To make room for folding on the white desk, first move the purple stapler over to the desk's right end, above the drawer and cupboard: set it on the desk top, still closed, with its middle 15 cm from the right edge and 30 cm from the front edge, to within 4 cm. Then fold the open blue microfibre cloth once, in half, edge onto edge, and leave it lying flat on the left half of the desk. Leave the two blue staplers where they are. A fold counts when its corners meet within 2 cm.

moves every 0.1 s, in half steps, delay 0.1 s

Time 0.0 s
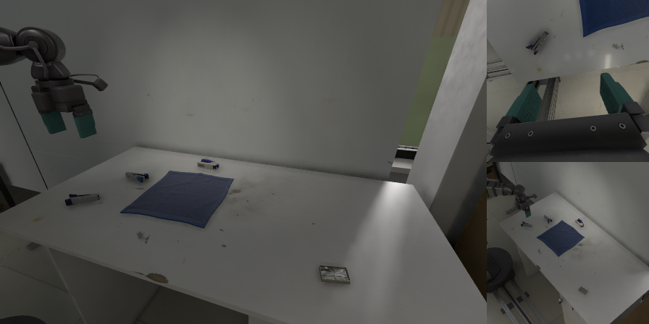C526 R397541387500600500595500468094e373492378

hold
R500504500
R500512500e500512500
R500524500e500524500
R500538500e500536500
R500550500e500546500
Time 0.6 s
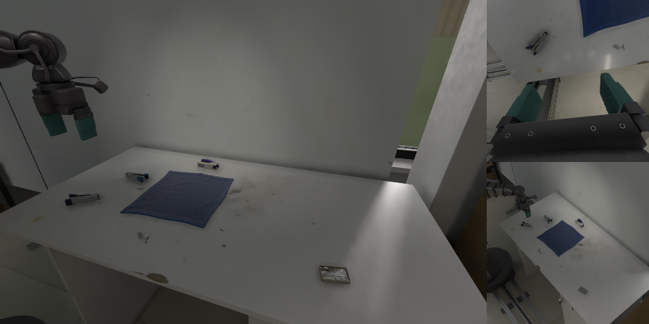C526 R397543387500600500595500468094e373494378

R500558500e500548500
R500562500e500548500
R500562500e500548500
R500560500e500548500
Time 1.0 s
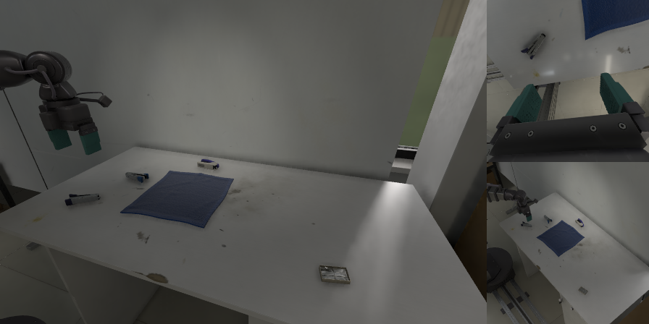C526 R397553387500600500595500468094e373504378

R500562500e500548500
R500560500e500548500
R500562500e500546500
R500560500e500548500
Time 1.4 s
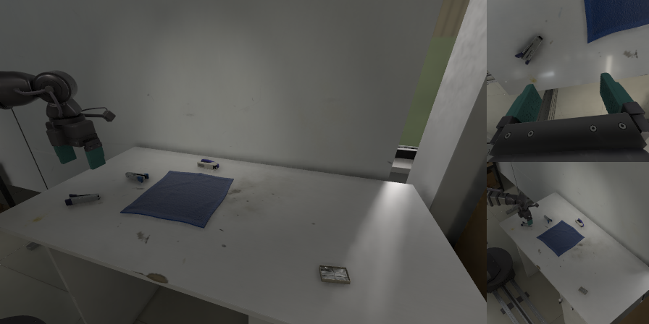C526 R397563387500600500595500468094e373514378

R500560500e500548500
R500562500e500548500
R500560500e500548500
R500560500e500548500
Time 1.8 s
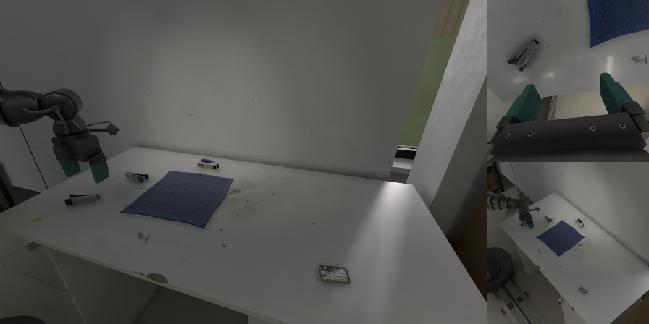C526 R397573387500600500595500468094e373524378

R500556500e500546500
R500548500e500548500
R500536500e500536500
hold
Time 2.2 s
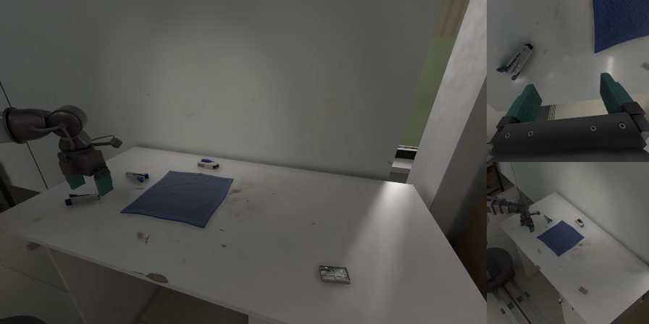C526 R397583387500600500595500468094e373534378

hold
hold
R500500500
hold
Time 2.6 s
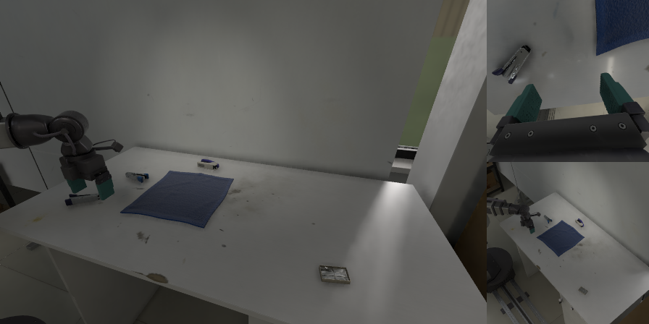C526 R397585387500600500595500468094e373536378

hold
R527500529500484500474
R557500560500468500500
R582502586500454500500
R589500595500448500500
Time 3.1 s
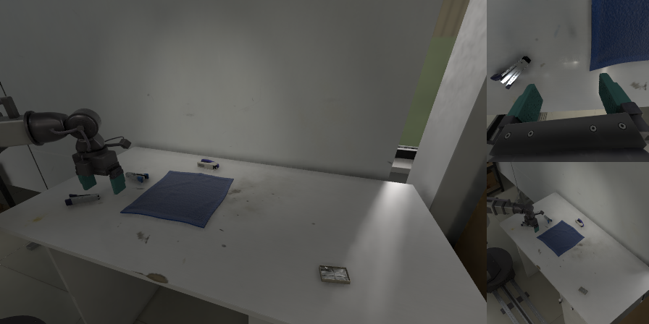C526 R404585395500600500598500482086e379536383

R591500599500446500500
R594500600500444500500
R594500600502444500500
R594500600502444500500
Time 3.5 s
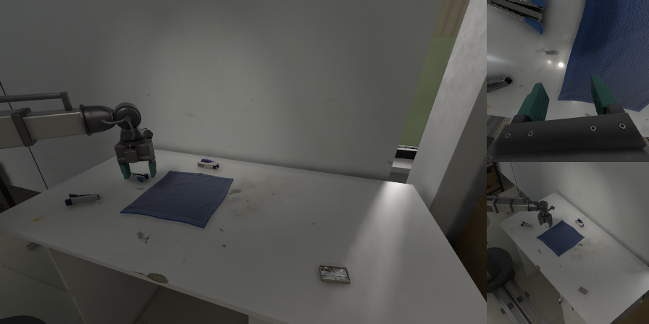C526 R423585414500600499598501520068e398536401

R594500600502446500500
R594500600502446498500
R594500600502446498500
R594500600500444500500
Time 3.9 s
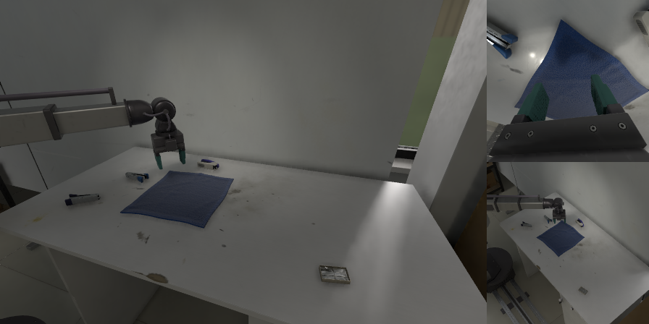C526 R442585434500600500584500555068e417536420

R594500600500444500500
R591500597502446500500
R577500580502456498500
R557500562502466498500
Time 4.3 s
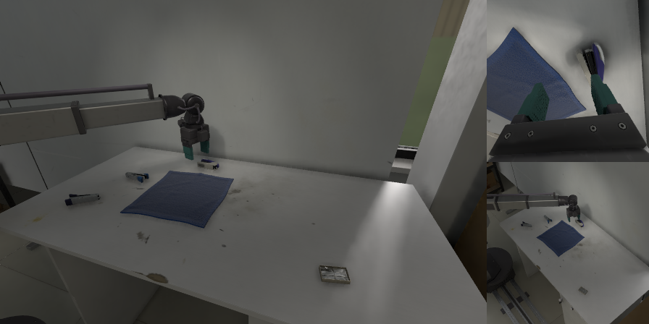C526 R460585454499600500557500582068e437536439

R532500535500480498500
R513500513
hold
hold
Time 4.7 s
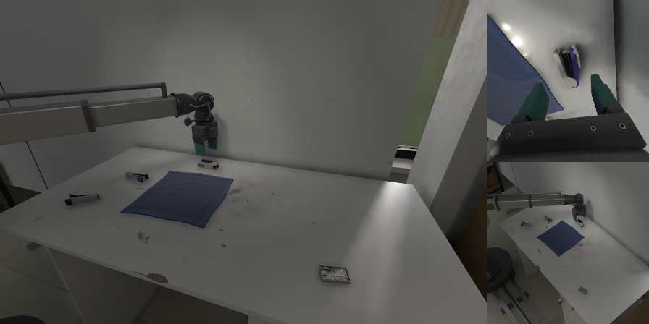C526 R466585460500600500547500588068e445536447

hold
R500506500
R500518500e500518498
R500536500e500534498
R500550500e500544498
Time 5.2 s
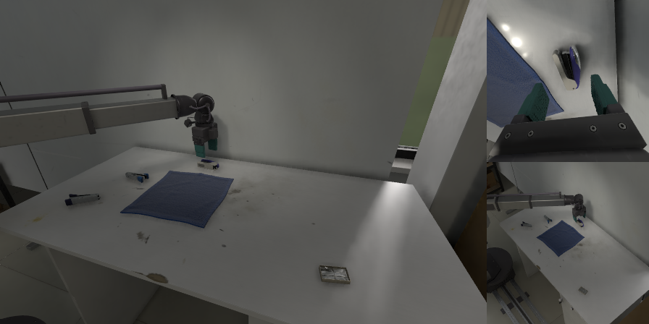C526 R466587460500600500547500588068e445537447

R500556500e500550498
R500552500e500548498
R500542500e500542498
R500524500
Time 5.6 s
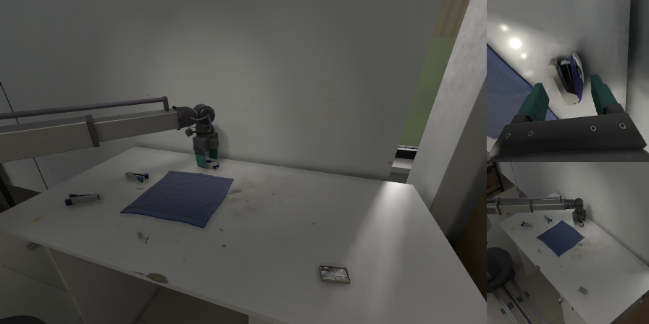C526 R466597460500600500547500588068e445547447

hold
hold
R500498500500500500466
hold
hold
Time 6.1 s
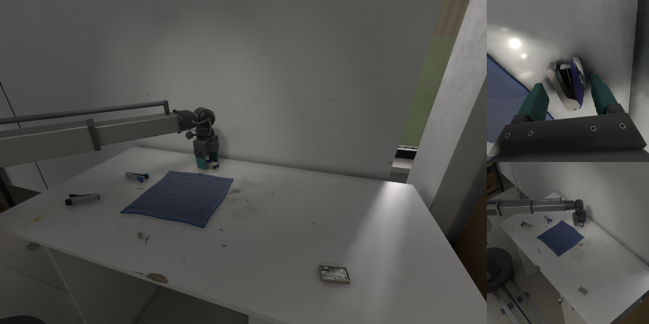C526 R466599460500600500547500588068e445550447

hold
hold
hold
hold
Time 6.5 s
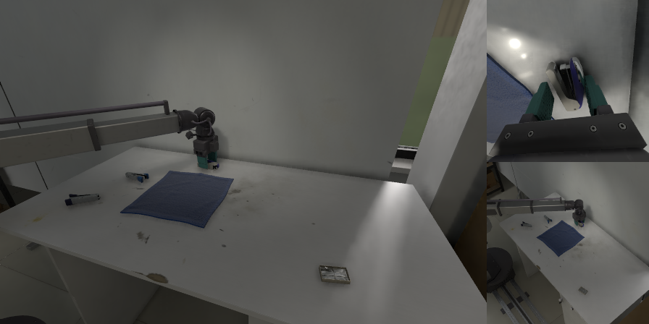C526 R466599460500600500547500588047e445550447

hold
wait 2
R500496500
R500482500e500482498
R500466500e500466498
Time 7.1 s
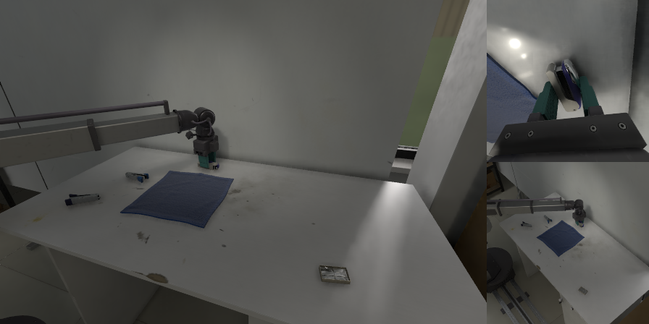C526 R466599460500600500547500588036e445550447

R500452500e500456498
R500448500e500452498
R500454500e500454498
R500468500e500470498
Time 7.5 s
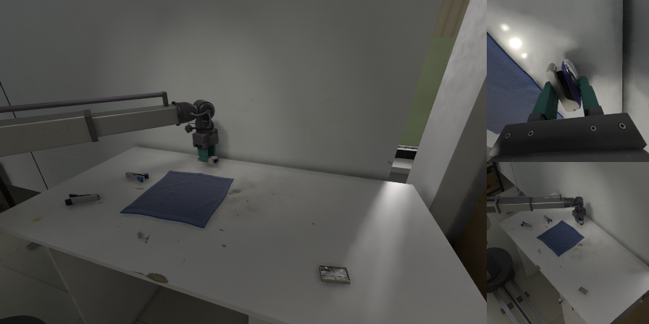C526 R466591460500600500547500588036e445542447

hold
hold
hold
B500498500
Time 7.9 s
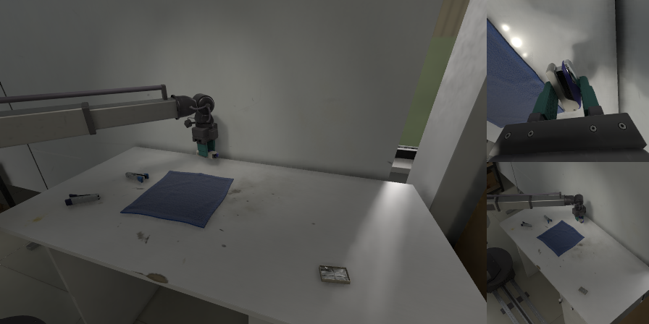C526 R466587460500600500547500588036e445538447

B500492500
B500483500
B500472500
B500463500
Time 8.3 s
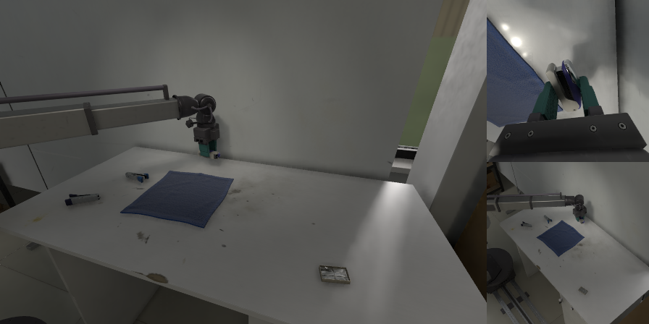C526 R469586459501600500547500588036e448538446

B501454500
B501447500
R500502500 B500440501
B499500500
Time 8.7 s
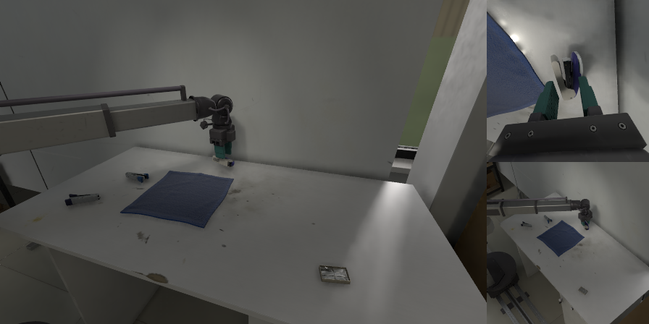C526 R486587454500600500547500588034e465538440

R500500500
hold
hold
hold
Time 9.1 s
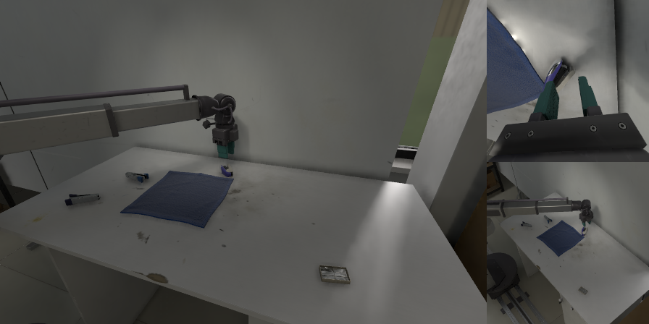C526 R483585455501600499547500588034e464538441

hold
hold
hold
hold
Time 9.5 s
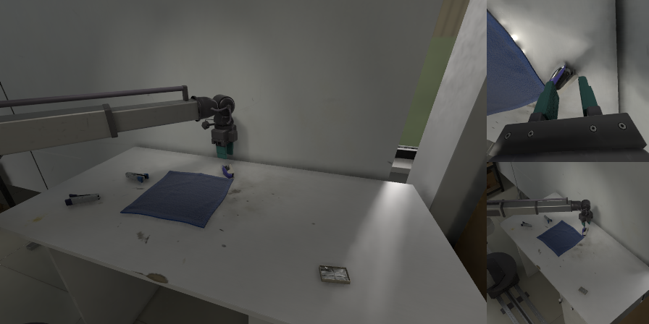C526 R485587454500600500547500588034e464538440

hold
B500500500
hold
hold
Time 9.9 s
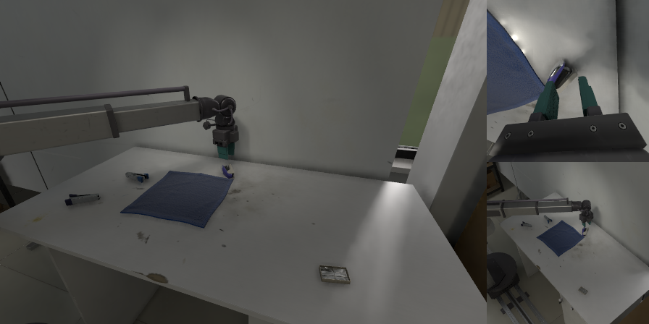C526 R486587453500600500547500588034e464538440

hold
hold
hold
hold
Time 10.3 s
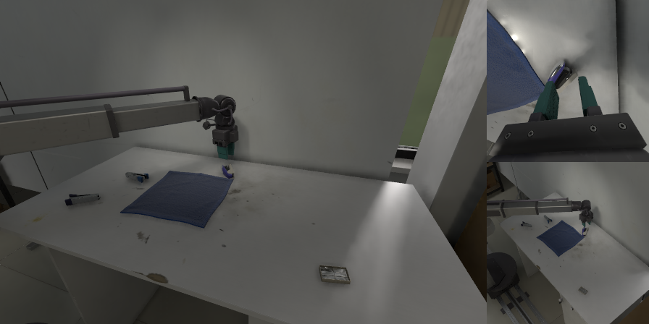C526 R486587453500600500547500588034e464538440

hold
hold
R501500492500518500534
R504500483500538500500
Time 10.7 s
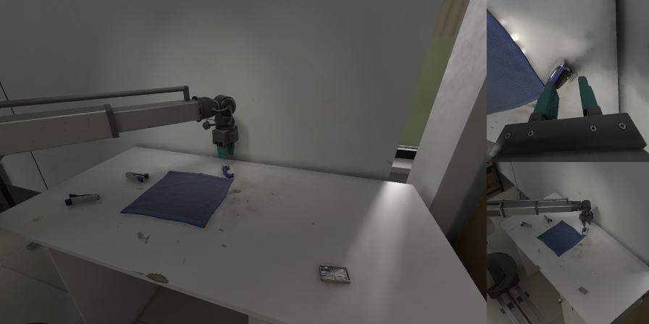C526 R486587453500600500548500588034e464538440

R505500475500554500500
R505500473500562500500
R505500471500564500500
R505500471500562500500
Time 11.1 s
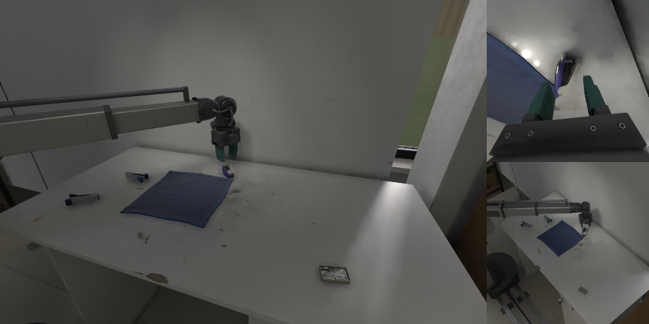C526 R487587449500600500577500564052e465538436

R505500475500552500500
R504500483500540500500
R501500492500522500500
hold
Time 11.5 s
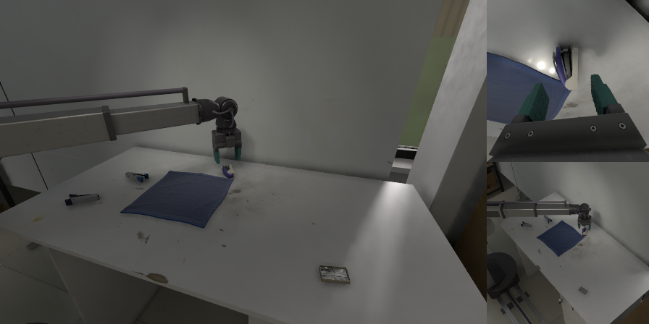C526 R488587444500600500594500534068e466538432

hold
R500500500500500500500
hold
hold
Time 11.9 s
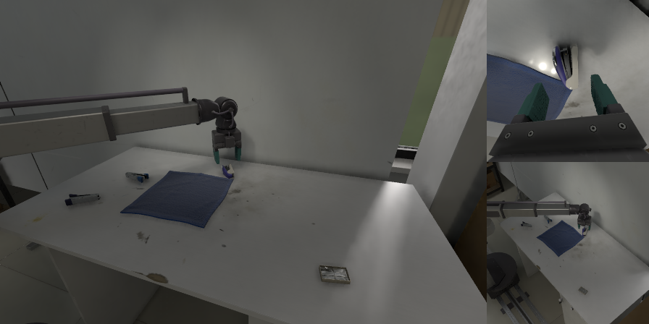C526 R487587444500600500595500533068e466538432

hold
hold
hold
hold
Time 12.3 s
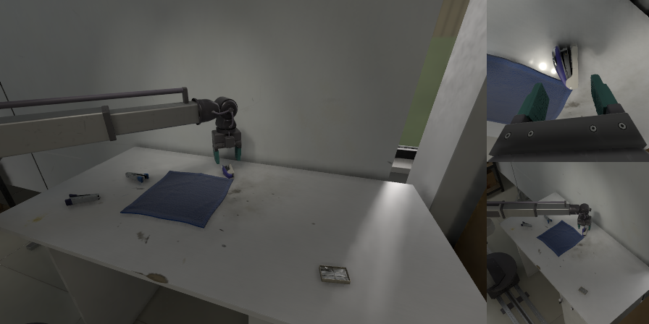C526 R487587444500600500595500533068e466538432

R500502500
R500512500e500512500
R500528500e500528500
R500544500e500540500
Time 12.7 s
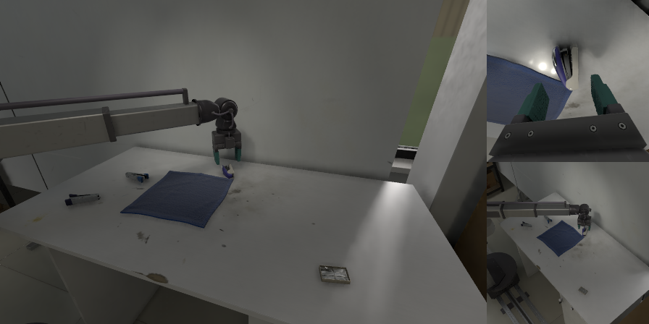C526 R487588444500600500594500533068e466539432

R500550500e500548500
R500546500e500546502
R500530500e500530502
hold
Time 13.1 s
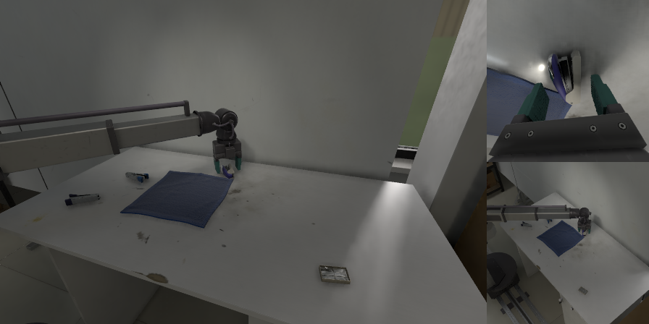C526 R487597444500600500594500533068e466548432

hold
hold
hold
R500500500500500500466
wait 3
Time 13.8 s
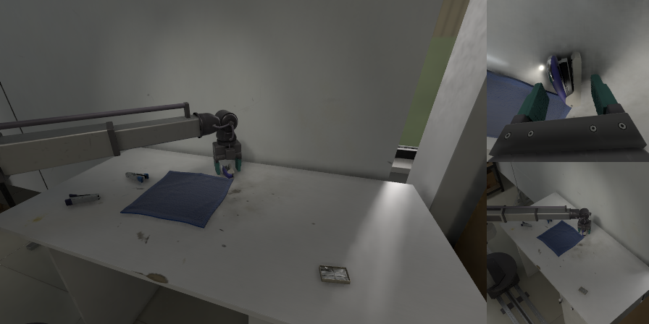C526 R487598444500600500594500533068e466549432

hold
hold
hold
hold
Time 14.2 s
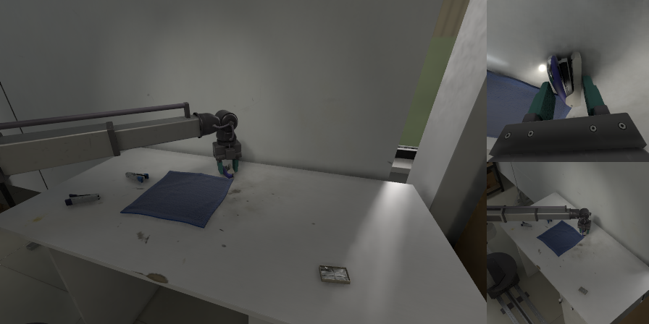C526 R487598444500600500594500533042e466549432

hold
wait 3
R500496500
R500484500e500484500
R500466500e500468500
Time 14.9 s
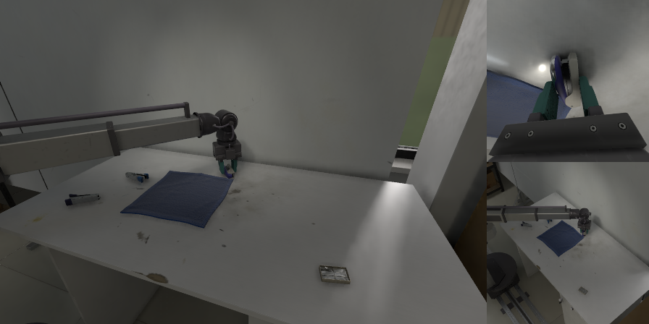C526 R487597444500600500594500533036e466549432

R500452500e500456500
R500448500e500452500
R500456500e500456500
R500472500e500474500
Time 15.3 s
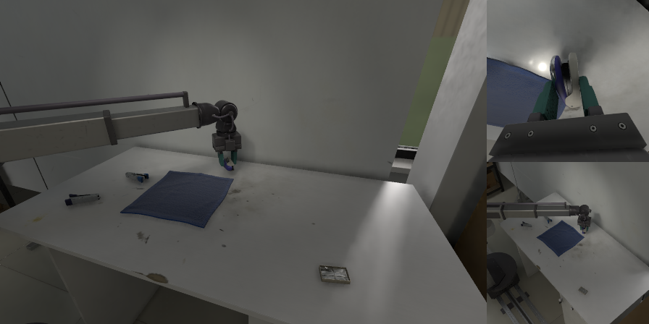C526 R487588444500600500594500533036e466541432

hold
hold
R500502500
B500497500
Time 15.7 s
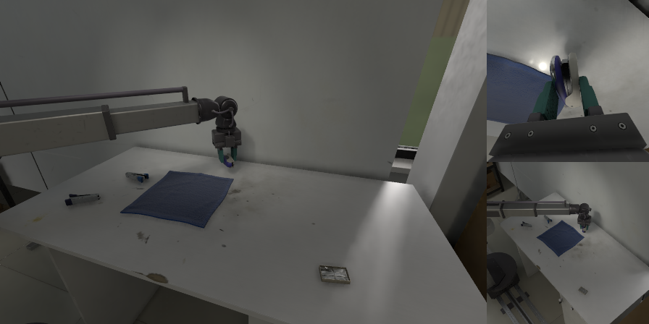C526 R487586444500600500594500533036e466537432

B501489500
B501477500
B500465500
B500455500
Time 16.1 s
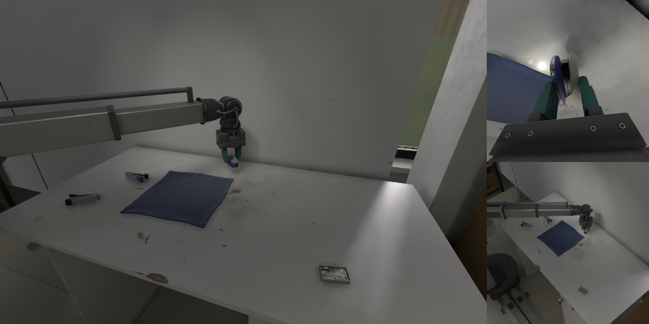C526 R493586442500600500594500533036e470537431

B500446500
B500439499
B501434499
B501431499
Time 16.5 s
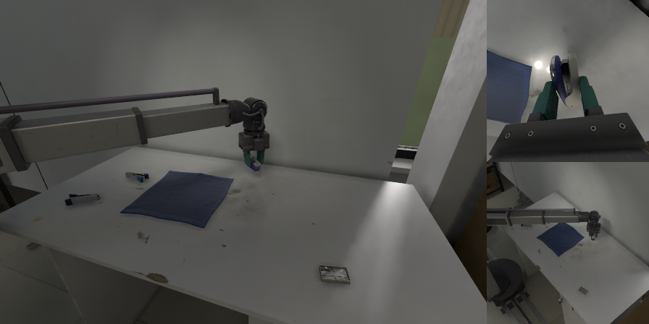C526 R515586435500600500595500533036e490537424

B500430500
B500430500
B501433500
B501439500
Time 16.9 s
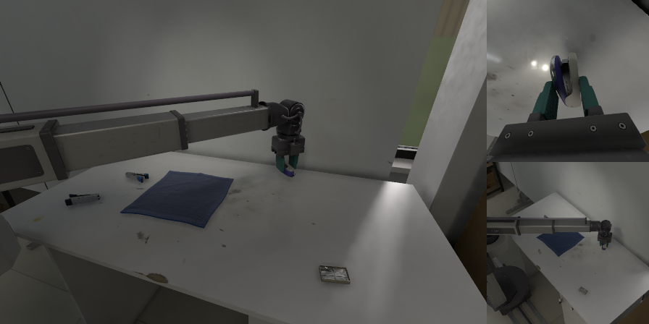C526 R542586426500600500595500533036e517537414

B500447500
B500455500
B501466499
B501477499
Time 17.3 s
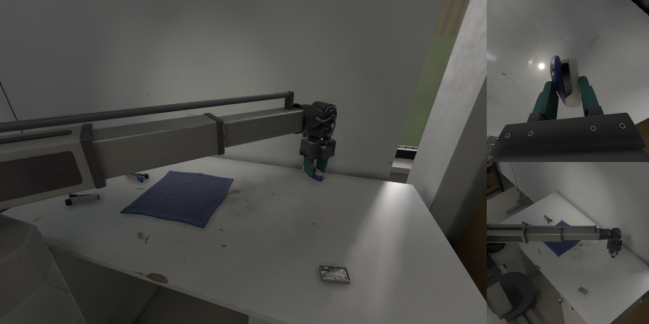C526 R563586419500600500595500532036e539537407

B500488500
hold
hold
hold
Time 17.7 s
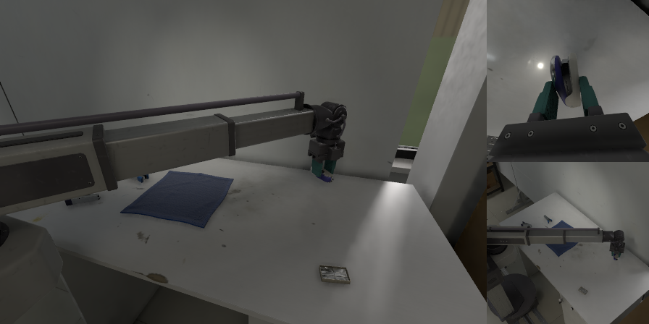C526 R567586418500600500595500532036e545537405

hold
hold
R515500472
R530500444
R542500421
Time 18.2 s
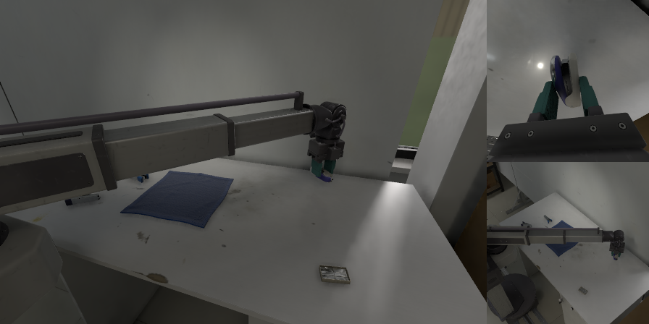C526 R567586416500600500595500533036e545537404

R547500412
R548500410
R548500408
R548500408
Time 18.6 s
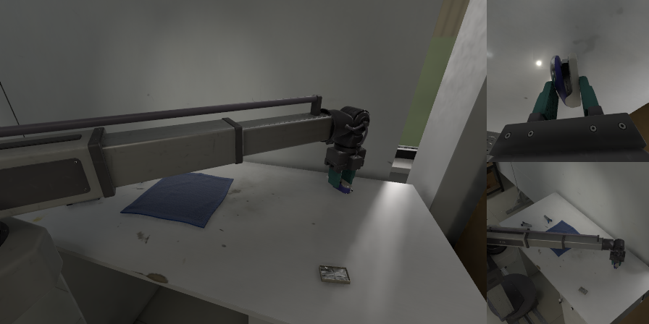C526 R576586399500600500595500532036e553537389

R550500408
R550500408
R547500412
R540500425
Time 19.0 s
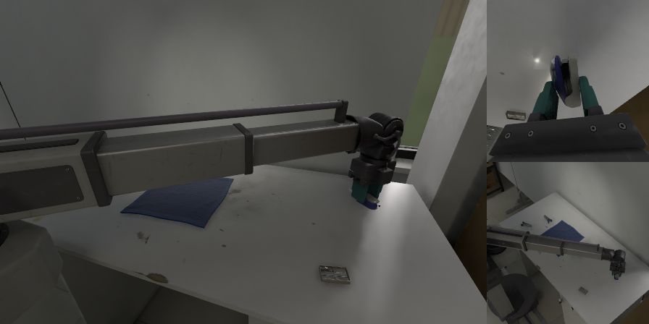C526 R586586380500600500595500533036e562537373

R530500444
R517500468
hold
hold
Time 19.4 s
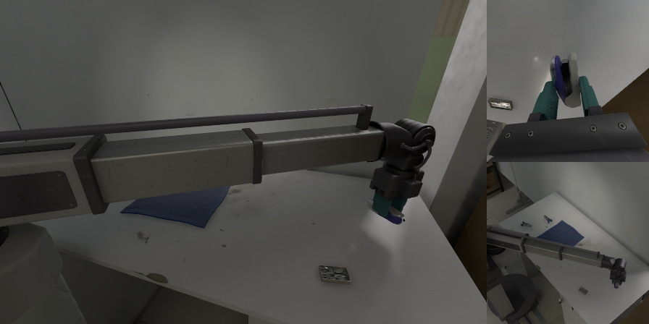C526 R593586368500600500595500533036e568537362

R500500500
hold
R500504500
R500518500e500518500
R500536500e500534500
R500550500e500546500
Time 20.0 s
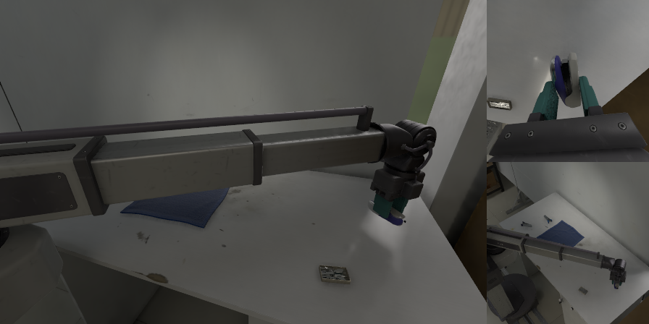C526 R593587368500600500595500532036e568538362

R500550500e500548500
R500542500e500542500
R500524500e500524500
hold
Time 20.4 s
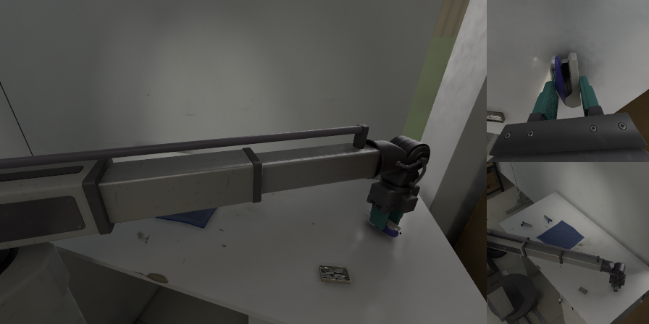C526 R593597368500600500595500532036e568548362

hold
hold
hold
R500500500500500500524
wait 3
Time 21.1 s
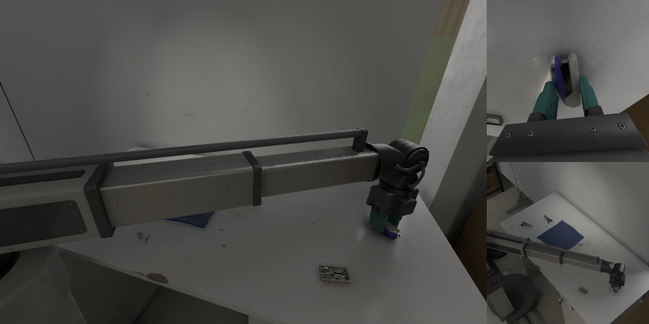C526 R593598368500600500595500532036e568549362

hold
hold
hold
hold
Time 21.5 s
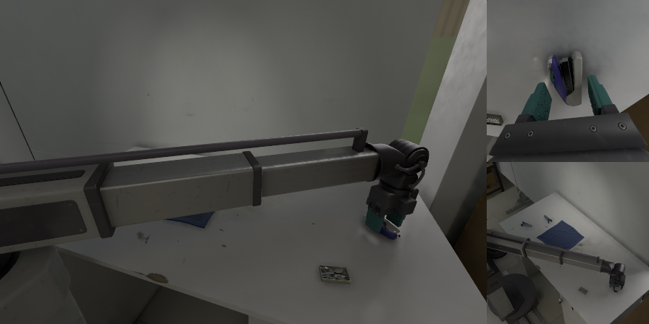C526 R593598368500600500595500532060e568549362

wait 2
R500498500
R500488500e500488500
R500470500e500470500
R500454500e500458500
R500446500e500452500
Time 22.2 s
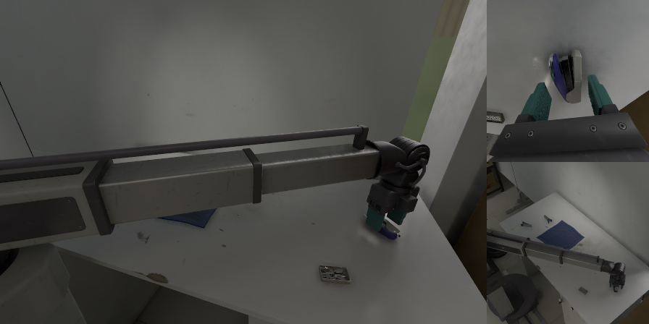C526 R593595368500600500595500532060e568546362

R500450500e500452500
R500462500e500462500
hold
hold
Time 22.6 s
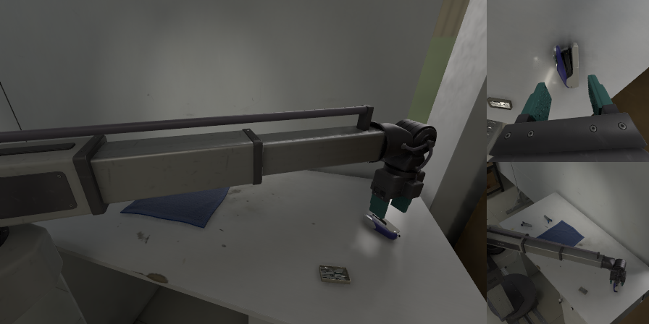C526 R593585368500600500595500532060e568537362

hold
hold
hold
B500503500
B500512500
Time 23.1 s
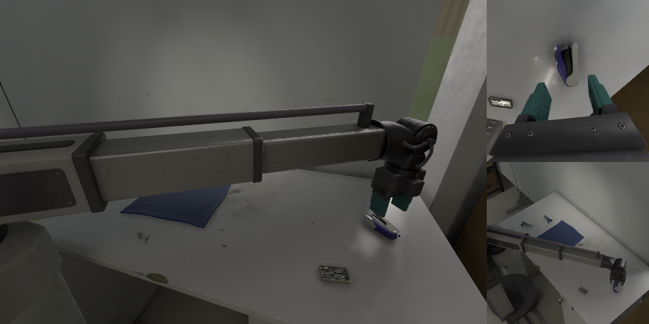C526 R593585368500600500595500532060e568536362

B500524500
B499537500
B499548500
B500558500
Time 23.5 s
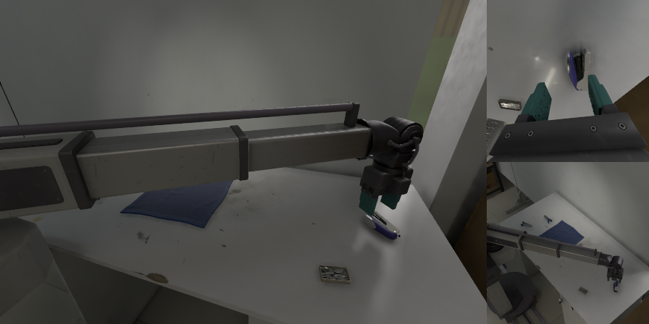C526 R585585371500600500595500532060e560536364

R498498502 B500564501
B499568501
B499568500
B499566500
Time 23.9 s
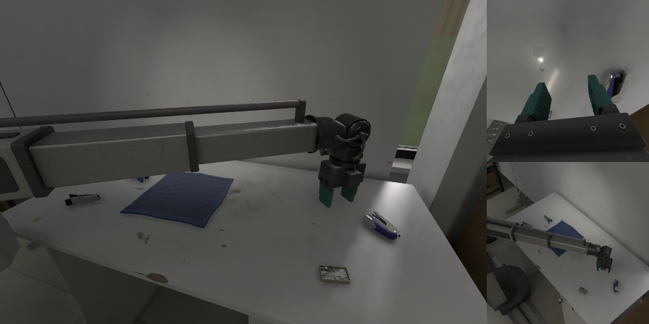C526 R560585379500600500595500533060e536536373

B500562500
B500555500
B499546500
B499535500
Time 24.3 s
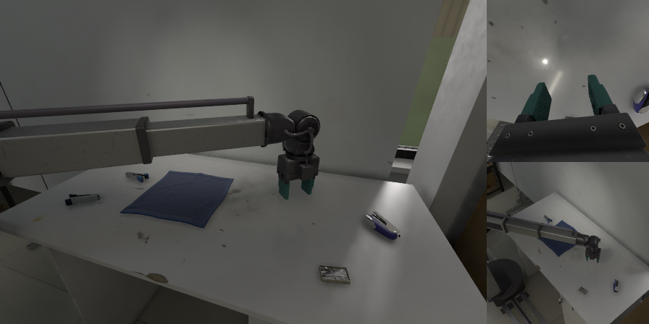C526 R536585387500600500595500533060e512536381

B500522500
hold
hold
hold
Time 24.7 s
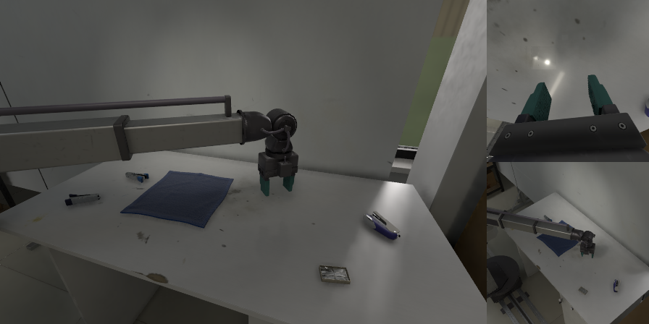C526 R526585390501600500595500533060e501536384

hold
hold
hold
R475500495500518500470
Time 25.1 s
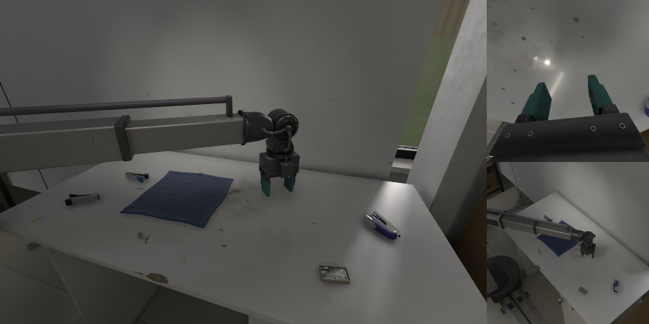C526 R526585390500600500595500533060e502536384

R448500488500538500500
R426500482500552500500
R417500481500558500500
R413500479500560500500
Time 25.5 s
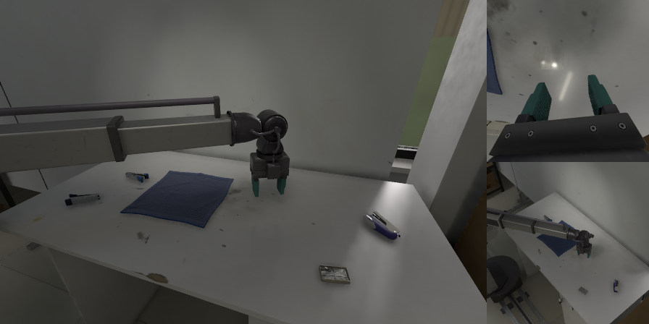C526 R518585388500600500599500511058e493536382

R411500480500562500500
R413500479500562502500
R413500479500562502500
R413500479500562502500
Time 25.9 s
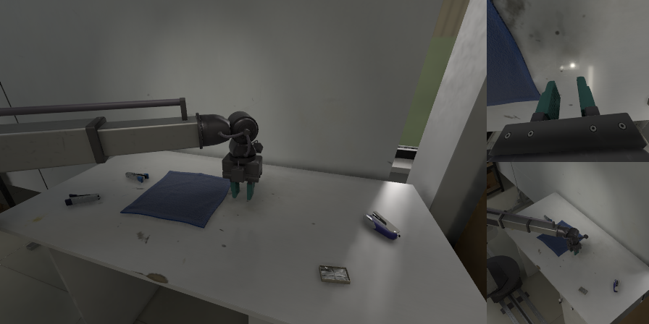C526 R500585384501600500595499469030e476536378

R413500479500562500500
R413500479500562500500
R415500479500560500500
R430500484500550502500
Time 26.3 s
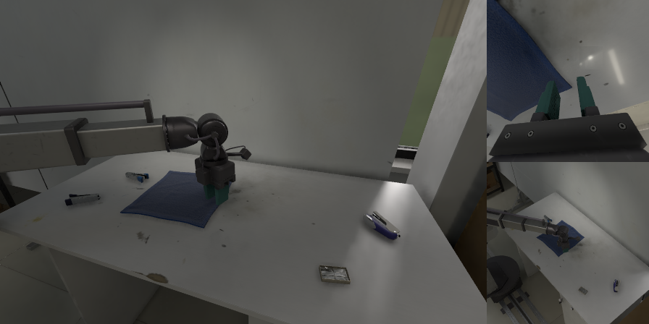C526 R482585380501600500573500431030e458536373

R446500488500540502500
R471500493500522502500
hold
hold
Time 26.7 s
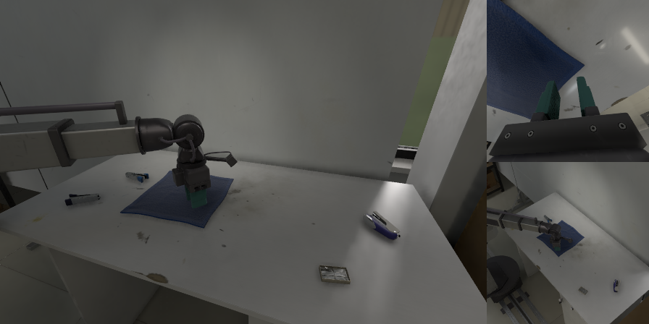C526 R471585377500600500550500414030e447536371

hold
hold
hold
R500510500e498510502
R500526500e498526502
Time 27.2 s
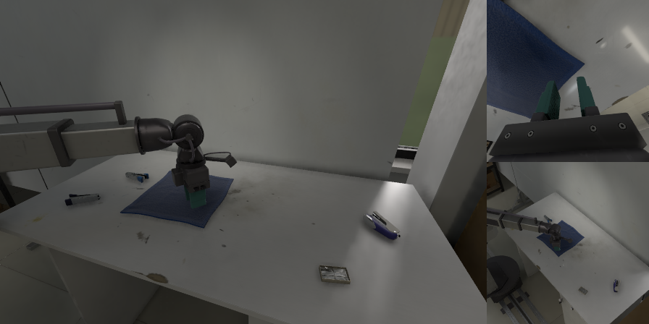C526 R471585377499600500550500413030e447536371

R500544500e498540502
R500554500e498548502
R500554500e498548502
R500548500e500548502
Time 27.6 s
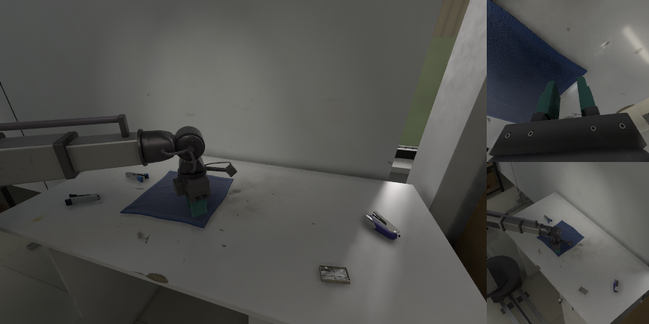C526 R471593377499600500550500414030e447543371

R500534500e500534502
hold
hold
hold
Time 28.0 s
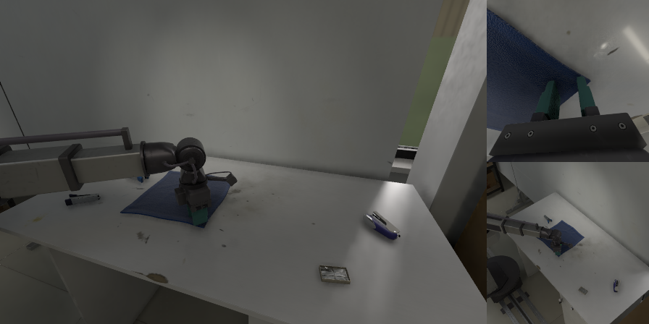C526 R471599377499600500550500414030e447550371

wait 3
R500502500
hold
R500502500
hold
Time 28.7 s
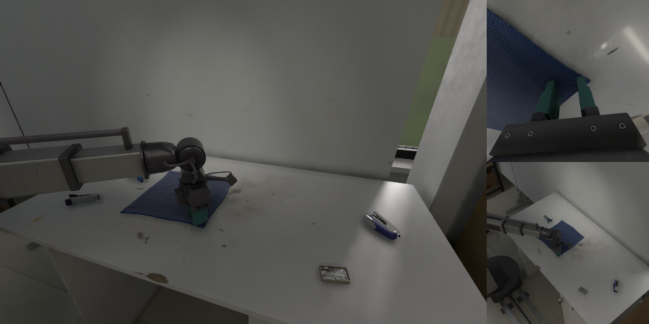C526 R471599377499600500550500414030e447550371

hold
R500502500
R500504500
hold
R500502500
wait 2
R500502500
R500504500
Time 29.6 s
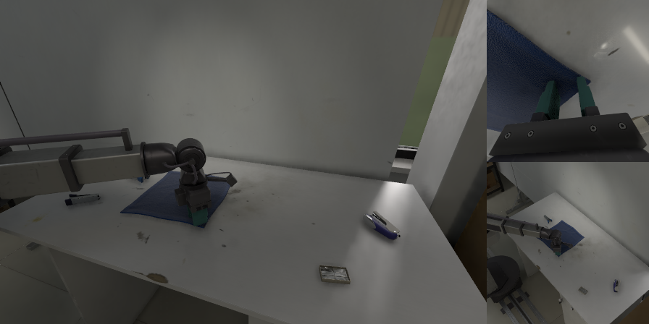C526 R471600377499600500550500414030e447551371

R500504500
hold
hold
R500502500
R500504500
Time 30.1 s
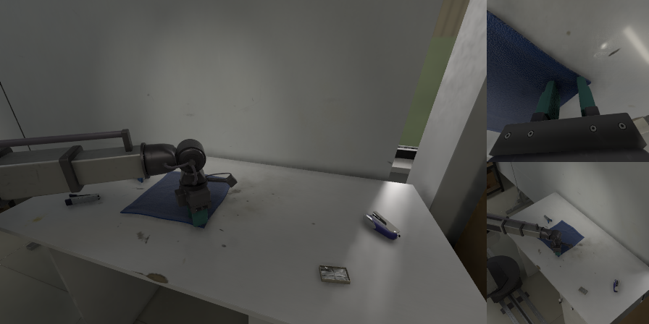C526 R471600377499600500550500414030e447551371

hold
R500502500
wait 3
R500504500
hold
R500504500
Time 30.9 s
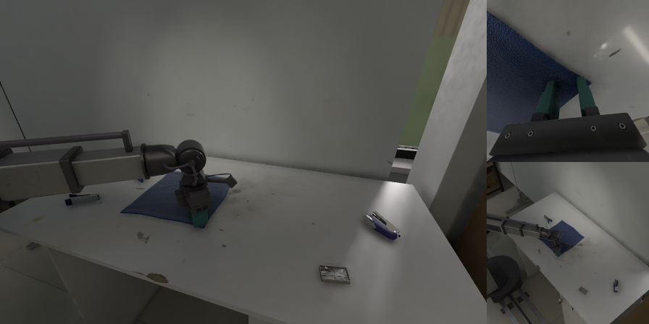C526 R471601377499600500550500414030e447552371

hold
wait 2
R498502504498500500490
R499502506498500500490
R497502508500500500490
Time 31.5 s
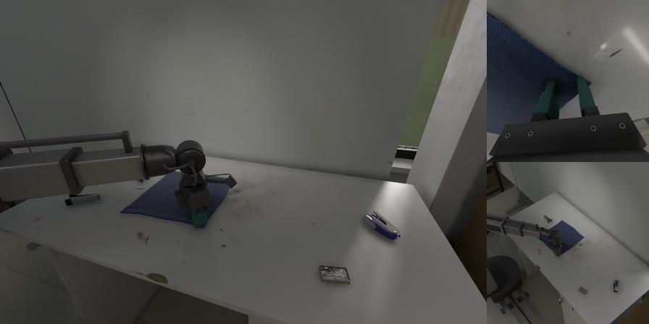C526 R471601377500600500550500413030e447553371

R495502509
R495502511
R497502508498500500490
R497502506498500500490
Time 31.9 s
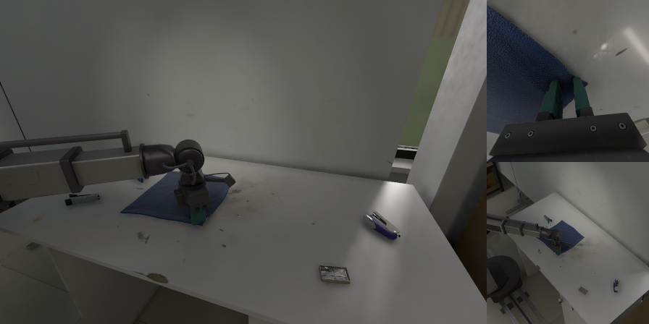C526 R470601379500600500550500413017e446553372

R499502506500500502492
R498502504500500502495
R500502502
hold
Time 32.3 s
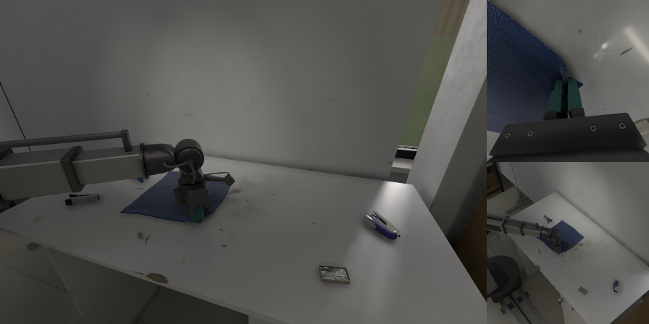C526 R469601380500600500550500413006e446553373

hold
R502498500
R502484500500500500490e500482500
R500468500e500466500
R500454500e500456500
R500458500e500458500
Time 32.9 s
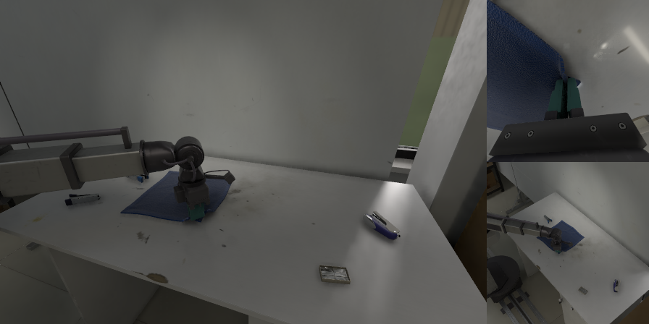C526 R469598380500600500550500413005e445550373

R500474500e500472500
R500490500
hold
hold
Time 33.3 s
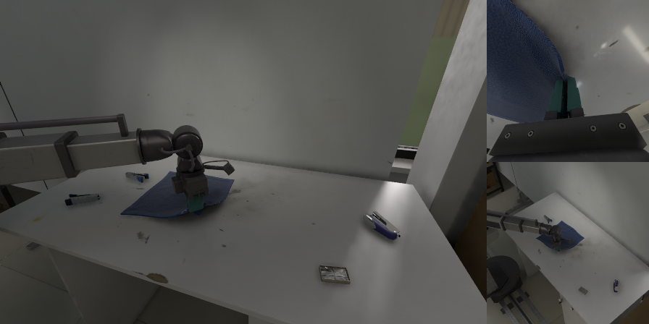C526 R469592380500600500550500413005e445544373

hold
R478500535500478500500
R458500571500452500500
R444498595500430500500
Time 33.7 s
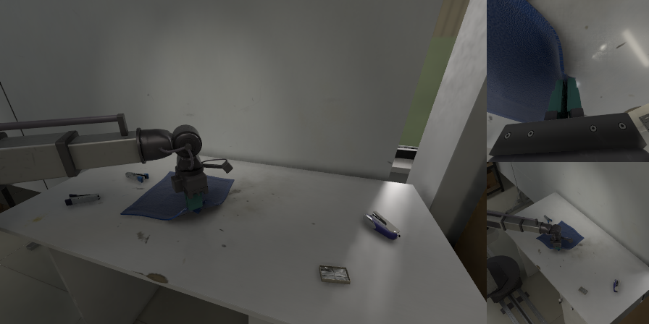C526 R467593384500600500558500419005e444544375

R442500591500418500500
R433500584500408500500
R423500569500404500500
R411498546500402502500
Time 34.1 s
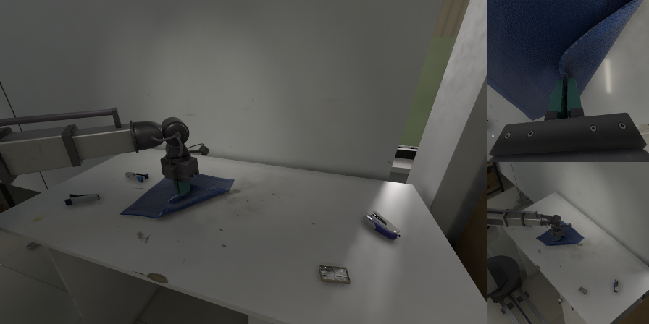C526 R454593402501600499593499464005e433544390

R402500521500404502500
R400500489502406502500
R403500462502406500500
R420500434500406500500
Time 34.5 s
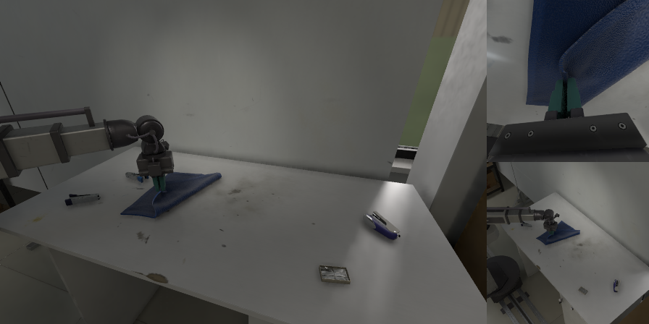C526 R435592405500600500595500530004e415544393

R437500424498408500500
R466500445498440502500
hold
hold
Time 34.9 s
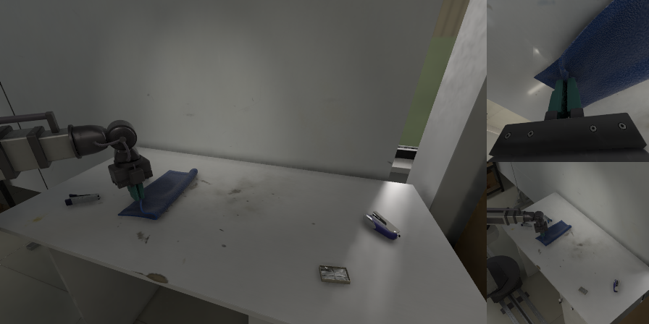C526 R424592393500600500568500573004e402544381

R502500502500500500500
R500500500
hold
R500500498
R501500492500498500500
R501500490
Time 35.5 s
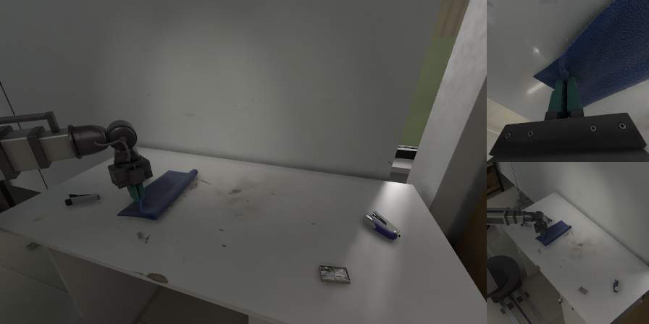C526 R424592393500600500568500573004e402544381

R499500492
hold
hold
hold
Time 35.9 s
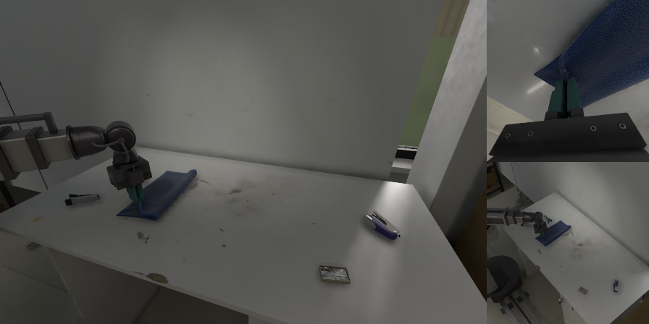C526 R424592391500600500568500573004e402544380

R500502500
R500512500e500512500
R500526500e500526500
R500534500e500534500
R500526500e500526500
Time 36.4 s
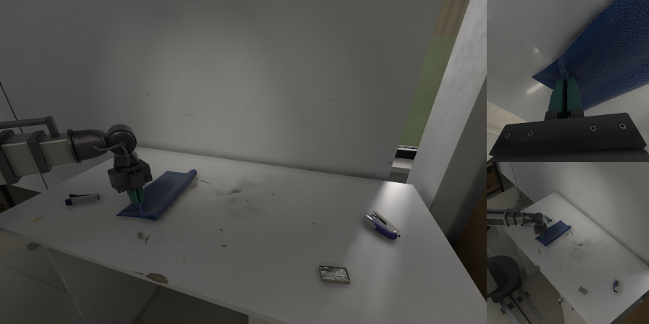C526 R424596391500600500568500573004e402546380

hold
hold
hold
R500500500500500500538
hold
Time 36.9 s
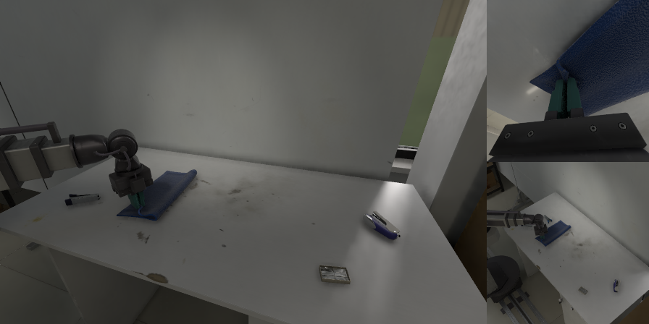C526 R424598391500600500568500573004e402549380

hold
hold
hold
hold
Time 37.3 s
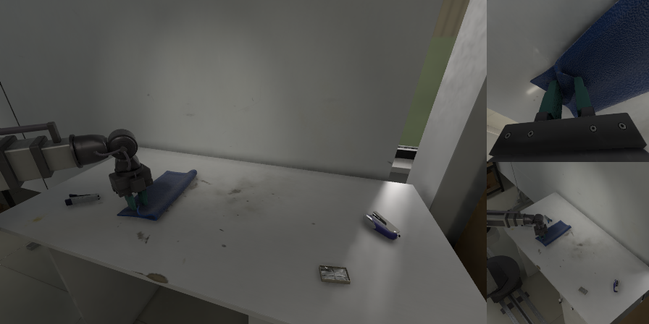C526 R424598391500600500568500573027e402549380

hold
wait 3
R500496500
R500484500e500484500
R500466500e500468500
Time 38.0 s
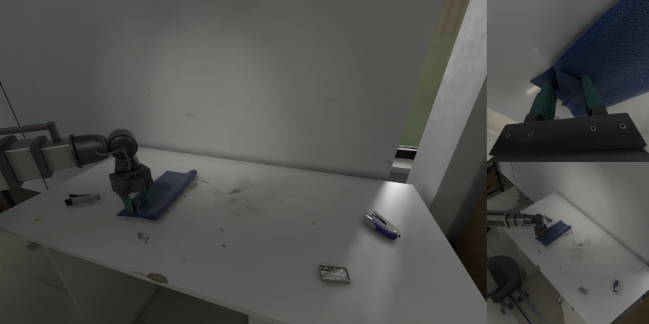C526 R424598391500600500568500573042e402549380

R500452500e500456500
R500448500e500450500
R500456500e500456500
R500472500e500472500
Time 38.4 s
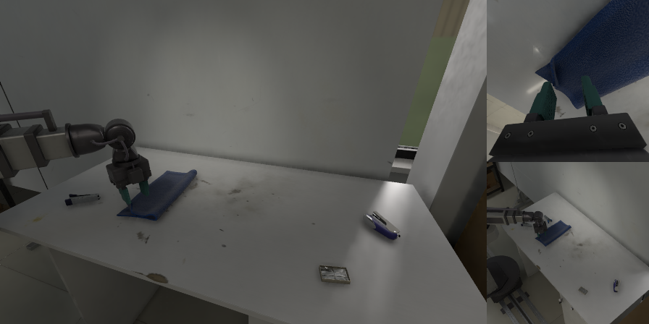C526 R424590391500600500568500573042e402541380

hold
hold
hold
hold
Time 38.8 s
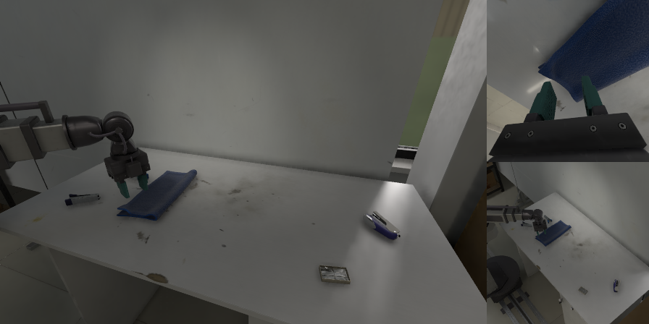C526 R424586391500600500568500573042e402537379

R463500478
R431500459
R440498464
R476500487
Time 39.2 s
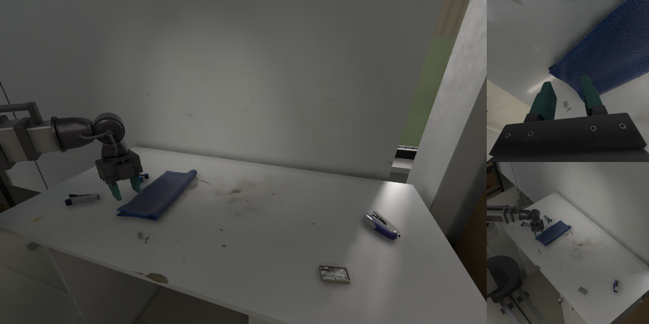C526 R417586387500600500568500573042e395538376

hold
hold
hold
hold
hold
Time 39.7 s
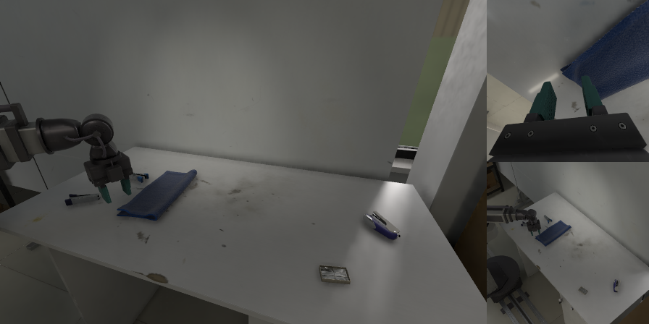C526 R414586385500600500568500573042e392538374

R500510500e500510500
R500526500e500526500
R500544500e500540500
R500554500e500548500
R500556500e500548500
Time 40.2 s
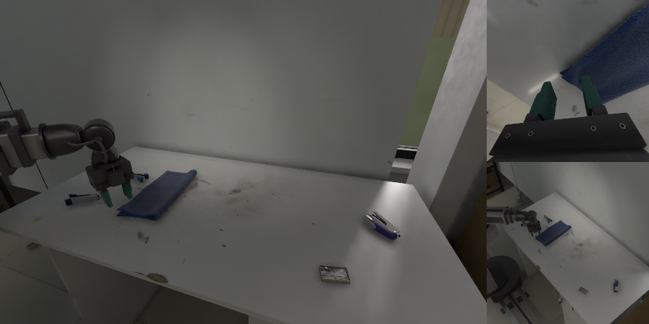C526 R414591385500600500568500573042e392542374

R500548500e500548500
R500532500e500532500
hold
hold
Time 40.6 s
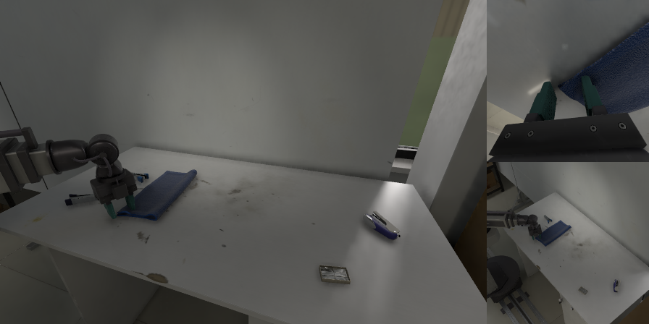C526 R414600385500600500568500573042e392551374

hold
hold
hold
R500490500e500490500
R500474500e500474500
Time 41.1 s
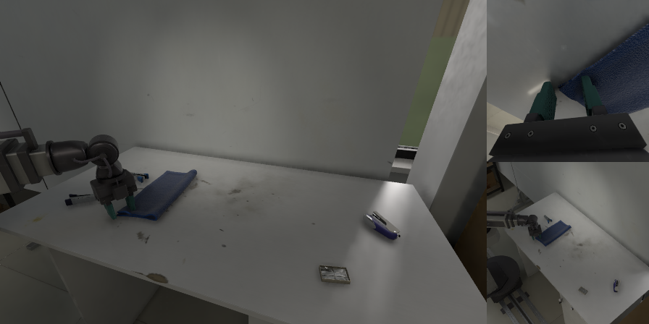C526 R414600385500600500568500573042e392551374

R500458500e500460500
R500454500e500454500
R500462500e500462500
R500480500e500480500
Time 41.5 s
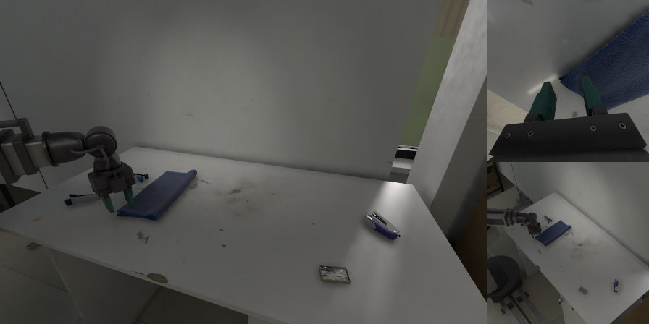C526 R414593385500600500568500573042e392544374

hold
hold
R524502534
R550500569
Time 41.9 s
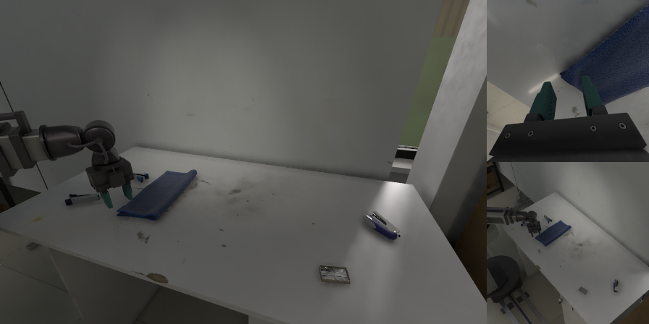C526 R414590385500600500568500573042e392542374

R573500599
R580500608
R583500614
R583500614
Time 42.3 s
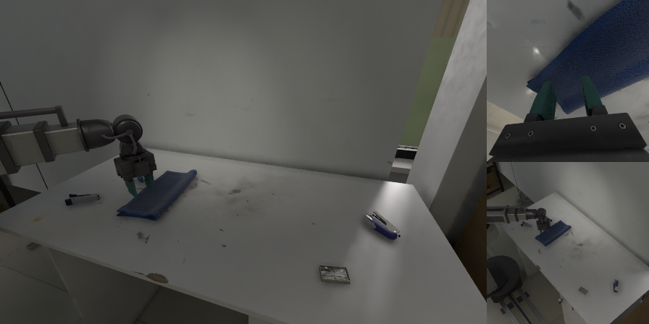C526 R427590402500600499568500573042e406542390

R583500612
R581500610
R569500595
R552500571
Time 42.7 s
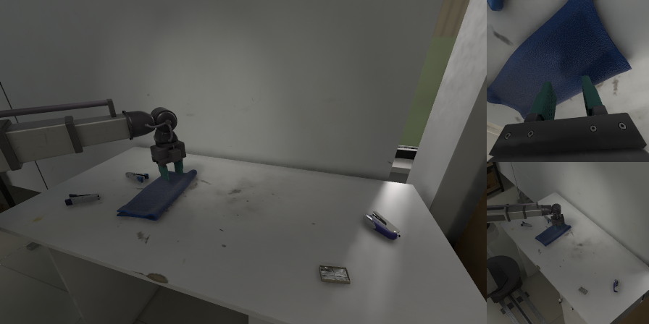C526 R444591425500600499568501573042e423542411

R530500539
hold
hold
hold
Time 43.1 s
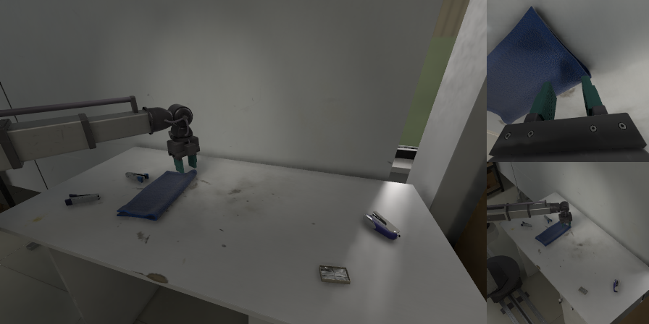C526 R451591435500600499568500573042e431542420

R500500500
R500502500
R500510500e500510500
R500526500e500526500
R500540500e500540500
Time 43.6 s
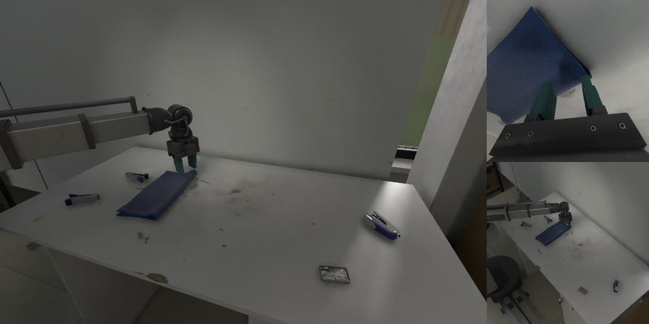C526 R451591435500600500568500573042e431542420

R500546500e500546500
R500538500e500538500
R500522500e500522500
hold
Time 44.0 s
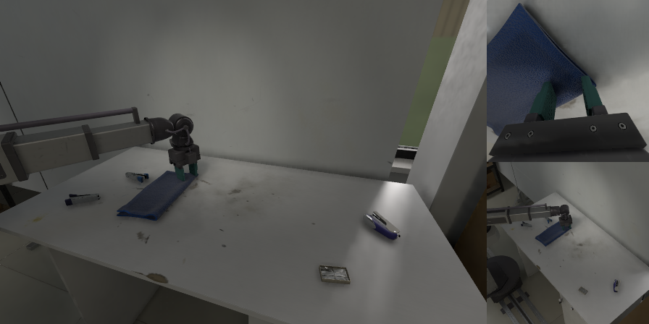C526 R451599435500600500568500573042e431550420

hold
hold
R500494500e500494500
R500480500e500480500
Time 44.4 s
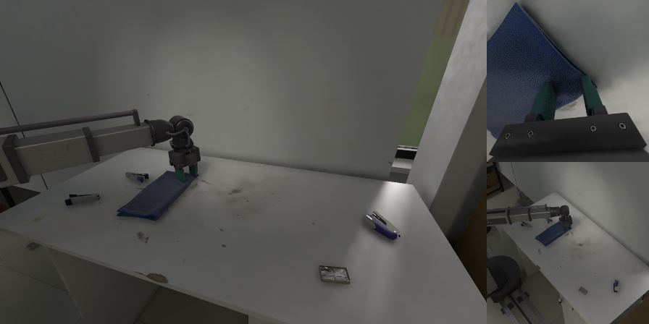C526 R451600435500600500568500573042e431551420

R500464500e500464500
R500448500e500456500
R500438500e500452500
R500440500e500452500
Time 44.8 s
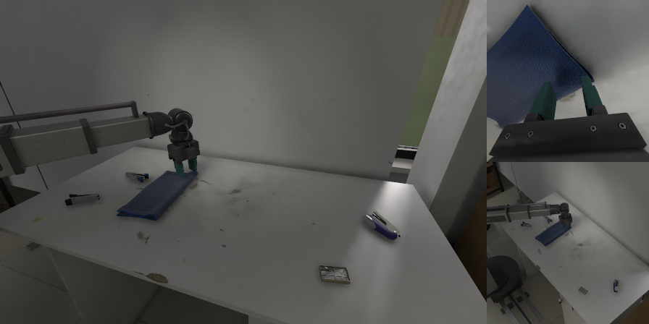C526 R451593435500600500568500573042e431545420

R500438500e500452500
R500440500e500454500
R500438500e500452500
R500440500e500452500
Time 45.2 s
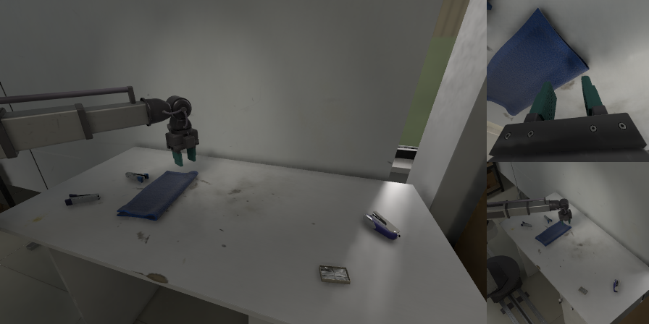C526 R451583435500600500568500573042e431535420

R500448500e500454500
R500462500e500462500
hold
hold
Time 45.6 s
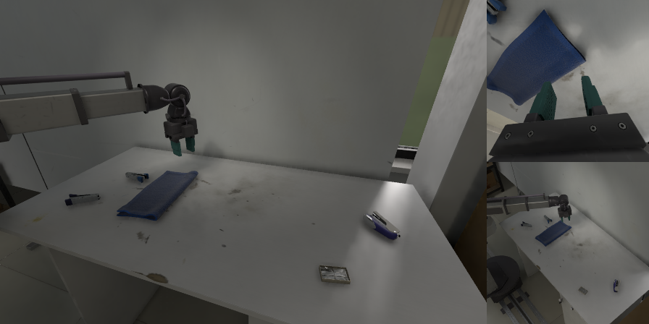C526 R451574435500600500568500573042e431526420

hold
hold
hold
hold
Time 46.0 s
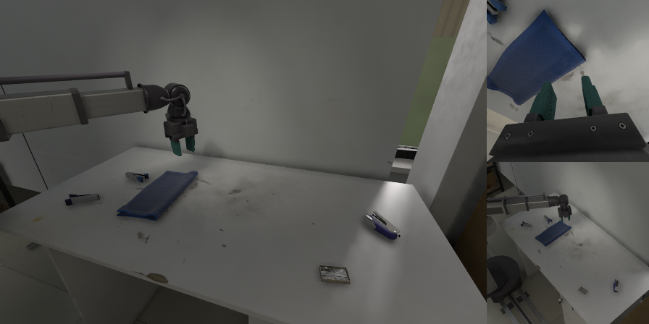C526 R451574435500600500568500573042e431525420

hold
hold
hold
hold
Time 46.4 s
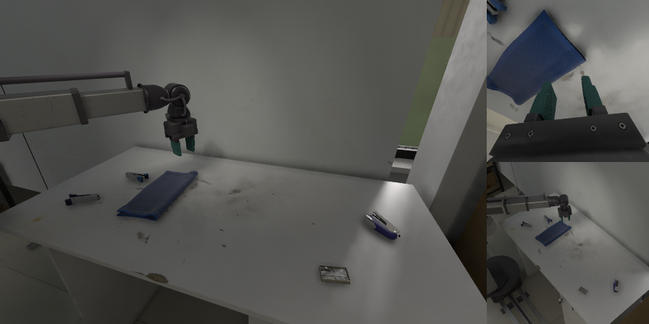C526 R451574435500600500568500573042e431525420

done
